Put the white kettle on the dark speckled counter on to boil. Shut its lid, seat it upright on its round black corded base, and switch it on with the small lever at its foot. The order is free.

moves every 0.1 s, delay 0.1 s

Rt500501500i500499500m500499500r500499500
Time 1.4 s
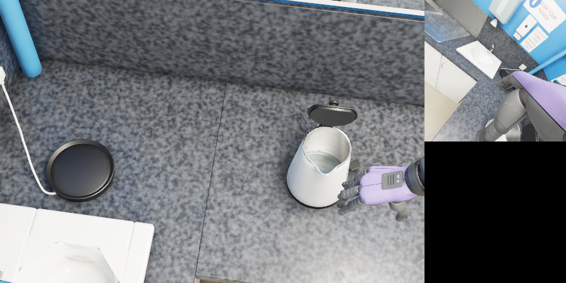C560 R577799388499600500401499514093t515490622i521603619m504605623r487605619l472601598e663807393

R497499507500501502500t500509500i500492502m500491500r500491500l500494503
R492497518499501504500t500512500i500490503m500488500r500488500l500492504
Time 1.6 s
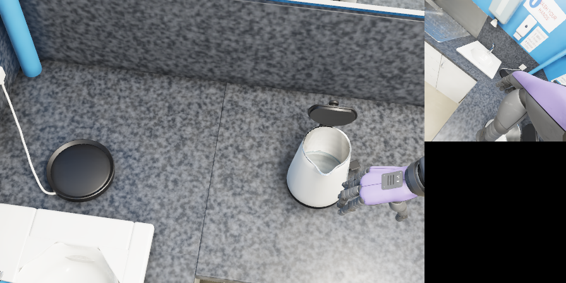C560 R576799389498600500401498515093t515493622i521601620m504603623r488603620l472600599e663807394

R487496530499502506500t500511500m500488500r500489500l500492504
R484496539499503508500t500511500i500491502m500488500r500490500l501494503
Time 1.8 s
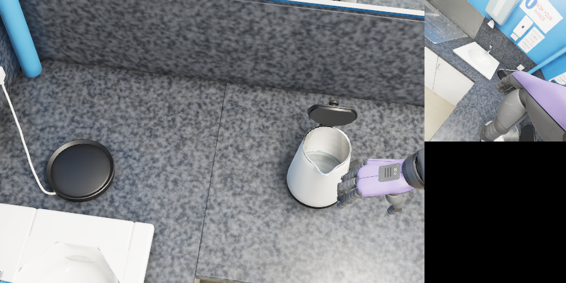C560 R574798393496600499401496515081t515500622i521595621m504596623r488595620l472595602e663807395

R485497547499504510500t500511500i500490501m500488500r500489500l501493503
R487498551500505510500t500510500i500489501m500489500r500489500l501491503
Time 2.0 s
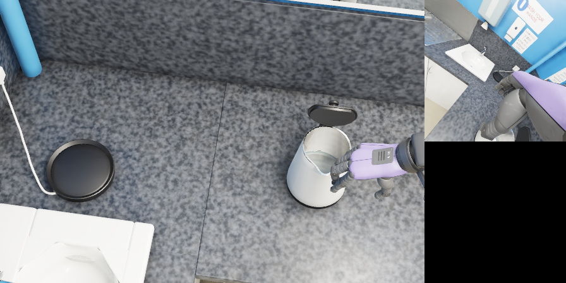C560 R569797405487599498403488519065t515507622i521589623m504587623r488588620l472591604e664808402

R489500553501506510500t500507500i500493500m500495500r500497500l500491503
R491503554501506509500t500501500i500499500m500499500r500496500
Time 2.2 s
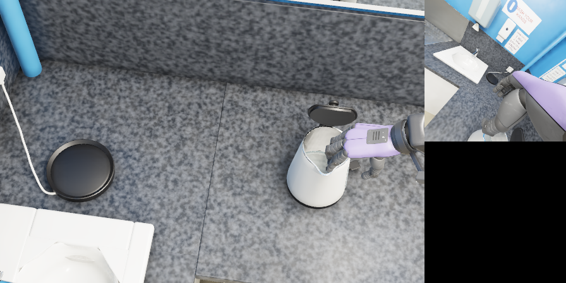C560 R566797416480598499405481523054t515513622i521583623m504581623r488583620l473585606e665808407

R495506554502506508500t501508499i500493500m500496499
R498506555502506508500t500498500i500498500m500499500
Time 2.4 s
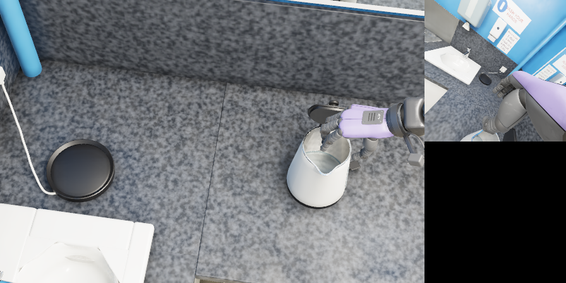C560 R564798428474597501407475527052t515514622i521582623m504581623r488581620l472582606e667810411

R502509555503506507500t500501500
R505511554503507507500t501514497i500492499m500496499
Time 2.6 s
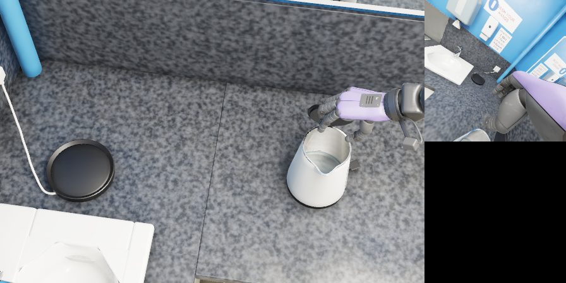C560 R564800440469595504410469531050t515514622i521580623m504580623r488580620l472582606e669811416

R508513553503507506500t500501500i500501500m500501500
R510515552504507505500i500502500m500501500
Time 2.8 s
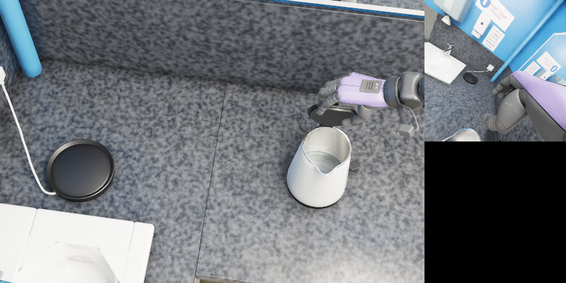C560 R565802449466594507412466534040t516522621i521576623m504578622r488580620l472582606e671813418

R512517551504507505500
R514519548504508504500
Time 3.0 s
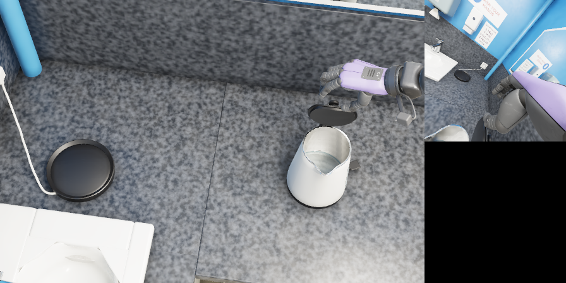C560 R567805460463592512415462537047t515517622i521579623m504580623r488580620l472582606e674815421

R517520546504507503500
R517520541503507502500
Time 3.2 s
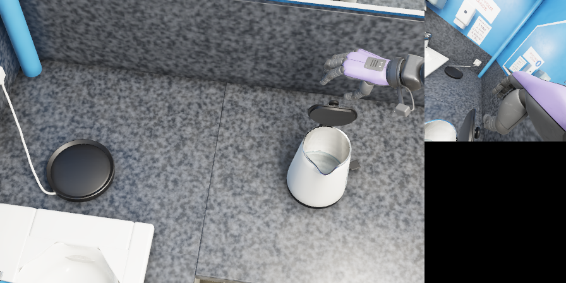C560 R571810473461591517419458541049t515516622i521580623m504580623r488580620l472582606e679819425

R516517536503506502500
R513514526503504501500
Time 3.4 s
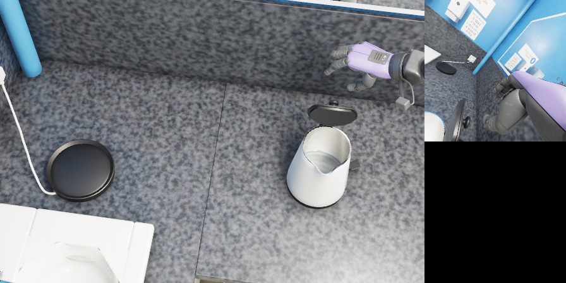C560 R574814481461590521422456544049t515516622i521580623m504580623r488580620l472582606e682821426

R509509516502503501500
R503504506
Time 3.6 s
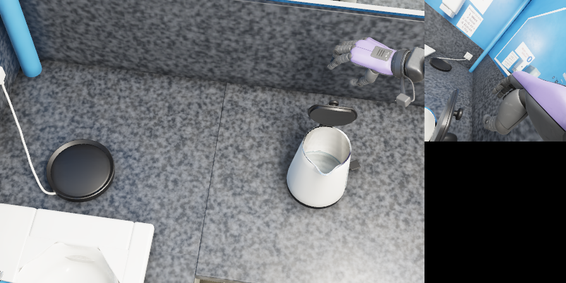C560 R577816486461589523423454545049t515516622i521580623m504580623r488580620l472582606e684822427

hold
hold
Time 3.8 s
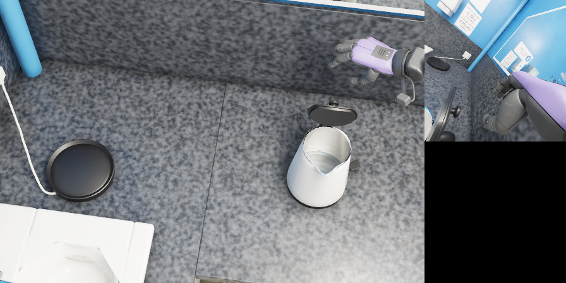C560 R577816486460589523424454545049t515516622i521580623m504580623r488580620l472582606e684823427

hold
hold
R499511495500499500500
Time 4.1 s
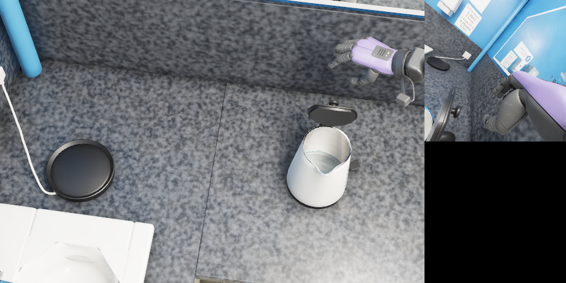C560 R577816486461589523424454545049t515516622i521580623m504580623r488580620l472582606e684823427

R497522488500498500500
R494528476500497500500
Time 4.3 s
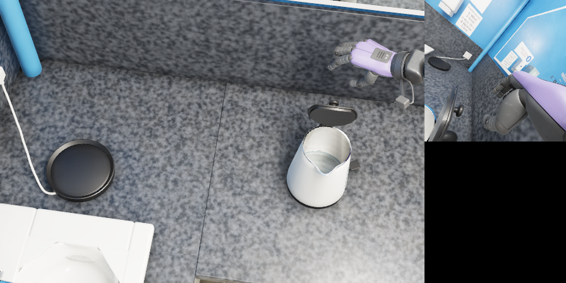C560 R576821483460589523423454544049t515516622i521580623m504580623r488580620l472582606e685825425

R492525466500495500500
R492522459500494500500
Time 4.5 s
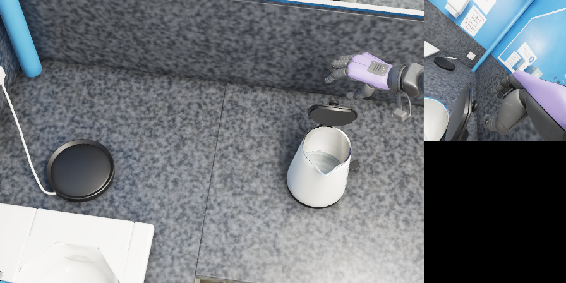C560 R574827476460589521421454542049t515516622i521580623m504580623r488580620l472582606e687827422

R492520457500493500500
R492522457500493500500
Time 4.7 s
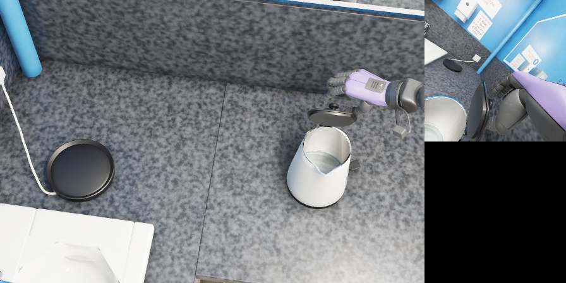C560 R573831467458589519419454538049t515516622i521580623m504580623r488580620l472582606e688830418

R493524461500494500500
R494522468500495500500
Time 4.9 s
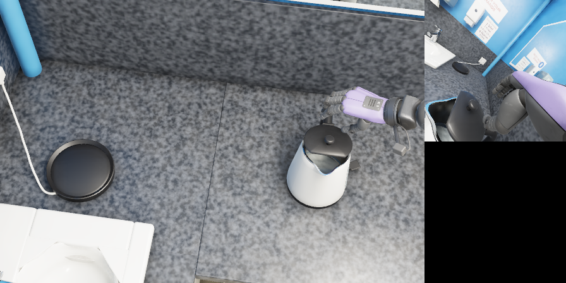C560 R571836458458589518418454534049t515516622i521580623m504580623r488580620l472582606e690833414

R495518477500496500500
R498515488
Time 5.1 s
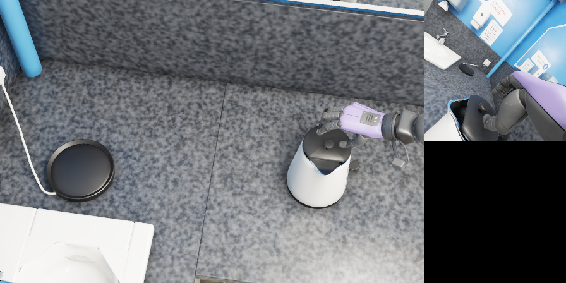C560 R570840452457589516417454531049t515516622i521580623m504580623r488580620l472582606e691834412

R500514496
R500514500
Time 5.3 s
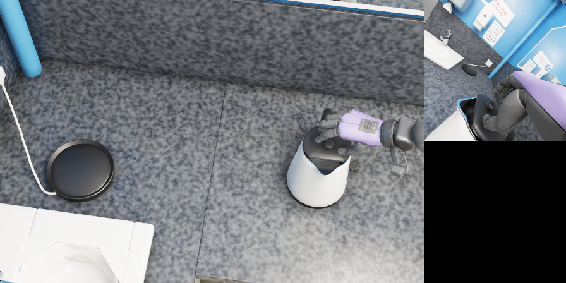C560 R570843451457589516417454531049t515516622i521580623m504580623r488580620l472582606e692835411

R500517500
R500521500t500497501
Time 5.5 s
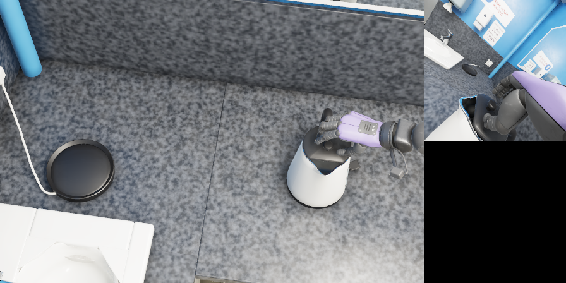C560 R570843451457589516417454531046t515519621i521580623m504580623r488580620l472582606e692835411

R501524500t499493502
R502521501t498486503
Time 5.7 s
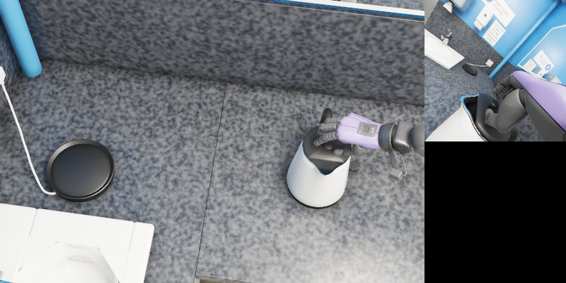C560 R569846451456589516417453531036t516529618i521580623m504580623r488580620l472582606e692835411

R502518501t498480505
Rt498474506
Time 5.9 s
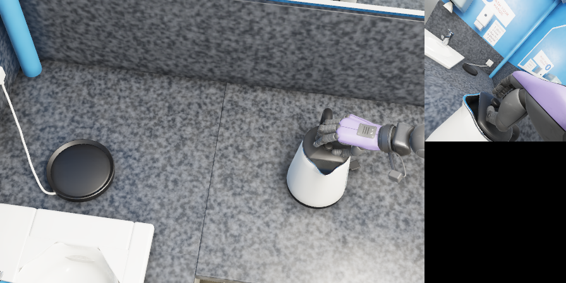C560 R569846451456588516417453531033t517532617i521580623m504580623r488580620l472582606e692835410

Rt497470506
R503515501t497467505
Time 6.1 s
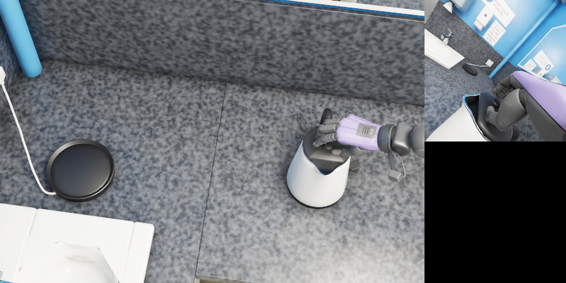C560 R569846451456588516417453531034t517531618i521580623m504580623r488580620l472582606e692835410

R505507501t497465504
R508497502498500499500t497464503
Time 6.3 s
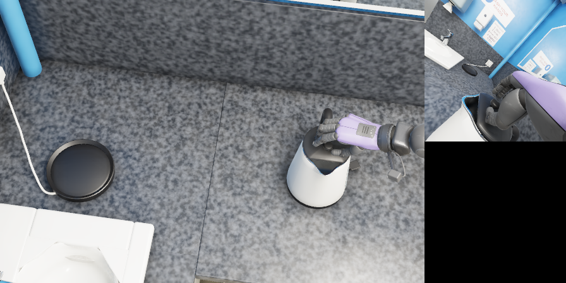C560 R569845451456588516417453531038t517527620i521580623m504580623r488580620l472582606e692835411

R514487506494503504500t497464501
R517480512489506509500
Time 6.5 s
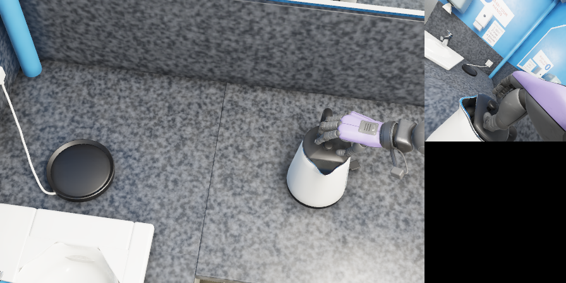C560 R572842452455588514419453534061t515504623i521580623m504580623r488580620l472582606e693836411

R518478518484508515500t499486497
R517479523480509519500t500511501
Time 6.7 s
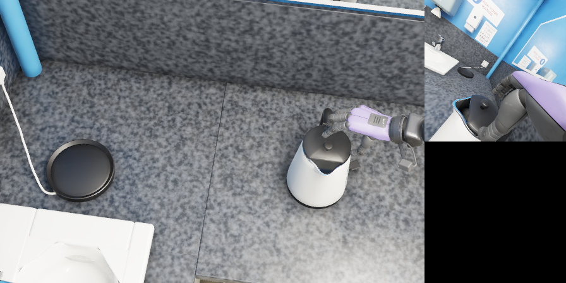C560 R575837455446584507426449544073t514492621i521580623m504580623r488580620l472582606e697838413

R517490524478510520500t501519501
R513496524477511520500t501519501
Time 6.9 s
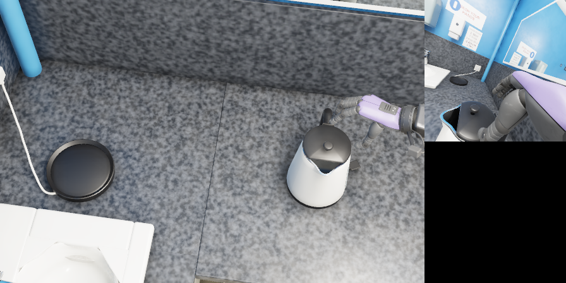C560 R578834460435576498437448558063t514502622i521580623m504580623r488580620l472582606e701839415

R511502523477511520500t501513499
R510505524478511520500
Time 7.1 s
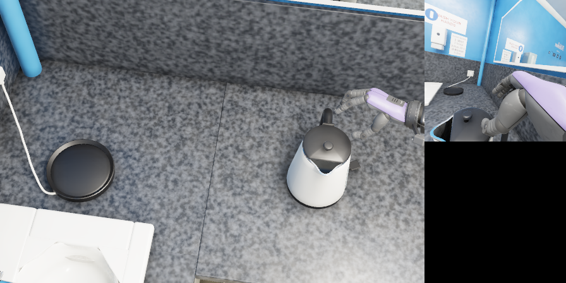C560 R580833465424564491450451571053t515512622i521580623m504580623r488580620l472582606e705841415

R509506523478511520500t500503500
R509505523478511520500
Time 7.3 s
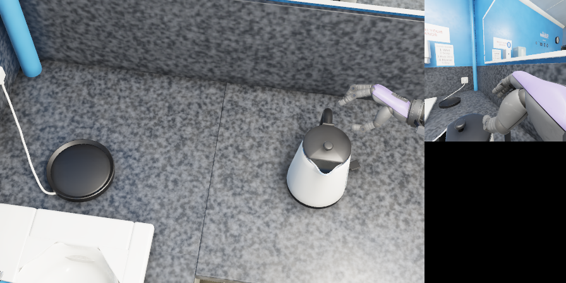C560 R582834470415550488463457583050t515515622i521580623m504580623r488580620l472582606e707842415

R508506522478511520500
R508506523478511520500
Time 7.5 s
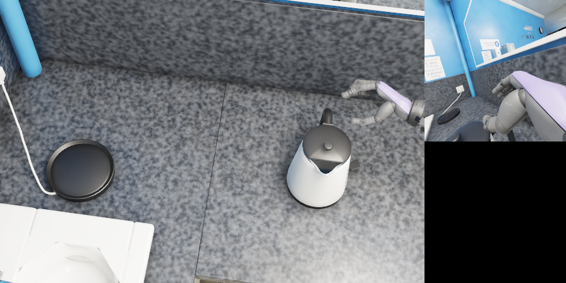C560 R584835475407535488476468591050t515515622i521580623m504580623r488580620l472582606e709843414

R508506522479510519500
R508506520480510518500
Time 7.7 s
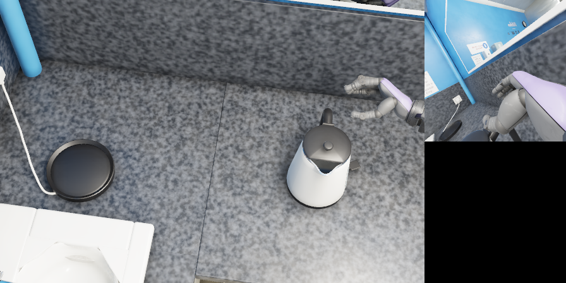C560 R585835480402520490486480597050t515515622i521580623m504580623r488580620l472582606e709843414

R506505517482509516500
R504504513486507513500
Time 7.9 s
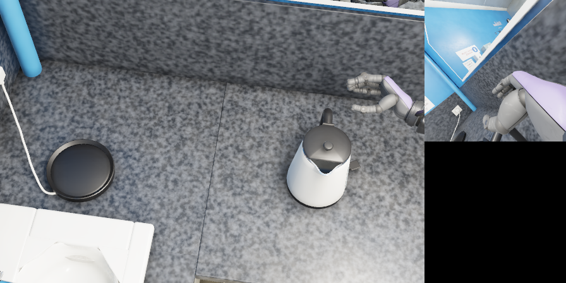C560 R587836484400506495495493600050t515515622i521580623m504580623r488580620l472582606e709843414

R502502508492504507500
hold
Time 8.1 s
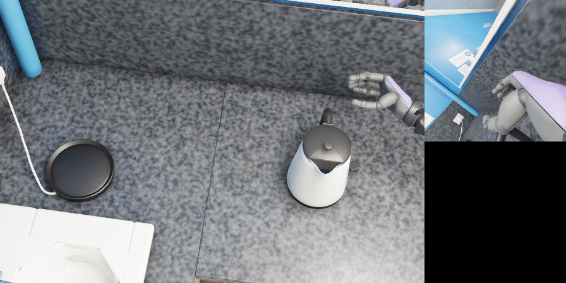C560 R587836486400500498498500600050t515515622i521580623m504580623r488580620l472582606e708843414

hold
hold
R500501499
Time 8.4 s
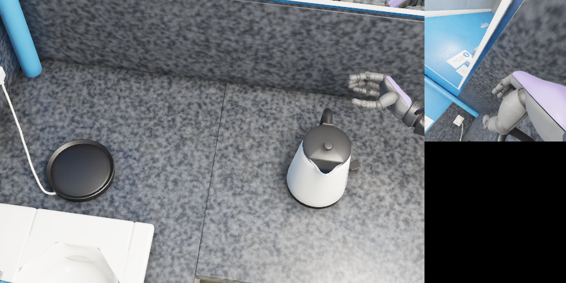C560 R587836486400500498498500600050t515515622i521580623m504580623r488580620l472582606e708843414

R500506499e500507499
R500514500e500515500
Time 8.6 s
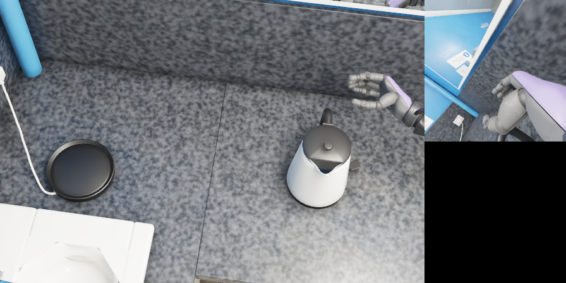C560 R587837486400500498498500600050t515515622i521580623m504580623r488580620l472582606e708844414

R500521500e500520500
R500525500e500521500
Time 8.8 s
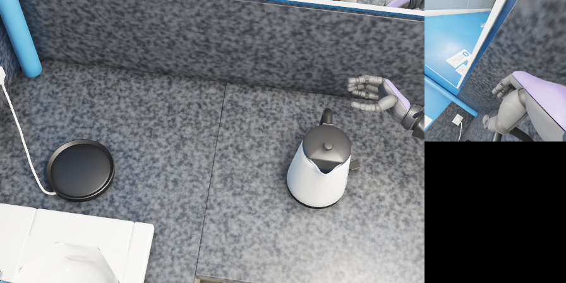C560 R587842486400500498498500600050t515515622i521580623m504580623r488580620l472582606e708848414

R500525500e500521500
R500523500e500521500
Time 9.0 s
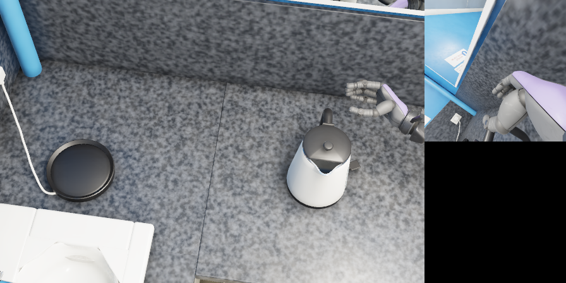C560 R587848486400500498498500600050t515515622i521580623m504580623r488580620l472582606e708853414

R500521500e500521500
R500520500e500521500
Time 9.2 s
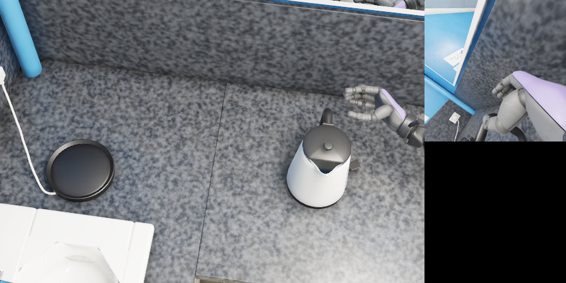C560 R587851486400500498498500600050t515515622i521580623m504580623r488580620l472582606e708855414

R500520500e500521500
R500521500e500521500
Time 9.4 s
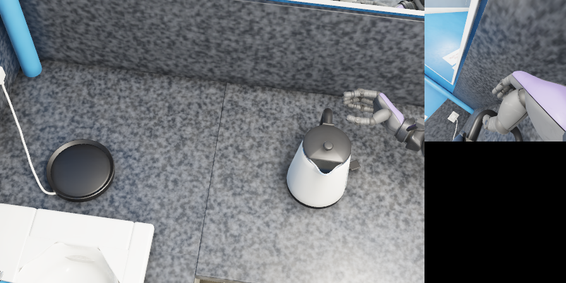C560 R587856486400500498498500600050t515515622i521580623m504580623r488580620l472582606e708859414

R500521500e500521500
R500521500e500521500
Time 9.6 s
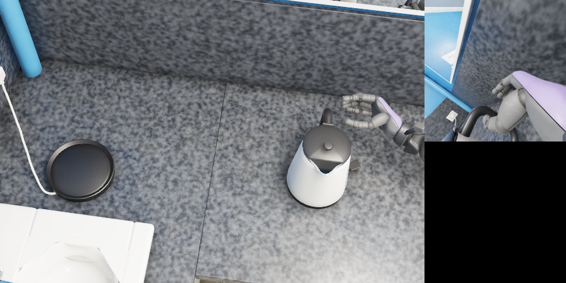C560 R587860486400500498498500600050t515515622i521580623m504580623r488580620l472582606e708864414

R500518500e500521500
R500512500e500518500
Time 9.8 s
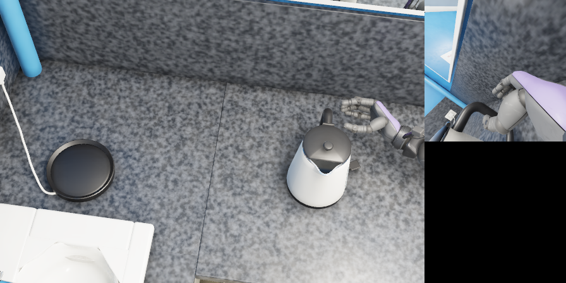C560 R587865486400500498498500600050t515515622i521580623m504580623r488580620l472582606e708869414

hold
hold
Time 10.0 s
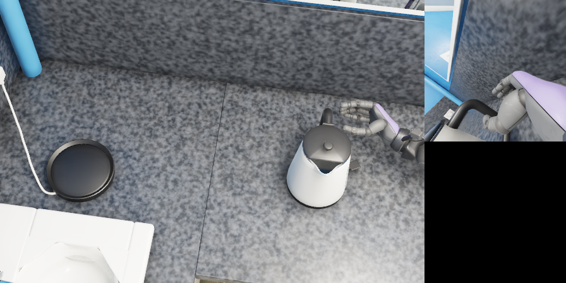C560 R587867486400500498498500600050t515515622i521580623m504580623r488580620l472582606e708873414

hold
hold
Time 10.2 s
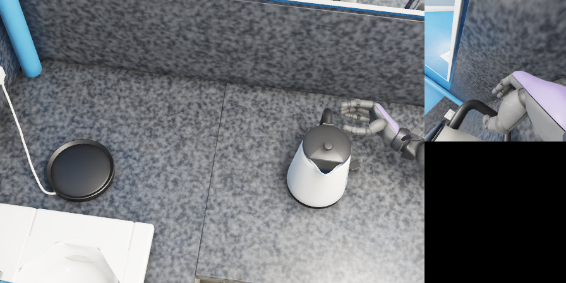C560 R587867486400500498498500600050t515515622i521580623m504580623r488580620l472582606e708873414

hold
R491499500
R481498501500501500500
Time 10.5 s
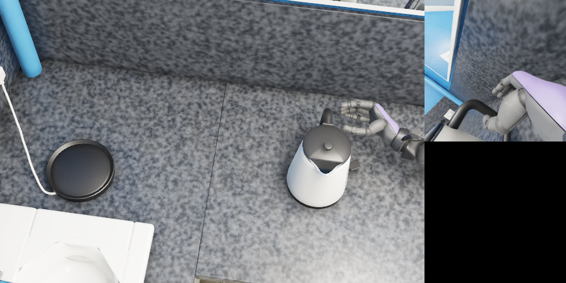C560 R587867486400500498498500600050t515515622i521580623m504580623r488580620l472582606e707873414

R473497502
R471498502
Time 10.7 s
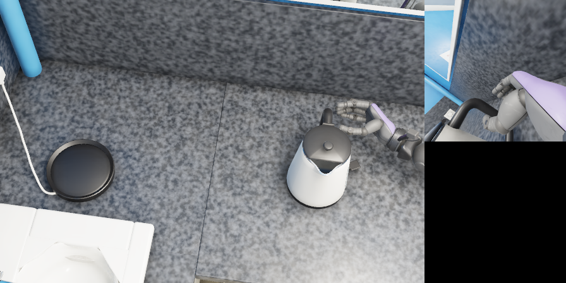C560 R582866486400500499499500600050t515515622i521580623m504580623r488580620l472582606e702870416

R470499502
R470499503
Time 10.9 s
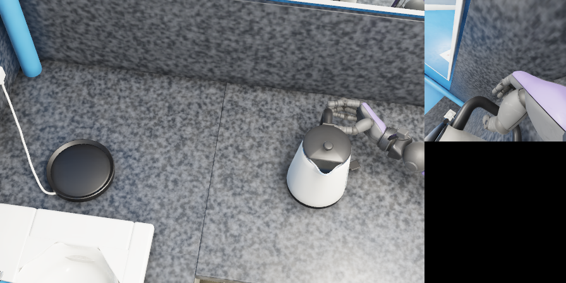C560 R575866487400500499499500600050t515515622i521580623m504580623r488580620l472582606e696866418

R470500502
R472500502
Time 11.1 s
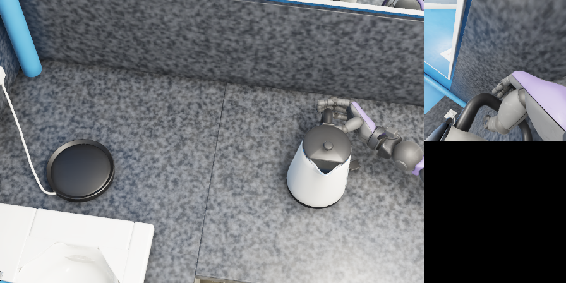C560 R570866487400500499499500600050t515515622i521580623m504580623r488580620l472582606e693864418

R478500502
R485500501
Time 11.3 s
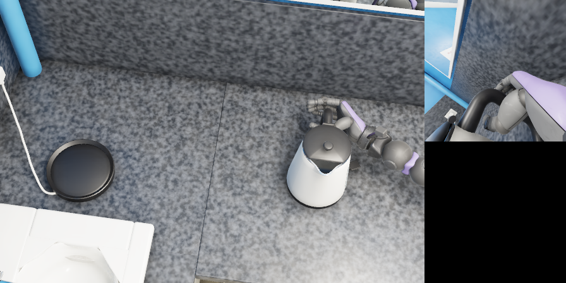C560 R563866488400500499499500600050t515515622i521580623m504580623r488580620l472582606e685857421

R493501500
hold
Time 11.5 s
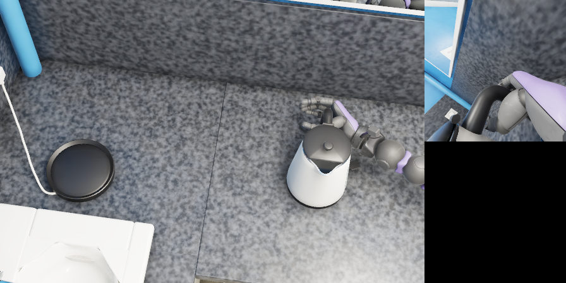C560 R560866488400500499499500600050t515515622i521580623m504580623r488580620l472582606e683855421

hold
hold
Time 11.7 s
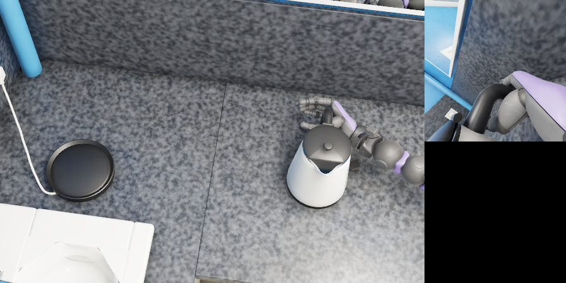C560 R560866488400500499499500600050t515515622i521580623m504580623r488580620l472582606e683855421

Ri500492500m500493500r500493500l500493501
Ri501492501m499492502r498490501l499484502
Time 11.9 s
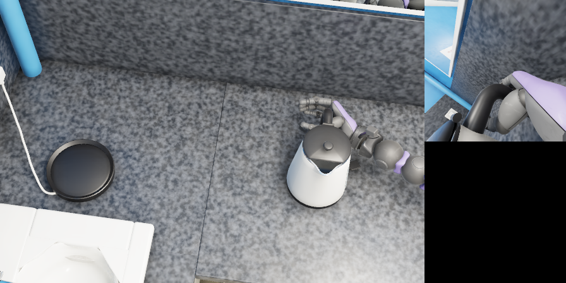C560 R560866488400500499499500600049t515515622i521579623m504579623r488579620l472580607e683855421

Ri501481498m500483496r499482496l499483501
Ri501481497m501482494r500482495l501483500
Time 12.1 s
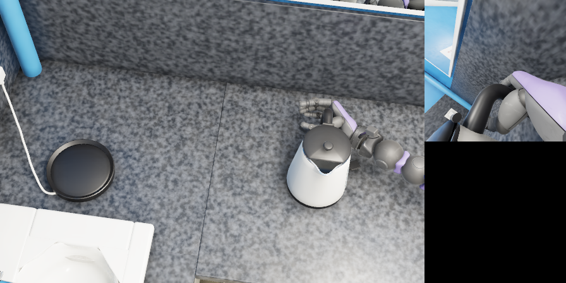C560 R560866488400500499499500600040t515515622i522570623m504571623r486570620l471568608e683855421

Ri500481496m501482493r502482494l504484498
Ri499485495m501483492r502484492l506485497
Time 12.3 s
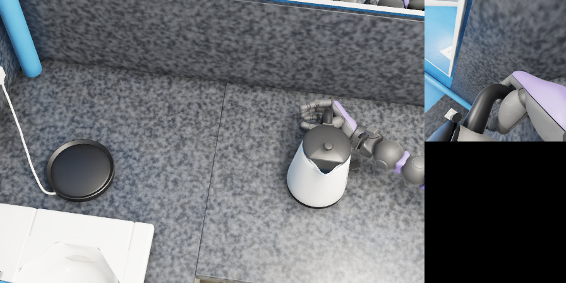C560 R560866488400500499499500600029t515515622i522559621m504561619r487560616l472561608e683855421

Ri499490496m501484490r502484491l505487496
Rm500485489r502485490l504492497
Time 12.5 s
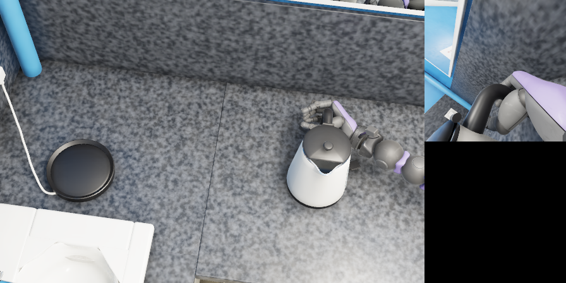C560 R560866488400500499499500600018t515515622i522548618m505548613r488547610l476549605e683855421

Ri499496497m500486488r503486489l502495497
Ri499497497m500488487r502487488l503496497
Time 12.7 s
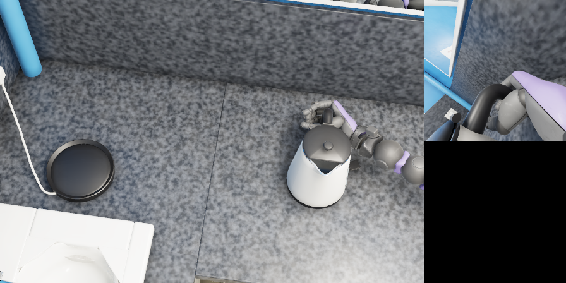C560 R560866488400500499499500600012t515515622i521546616m505539605r490538604l477545603e683855421

Ri499497497m500489486r501488487l503496497
Ri499496497m500492488r501490486l503495496
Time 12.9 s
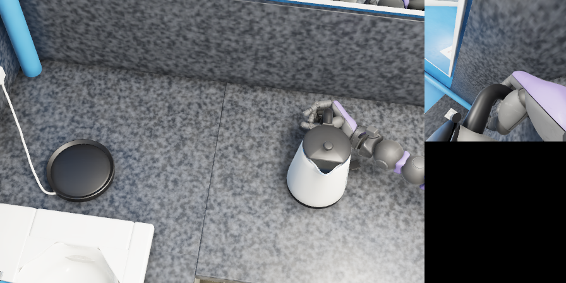C560 R560866488400500499499500600007t515515622i520544614m505531597r491531596l479542601e683855421

Rt502512500i500496496m500496490r501493488l502495496
Rt504527499i500496496m500498492r501496491l502496496
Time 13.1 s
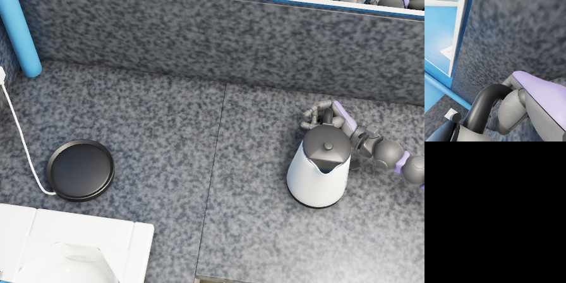C560 R560866488400500499499500600004t515516622i520542613m505528591r491526590l480540600e683855421

Rt505534493i500497496m500500493r500499493l502496496
Rt505532491i500497496m500500494r500500494l502497496
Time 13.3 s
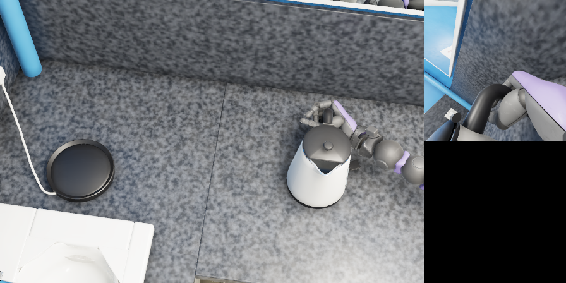C560 R560866488400500499499500600000t518535622i520540610m505527586r492524583l480536596e683855421

Rt503523491i499496495m501500494r500500494l502497496
Rt503521491i499493493m501500493r500501494l503498496
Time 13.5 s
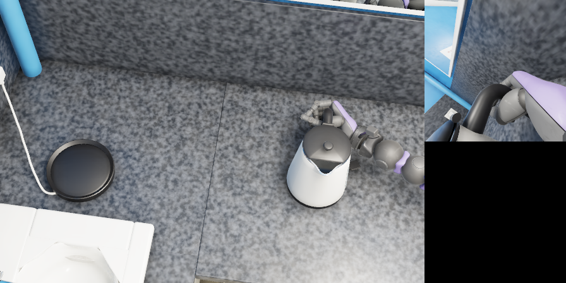C560 R560866488400500499499500600000t518538622i520543611m505528583r492524579l481534594e683855421

Rt505533480m500501493r500501494l503498496
Rt506537475i499491491m500501493r500501494l504498495
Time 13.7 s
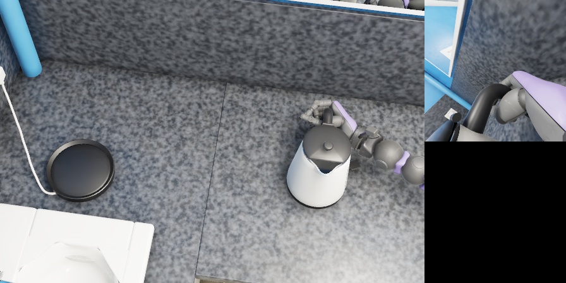C560 R560866488400500499499500600000t518539622i521543610m505528581r492524577l482533592e683855421

Rm500501494r500501494l503498495
Rt506535477i498488490r500501493l502498497
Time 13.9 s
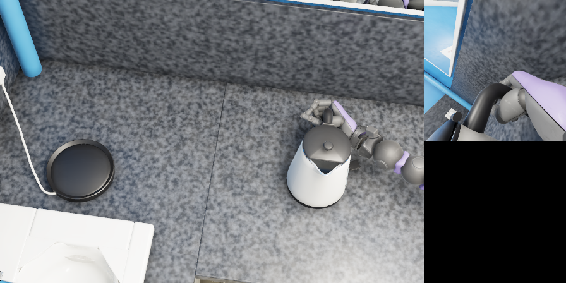C560 R560866488400500499499500600000t518541621i521546610m505529577r492525574l483532590e683855421

Ri498487489r500501493l500499499
Rr500501493
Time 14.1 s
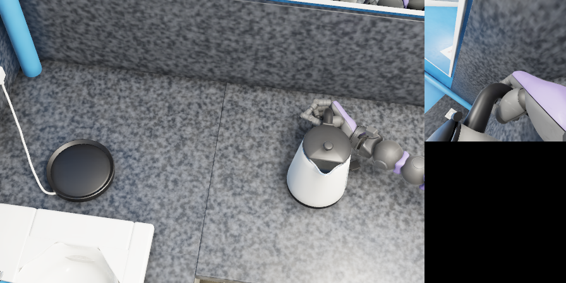C560 R560866487400500499499500600000t518542620i521547610m505529574r492526570l484531588e682854421

R501500501499500500500t507533477r500501493
hold
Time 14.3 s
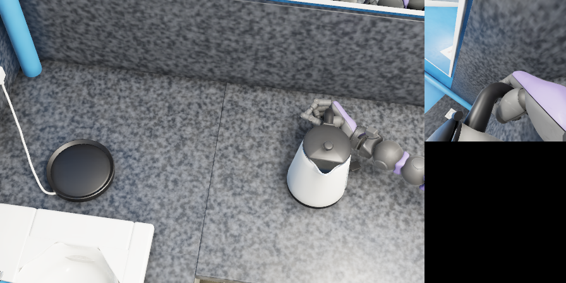C560 R560866487400499499499500600000t518542620i521547609m505529574r492526568l483531588e682855421

R501500501500500500500
hold
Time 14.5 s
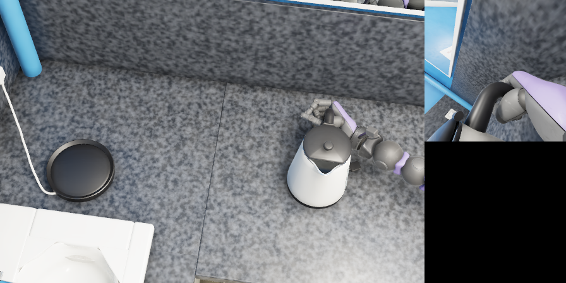C560 R560866487400499500500500600000t519543620i521547609m505529574r492526567l483531588e682855421

hold
R503500499500495500500
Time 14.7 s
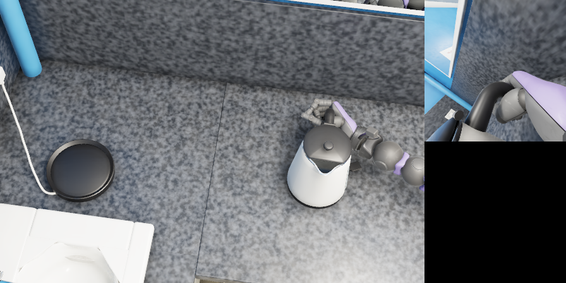C560 R560866487400499500500500600000t519543620i521547609m505529574r492526566l483531588e682855421

R505499497500491500500
R508499495500489499500
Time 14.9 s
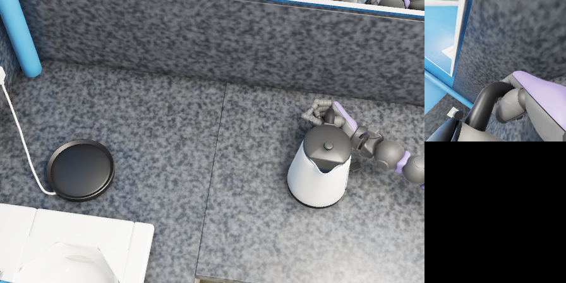C560 R561865486400499494494500600000t519543620i521547609m505529574r492526566l483531588e685856422

R509499493500488499500
R511499493500488500500
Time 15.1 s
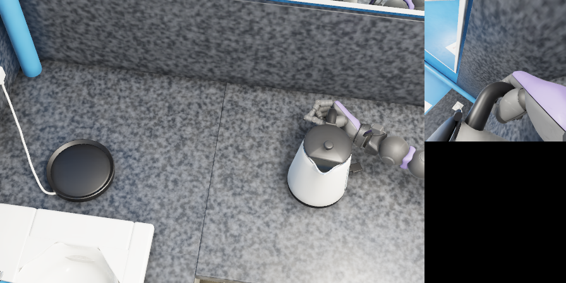C560 R562865485401499485485500599000t519543620i521547609m505529574r492527566l483531588e688858424

R511499493499489500500i498487489r500499505
R507496495498493500500r500499507
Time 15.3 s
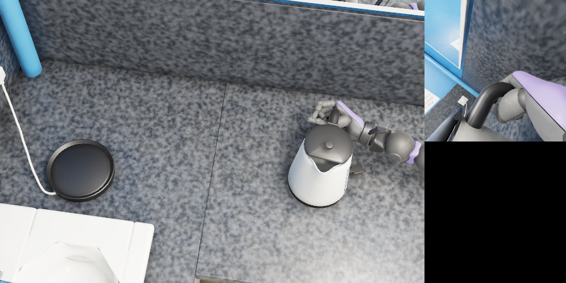C560 R564865484402499479479500598000t519543620i521547609m505529574r492527566l483531588e690859425

R503493498498497502500r500499507
R500488499497499503500i498487489r500500503
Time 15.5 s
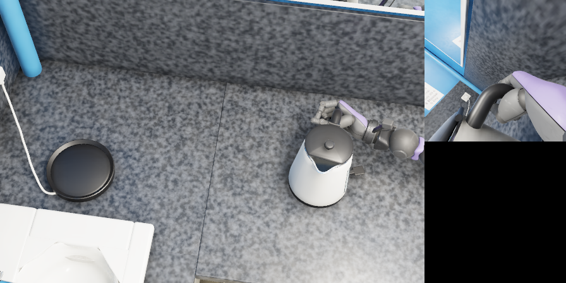C560 R565864483403497475475501597000t519543620i521548608m505529574r492526572l483532589e692860426

R500485500496500504500t506532477r500500498
R499480500495500505500r500500496
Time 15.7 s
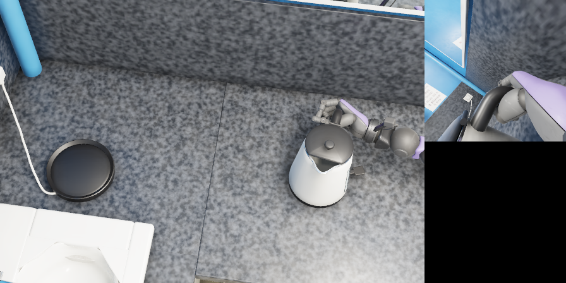C560 R566861483403494475475503597000t518544619i521548608m505529574r492526572l482532589e693861426

R498477500494500505500
R498473501493501504500i498487489r500501497
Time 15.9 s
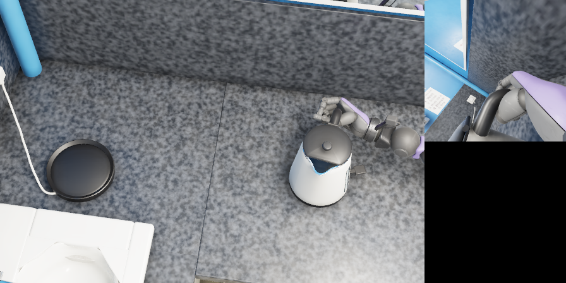C560 R566858482404490475474505597000t518544619i521548608m505529574r492526570l483532589e693861426

R499472502492500505500r500501496
R498474501492500505500i498488489m502499499r500501495
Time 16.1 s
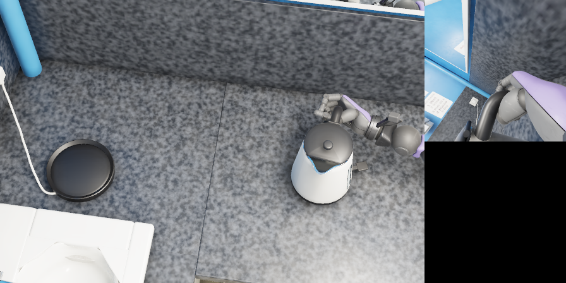C560 R566852482404484476474507596000t517544619i521548606m505529575r492526569l483532589e692861425

R498479502492500504500m503499498r500501494
R498486501i498488489
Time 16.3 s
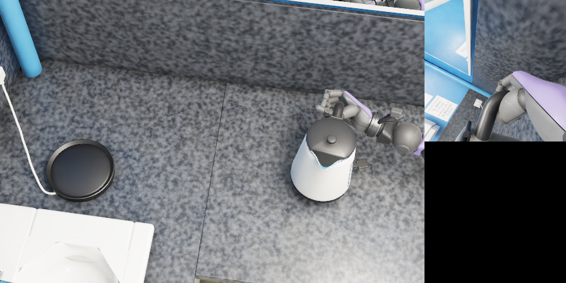C560 R566848483405480476474509596000t517544618i521547605m505529575r492526568l483532589e692861425

R498493501494500500500i498488489m501500499r500501494l500499499
hold
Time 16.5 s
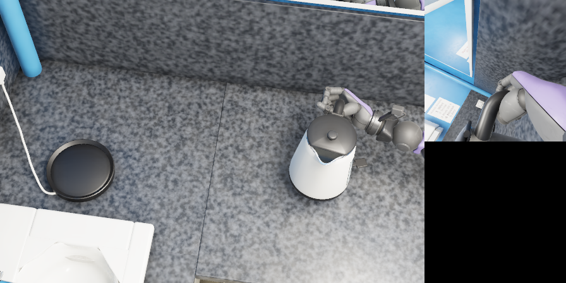C560 R566847483405479477474510596000t518544618i521545602m505529575r491526568l482532589e692861425

hold
R497496501495500499500
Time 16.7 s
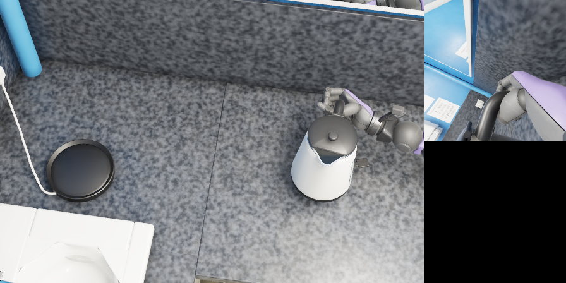C560 R566847483405479477474510596000t518545617i521544601m504529575r491527568l482532589e692861425

hold
R498497500494500499500 B502500500
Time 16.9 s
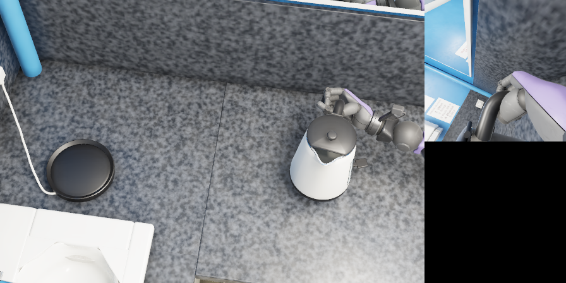C560 R566847483405479477474511596000t519545616i520541597m504529575r491527568l481532589e692861425

B506500500
B513500500
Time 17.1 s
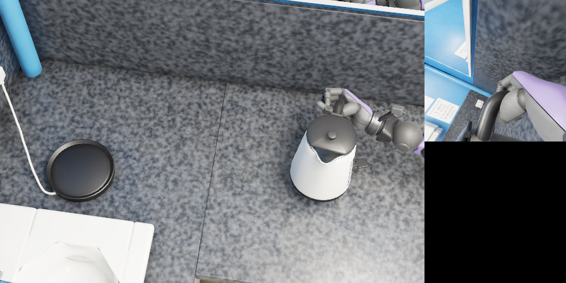C560 R566847483405479477474512596000t519546616i520541597m504529575r491527568l481532589e692861425

R497496501495500499500 B521500500
B528500499
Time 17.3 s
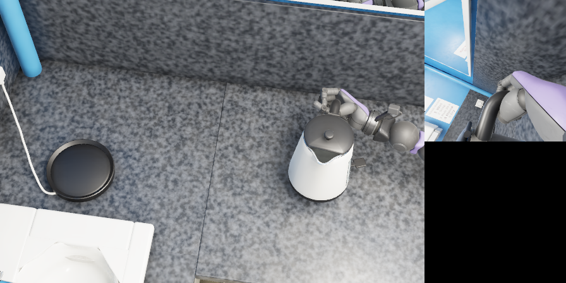C560 R561847483405479477474512596000t519546616i520541597m504529575r491527568l481532589e687861426

B534500499
R497497501 B540500499
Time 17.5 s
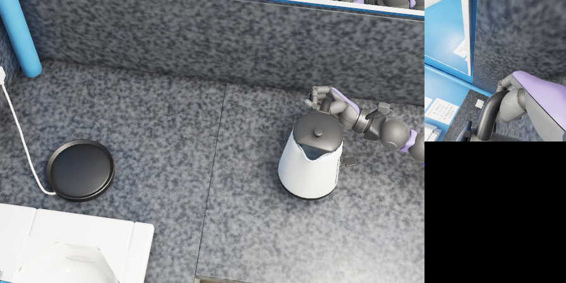C560 R554847485405479477474513596000t519546616i520541597m504530575r491527568l481532589e680861427

B546500499
B551500499
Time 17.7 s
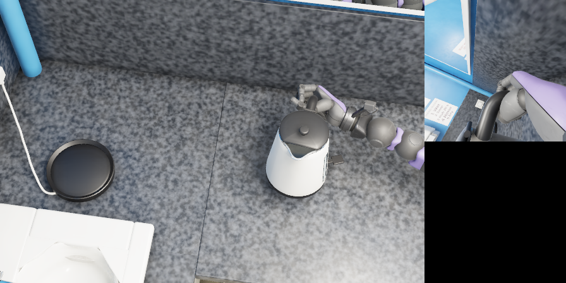C560 R545847486405479477474513596000t519546616i520541597m504530575r491527568l481532589e670861428

B556500499
B560500499
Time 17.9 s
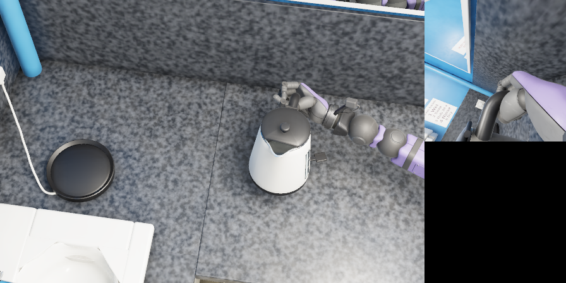C560 R533847488405479478475513596000t519546616i520541597m504530575r491527568l481532589e659861430

B564500499
B567501499
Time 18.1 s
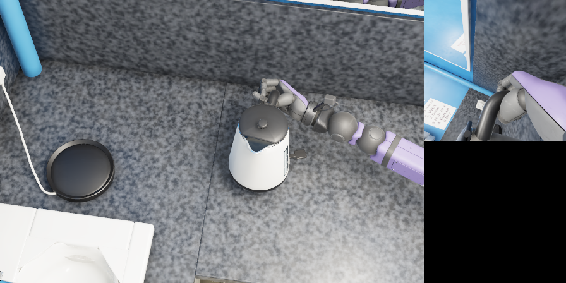C560 R519847491405479478475513596000t519546616i520541597m504530575r491527568l481532589e645861432

B569501499
B571500499
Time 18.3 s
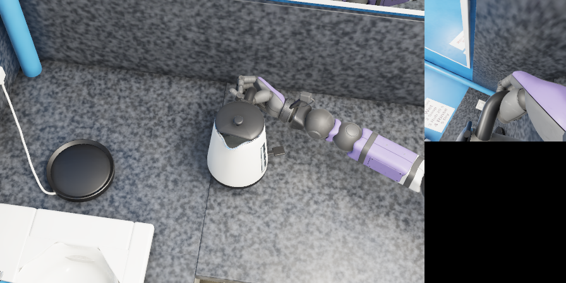C560 R504847493405479478475513596000t519546616i520541597m504530575r491527568l481532589e630861434

B572500499
B572501498
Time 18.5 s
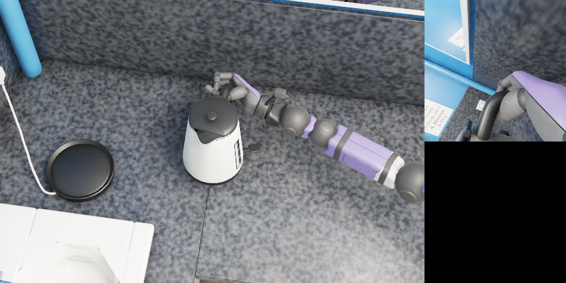C560 R489847496405479478475513596000t519546616i520541597m504530575r491527568l481532589e615861437

B572501498
B571501499
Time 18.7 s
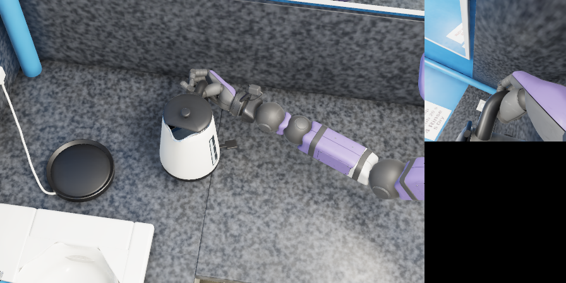C560 R474847498405479478475513596000t519546616i520541597m504530575r491527568l481532589e599861439

B570501499
B567500499
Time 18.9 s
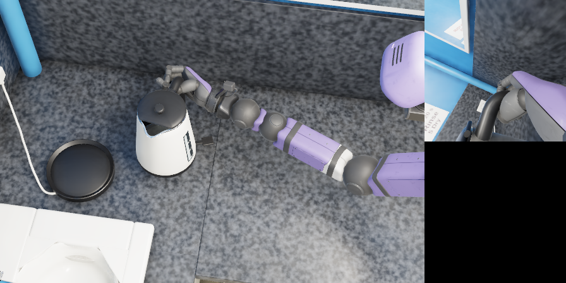C560 R462847500405479478475512596000t519546616i520540597m504530575r491527568l481532589e591861440

B564500499
B560501499
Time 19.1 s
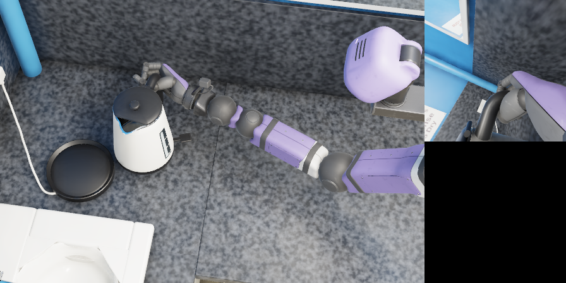C560 R445847504405478479476512596000t519546616i520540597m504530575r491527568l481532589e570861444

R498498500 B556502499
B551501499
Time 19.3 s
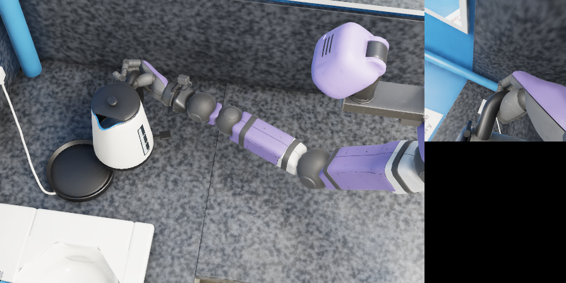C560 R432847505405478479476512596000t519546616i520540597m504530575r491527568l481532589e558861445

B546500499
B540501499
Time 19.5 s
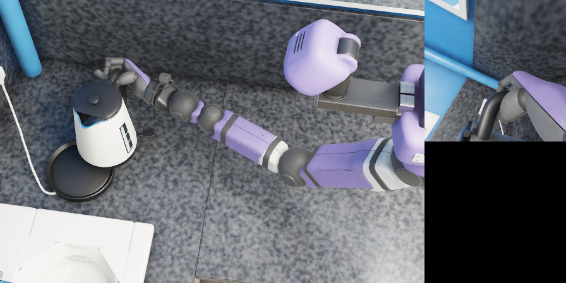C560 R422847507405478479476513596000t519546616i520540597m504530575r491527568l481532589e547861447

B534501499
B528500500
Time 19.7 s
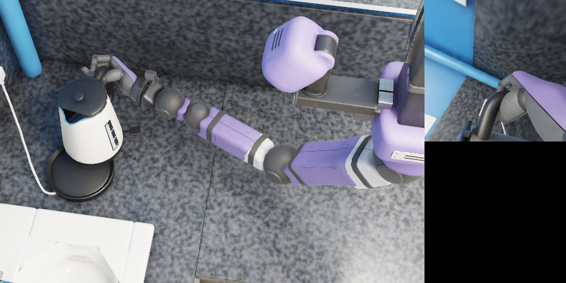C560 R415847508405478479476513596000t519546616i520540596m504530575r491527568l481532589e540861448

B521500500
B514501500
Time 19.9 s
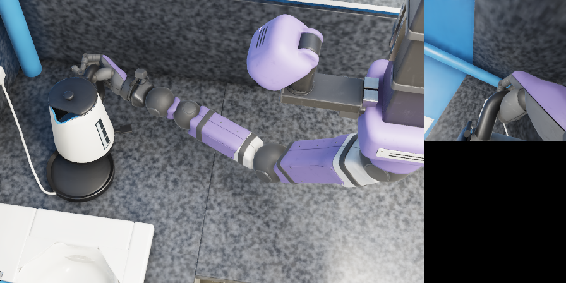C560 R410847509405478479476512596000t519546616i520540596m504530575r491527568l481532589e535861449

B507500500
hold
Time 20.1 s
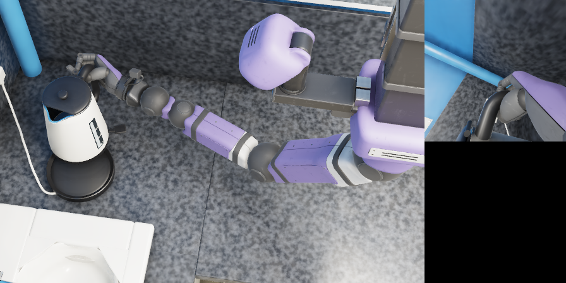C560 R408847509405478479476513596000t519546616i520540596m504530575r491527568l481532589e534861449

hold
hold
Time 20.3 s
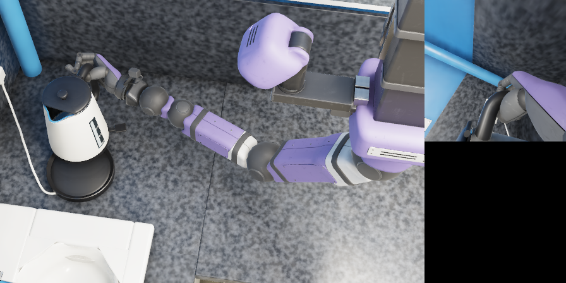C560 R408847510405479479476512596000t519546616i520540596m504530575r491527568l481532589e533861449

hold
hold
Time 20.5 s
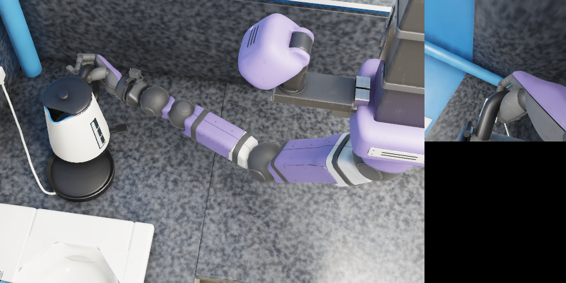C560 R408847509405479479476513596000t519546616i520540596m504530575r491527568l481532589e533861449

hold
R499497499
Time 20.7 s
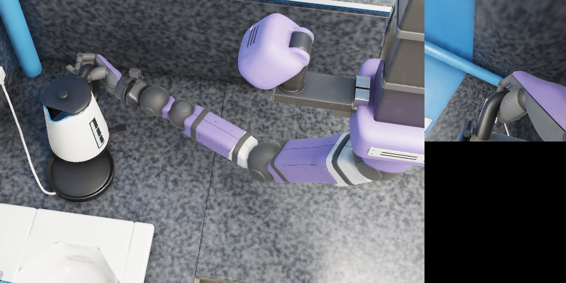C560 R408847509405479479476513596000t519546616i520540596m504530575r491527568l481532589e533861449

R499497495
R498498490496500499500
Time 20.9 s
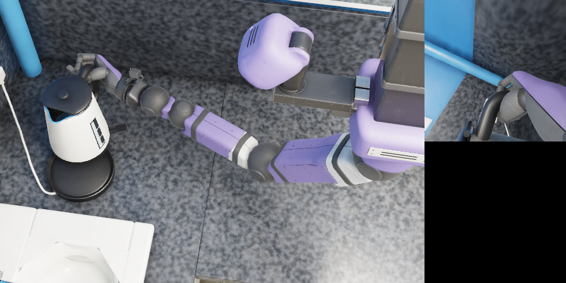C560 R409847509405479479476513596000t519546616i520540596m504530575r491527568l481532589e534861449

R498497484497500500500
R498497480497500500500
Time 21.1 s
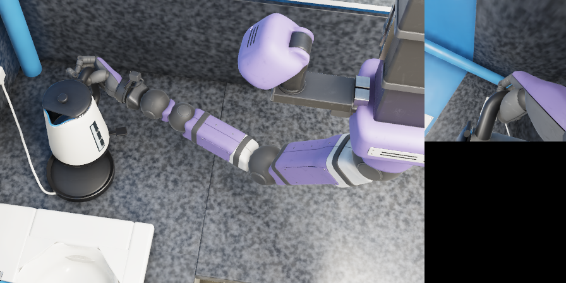C560 R409847505405479479476511596000t519546616i520540596m504530575r491527568l481532589e535863446

R498498478497500500500
R498499479497500500500
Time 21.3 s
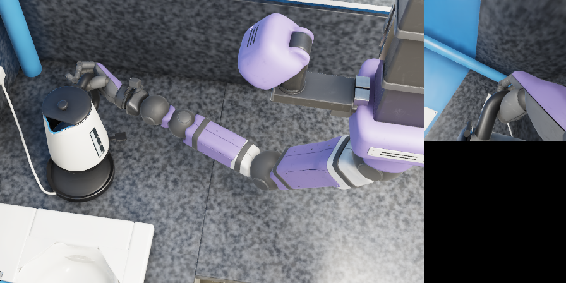C560 R409847500405479479476510597000t519546616i520540596m504530575r491527568l481532589e536864444

R498502480
R498504482
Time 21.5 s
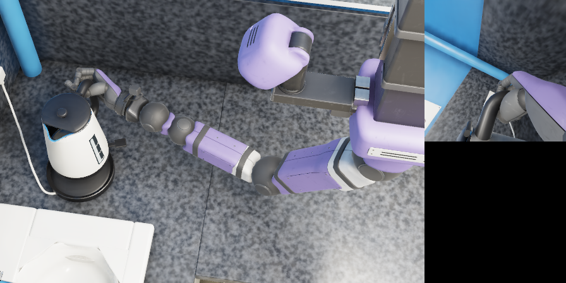C560 R409848496405478479476510597000t519546616i520540596m504530575r491527568l481532589e537866441

R498505486
R498503491496500500500
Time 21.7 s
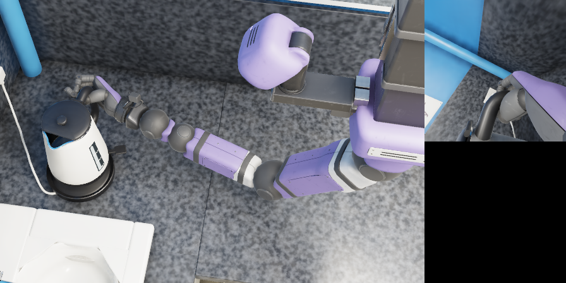C560 R409850493405478479476510597000t519546616i520540596m504530575r491527568l481532589e537867440

R498500496
hold
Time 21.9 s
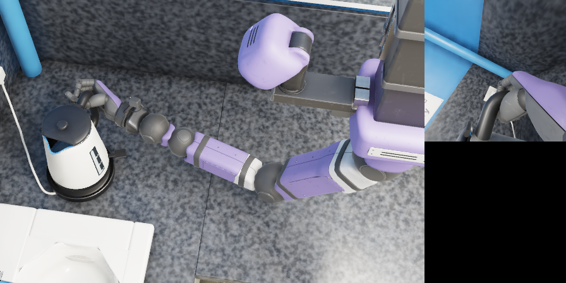C560 R409851491405478479476509597000t519546616i520540596m504530575r491527568l481532589e538867438

hold
hold
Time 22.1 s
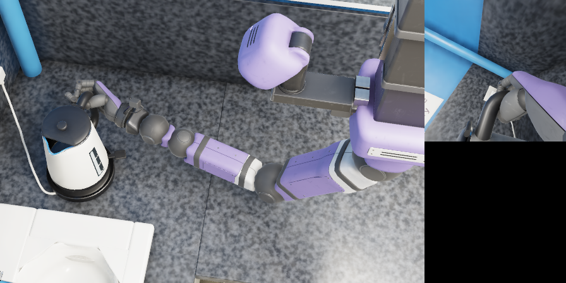C560 R409851491405478479476509597000t519546615i520540596m504530575r491527568l481532589e538867438

hold
R497496501
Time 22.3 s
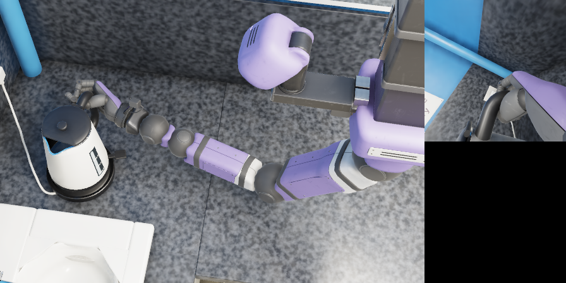C560 R409851491405478479476509597000t519546616i520540596m504530575r491527568l481532589e538867438

hold
R497496501496500499500
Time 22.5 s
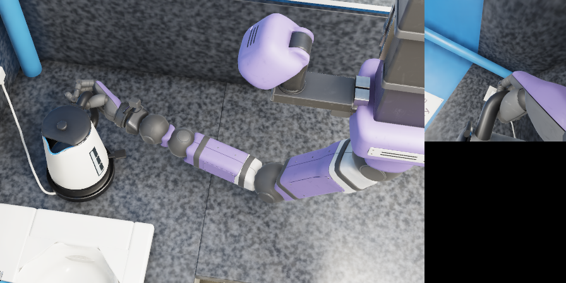C560 R409851491405478479476509597000t519546615i520540596m504530575r491527568l481532589e537867438

hold
hold
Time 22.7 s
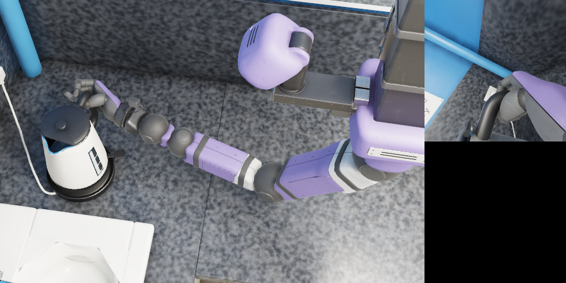C560 R409851491405478479476509597000t519546615i520540596m504530575r491527568l481532589e537867438

R498502500
R497507499497500499500
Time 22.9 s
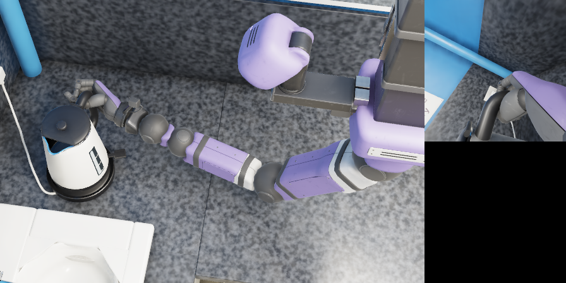C560 R408851491405478479476509597000t519546615i520540596m504530575r491527568l481532589e537867438

R497510498498500499500
R497509497498500498500
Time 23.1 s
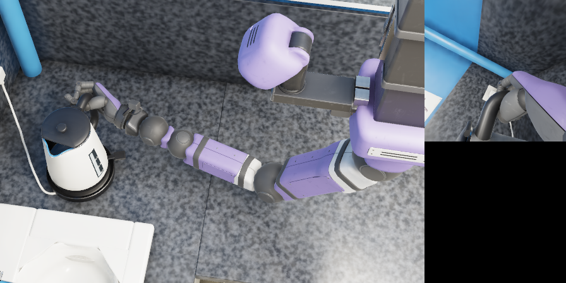C560 R408854491405479478476507597000t519546615i520540596m504530575r491527568l481532589e537867438

R497506497498500498500
R497506497
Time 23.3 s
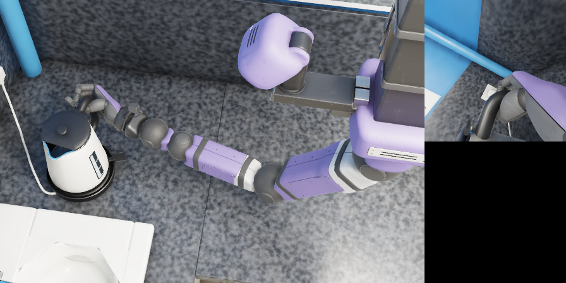C560 R408855490405479478476506597000t520547616i520540596m504530575r491527568l481532589e537867438

hold
R498503498498500498500i499491487r501499501
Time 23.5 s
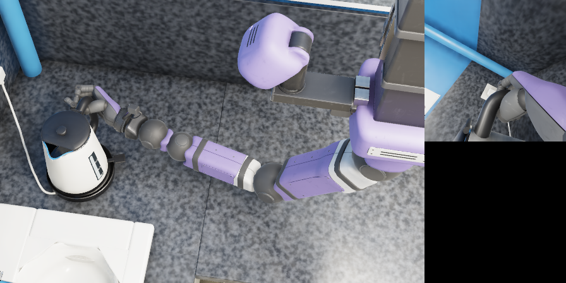C560 R408856490405480478476507597000t520547616i520540596m505530576r491527568l482532589e537867438

R499503499498500499500r501498501
Rr501497501
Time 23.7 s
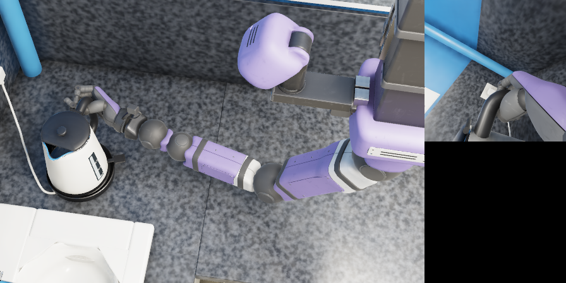C560 R408856490405480478476507597000t520549614i520540594m505530576r492526570l482532589e537867438

Rt504526483i499492487r500498498
R500505500503501500500t502520489i499494492m501499499
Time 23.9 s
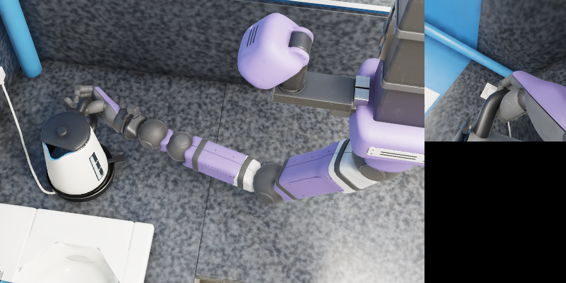C560 R407856490405480478476507597000t521550614i520541593m505530576r492525571l482532589e537867438

R501506502504505498500t500507497i500498498m500500499r500501499
R502506505502509495500t499498501i500500501m500501500r500502501l500501501
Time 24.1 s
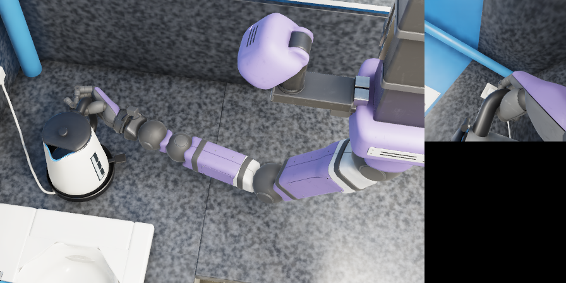C560 R407857490404482480479503598000t521550614i520541593m505530576r492525570l482531588e537867437

R502505505501511494500t499497501i500501502m500501501l499502502
R502504506502511494500
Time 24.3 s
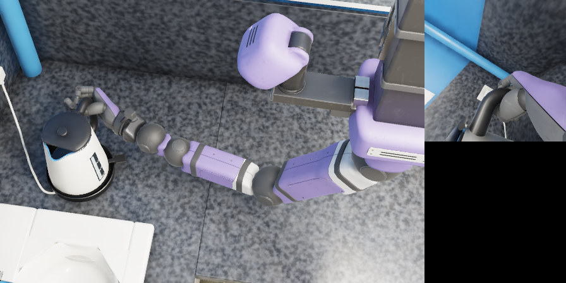C560 R407858491402487488487503599000t521547615i520541594m504531576r492526572l482532590e536867435

R502503505502511494500
R502503505503512493500t497488504i501509515m501509520r498510521l498512510
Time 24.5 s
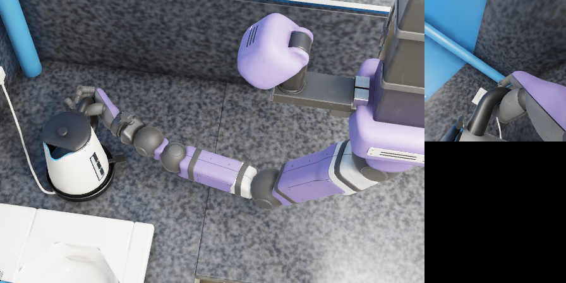C560 R408859493401491496495502600000t521546615i520542594m504531576r492526572l481533590e535867434

R501503505503511493500t497472507i502521524m501521533r496537542l494533517
R500502505502510494500t497465506i502525523m500530536r495542540l494535515
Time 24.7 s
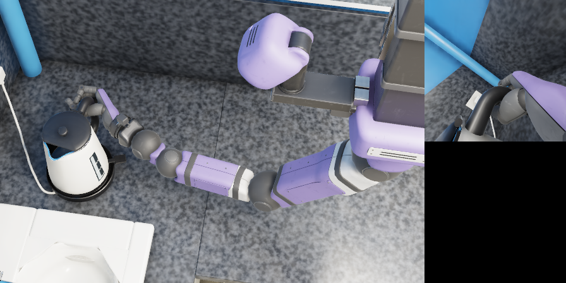C560 R408860494400496504504499600000t519535619i521549608m505539594r490536594l478546601e533866432

R500501502501507497500t497478503i500520513m499530525r497535524l495528507
Rt497492500i499514505m499524513r500515507l498517501
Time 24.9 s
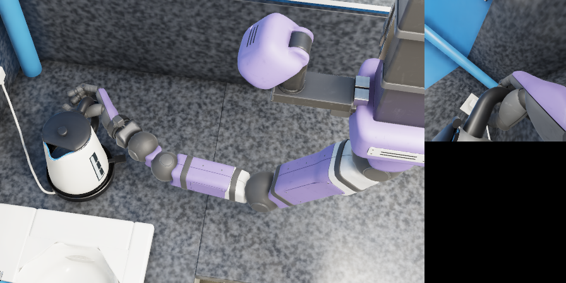C560 R408861495400499510510498600033t517515622i522566620m505559615r487566616l474568608e531865431

Ri499512503m499517506r500512503l498512499
R501499501t499502500i500510502m500512504r500510502l499508499
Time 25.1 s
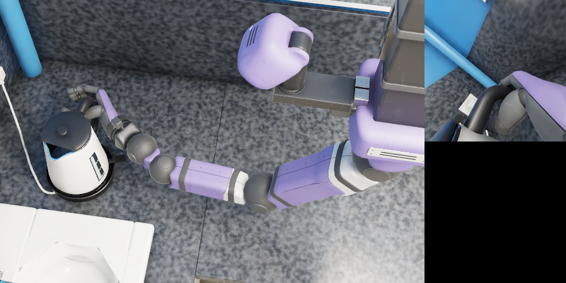C560 R408861495401499510510498599041t515514622i521571621m504569619r488570617l473575608e531865431

R505500499t500501500l499505499
R512500498500501500500i500503501m500504502r500504501
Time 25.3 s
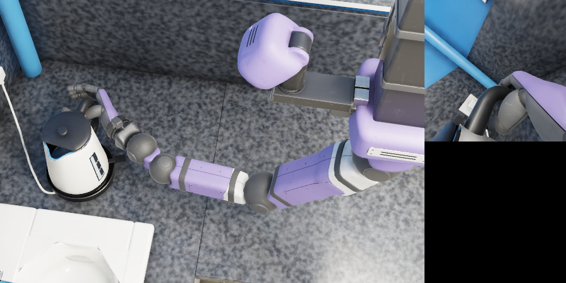C560 R408860495401499510510498599047t515515622i521578623m504577622r487577619l472580607e531865431

R521501497500503500500m500502501r500502500
R527500495501503500500t500499500l500501500
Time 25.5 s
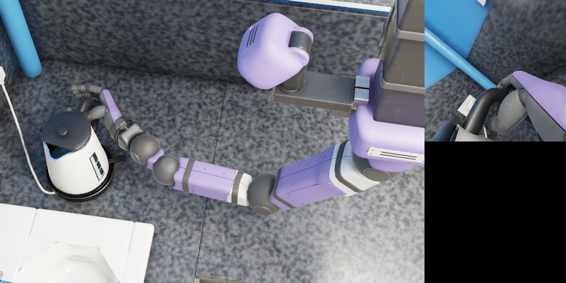C560 R413861494401499512512498599048t515516622i521579623m504579623r487579619l472581607e535868429

R532501493500503500500m500501500r500501500
R534500491500503500500
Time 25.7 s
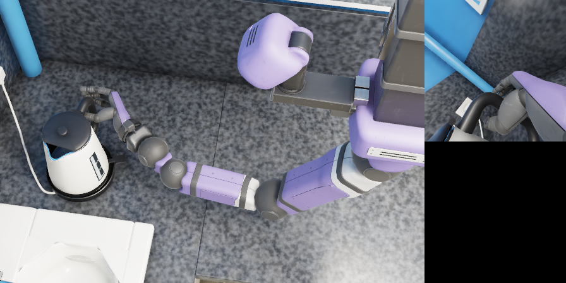C560 R418861493401499514514498599049t515515622i521580623m504579623r487580619l472582606e538870428

R531500491500503500500
R526500493
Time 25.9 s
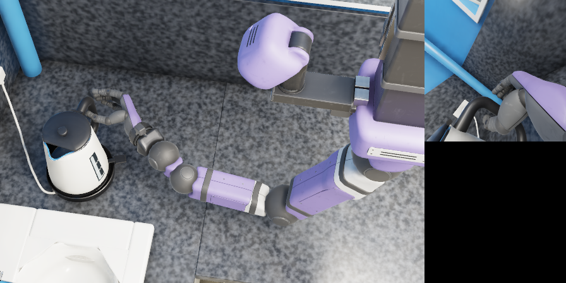C560 R427861491401500517517498599050t515515622i521579623m504580623r487580619l472582606e547875425

R515500497
R505500499
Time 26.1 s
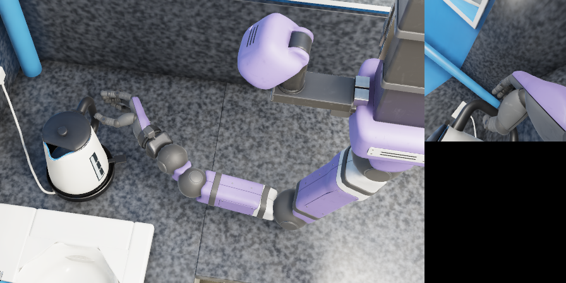C560 R431861490401500517517498599050t515515622i521579623m504580623r487580619l472582606e551876424

hold
hold
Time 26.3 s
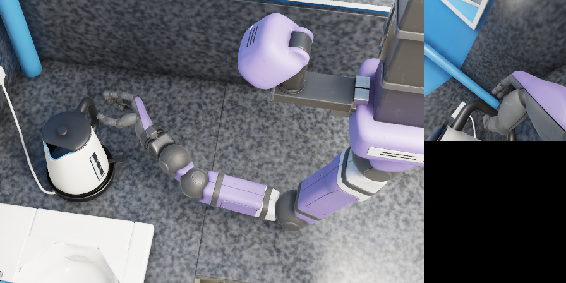C560 R431861490401499517517498599050t515515622i521579623m504580623r487580619l472582606e551876424

hold
hold
R500500500
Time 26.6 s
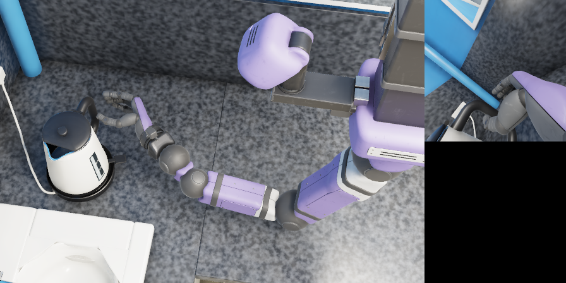C560 R431861490401499517517498599050t515515622i521579623m504580623r487580619l472582606e551876424

R501500500
hold
hold
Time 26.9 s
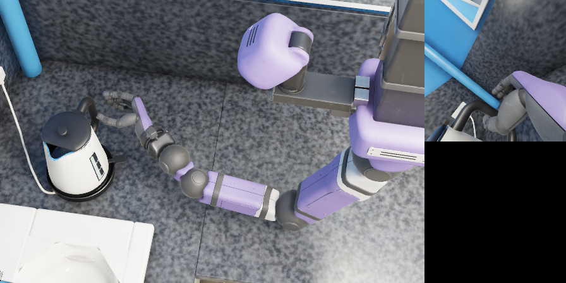C560 R431861490401499517517498599050t515515622i521579623m504580623r487580619l472582606e551876424

hold
R504500497504499493500
R508498495508498484500
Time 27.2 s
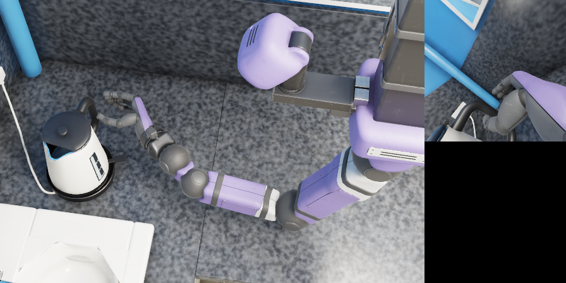C560 R431861490401500517517497599050t515515622i521579623m504580623r487580619l472582606e552876424

R513498493510497477500
R514497492512497472500
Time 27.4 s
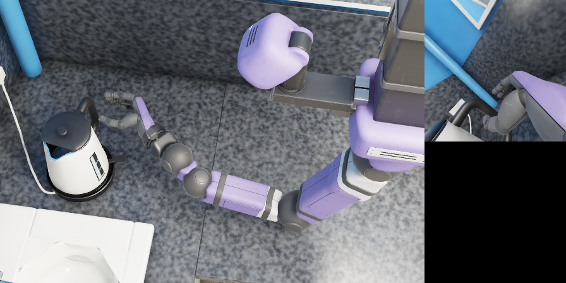C560 R434861489402513516514488598050t515515622i521579623m504580623r487580619l472582606e554877423

R514496491514496470500
R512497490515496470500i500501500
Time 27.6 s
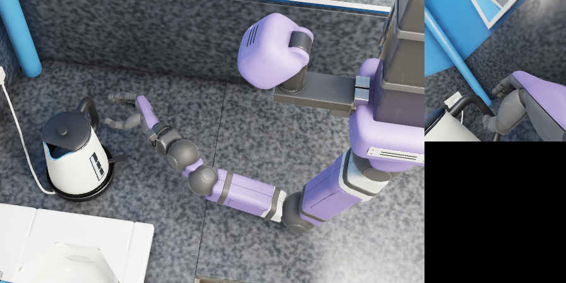C560 R437861487407533516508476597050t515515622i521579623m504580623r487580619l472582606e555878423

R509501489515494470500
R503505486515492470500
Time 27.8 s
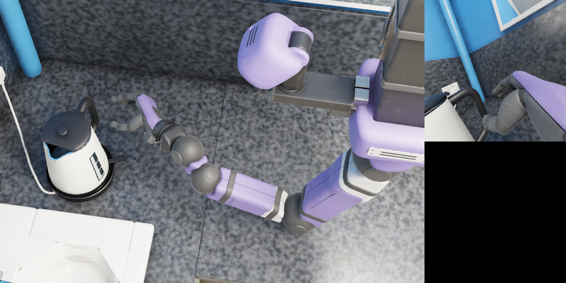C560 R440861485415551518498464593050t515515622i521580623m504580623r487580619l472582606e554877422

R499509486516491470500
R495511485516490471500
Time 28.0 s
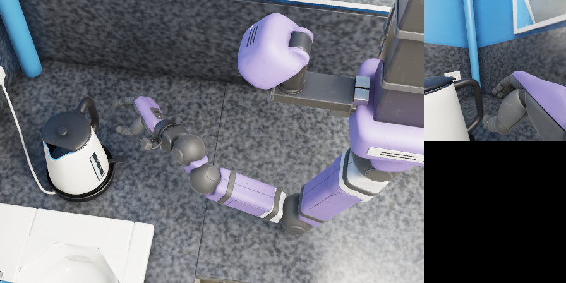C560 R441863482427566519483456588050t515515622i521580623m504580623r487580619l472582606e551876422

R494513485515489471500
R494514485515489471500
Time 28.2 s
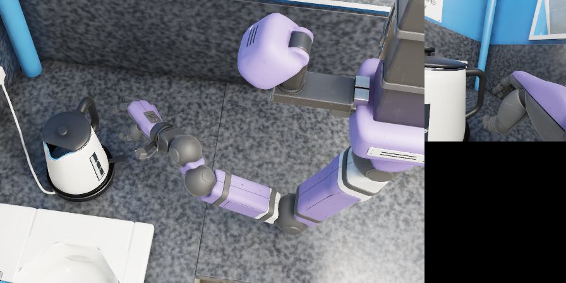C560 R441866479438575522471452583050t515515622i521580623m504580623r487580619l472582606e549876421

R493517486514490474500
R494520488511492478500
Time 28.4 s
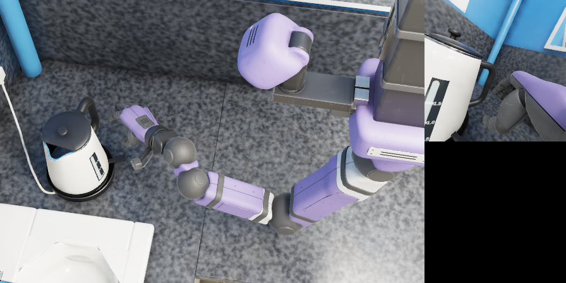C560 R440870475456585528450451572050t515515622i521580623m504580623r487580619l472582606e543873420

R495523492506495487500
R495524496502498495500
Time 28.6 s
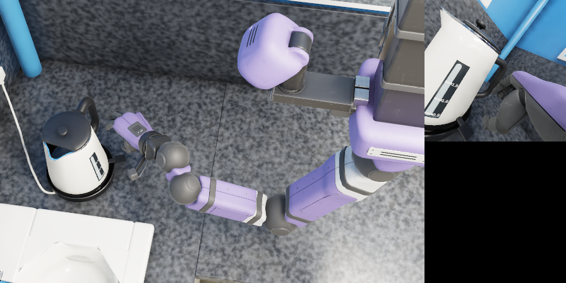C560 R439875473467589532440454565050t515515622i521580623m504580623r487580619l472582606e541872419

R498521500
R499514500
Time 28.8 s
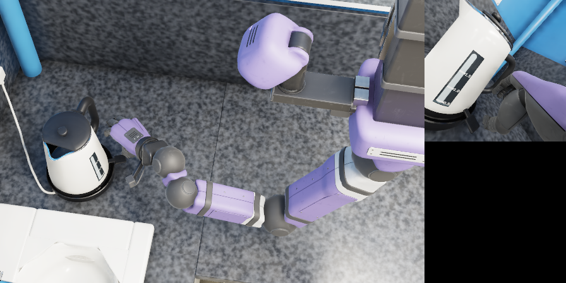C560 R438880473469589533438455564050t515515622i521580623m504580623r487580619l472582606e542873419

R500511500
R501512500
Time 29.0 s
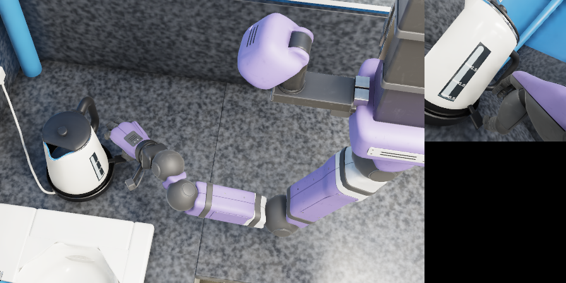C560 R438883473469589533438455565050t515515622i521580623m504580623r487580619l472582606e543873419

R500512500
R500513500
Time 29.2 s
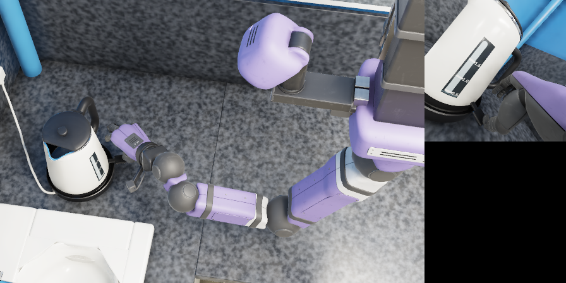C560 R438885473469589533439455565049t515516622i521580623m504580623r487580619l472582606e544874419

hold
R500503500
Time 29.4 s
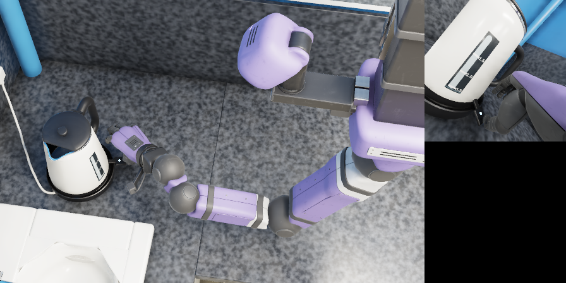C560 R438887473469589533439455565049t515516622i521580623m504580623r487580619l472582606e545874419

hold
hold
R503489501t501487500i500509499m500510500r500510500l500509497
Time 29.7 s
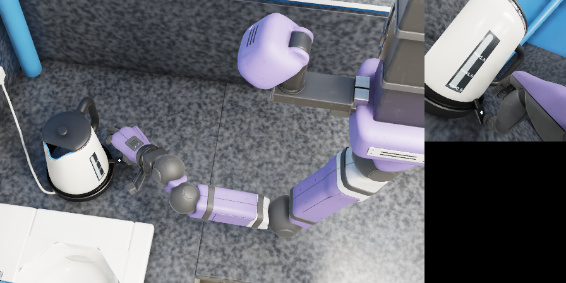C560 R438887473469589532439455565049t514517621i521580623m504580623r487580619l472582606e545874419

R507475502501500501500t502478500i500517498m500518500r500515500l500514495
R515464503504500504500t501474499i500522496m500522500r500523500l500517493
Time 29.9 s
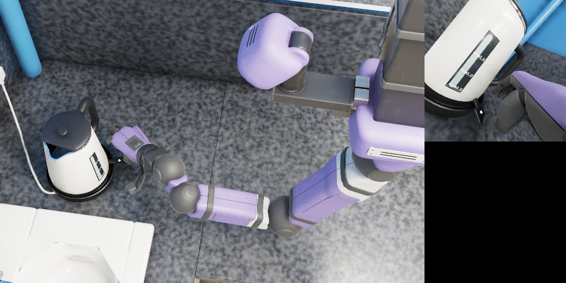C560 R439884473469589533439455565060t515510622i521585623m504585623r487585619l472586605e544874419

R526461503506500505500t500484500m500516500l500511495
R535462503508500507500l500507496
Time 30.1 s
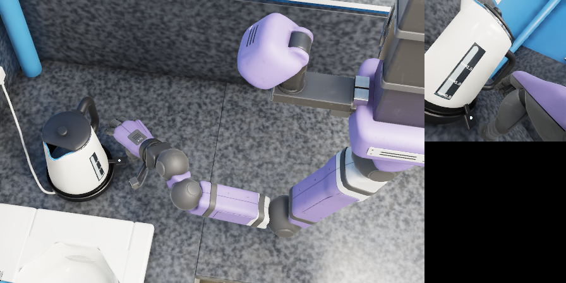C560 R443876474465587536440450563091t516493622i521599620m504600623r487600620l472597601e547875419

R537464504510500509500
R535470504509500508500t500501500
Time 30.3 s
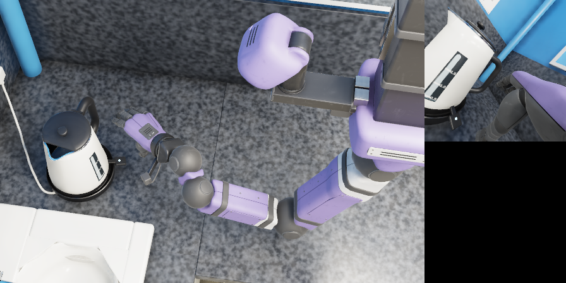C560 R450867475460582541443443560093t515489622i521603619m504604623r487605619l472601599e554878418

R527476503507500506500
R514486502504500504500
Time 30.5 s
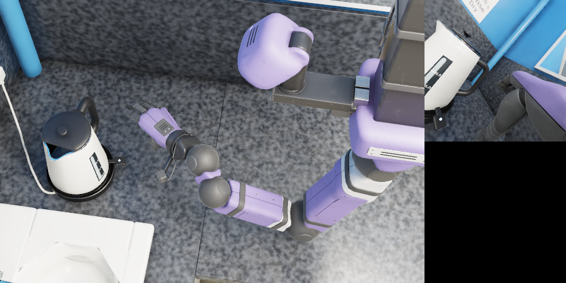C560 R457861476456577546446437556093t515490622i521604619m504605623r487605619l472602598e560879418

R505496501
hold
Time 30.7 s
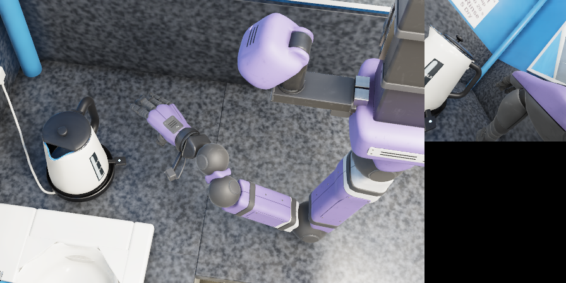C560 R460859476454575547448434554093t515490622i521604619m504605623r487605619l472602598e561880418

hold
hold
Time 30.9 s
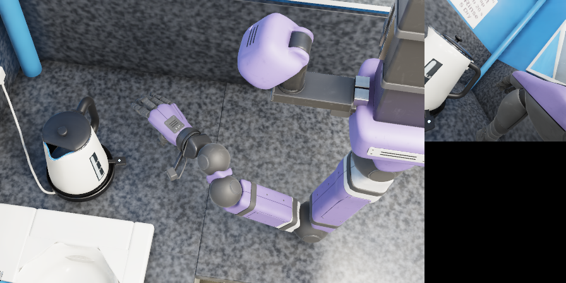C560 R460859476454575547448434554093t515490622i521604619m504605623r487605619l472602598e561880418

hold
hold
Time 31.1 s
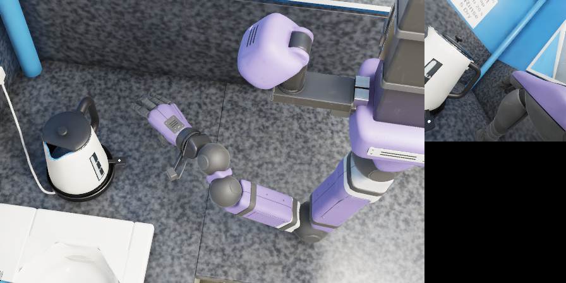C560 R460859476454575547448434554093t515490622i521604619m504605623r487605619l472602598e561880418

hold
hold
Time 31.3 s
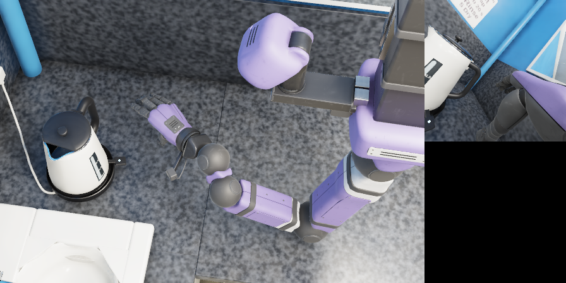C560 R460859476454575547448434554093t515490622i521604619m504605623r487605619l472602598e561880418

hold
hold
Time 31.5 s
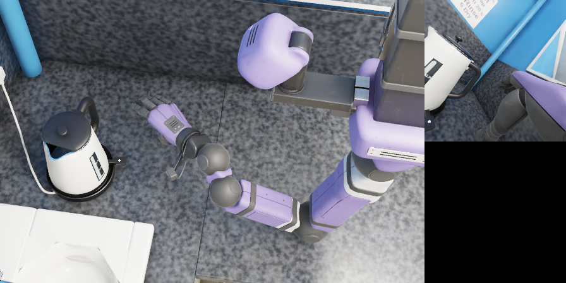C560 R460859476454575547448434554093t515490622i521604619m504605623r487605619l472602598e561880418

done
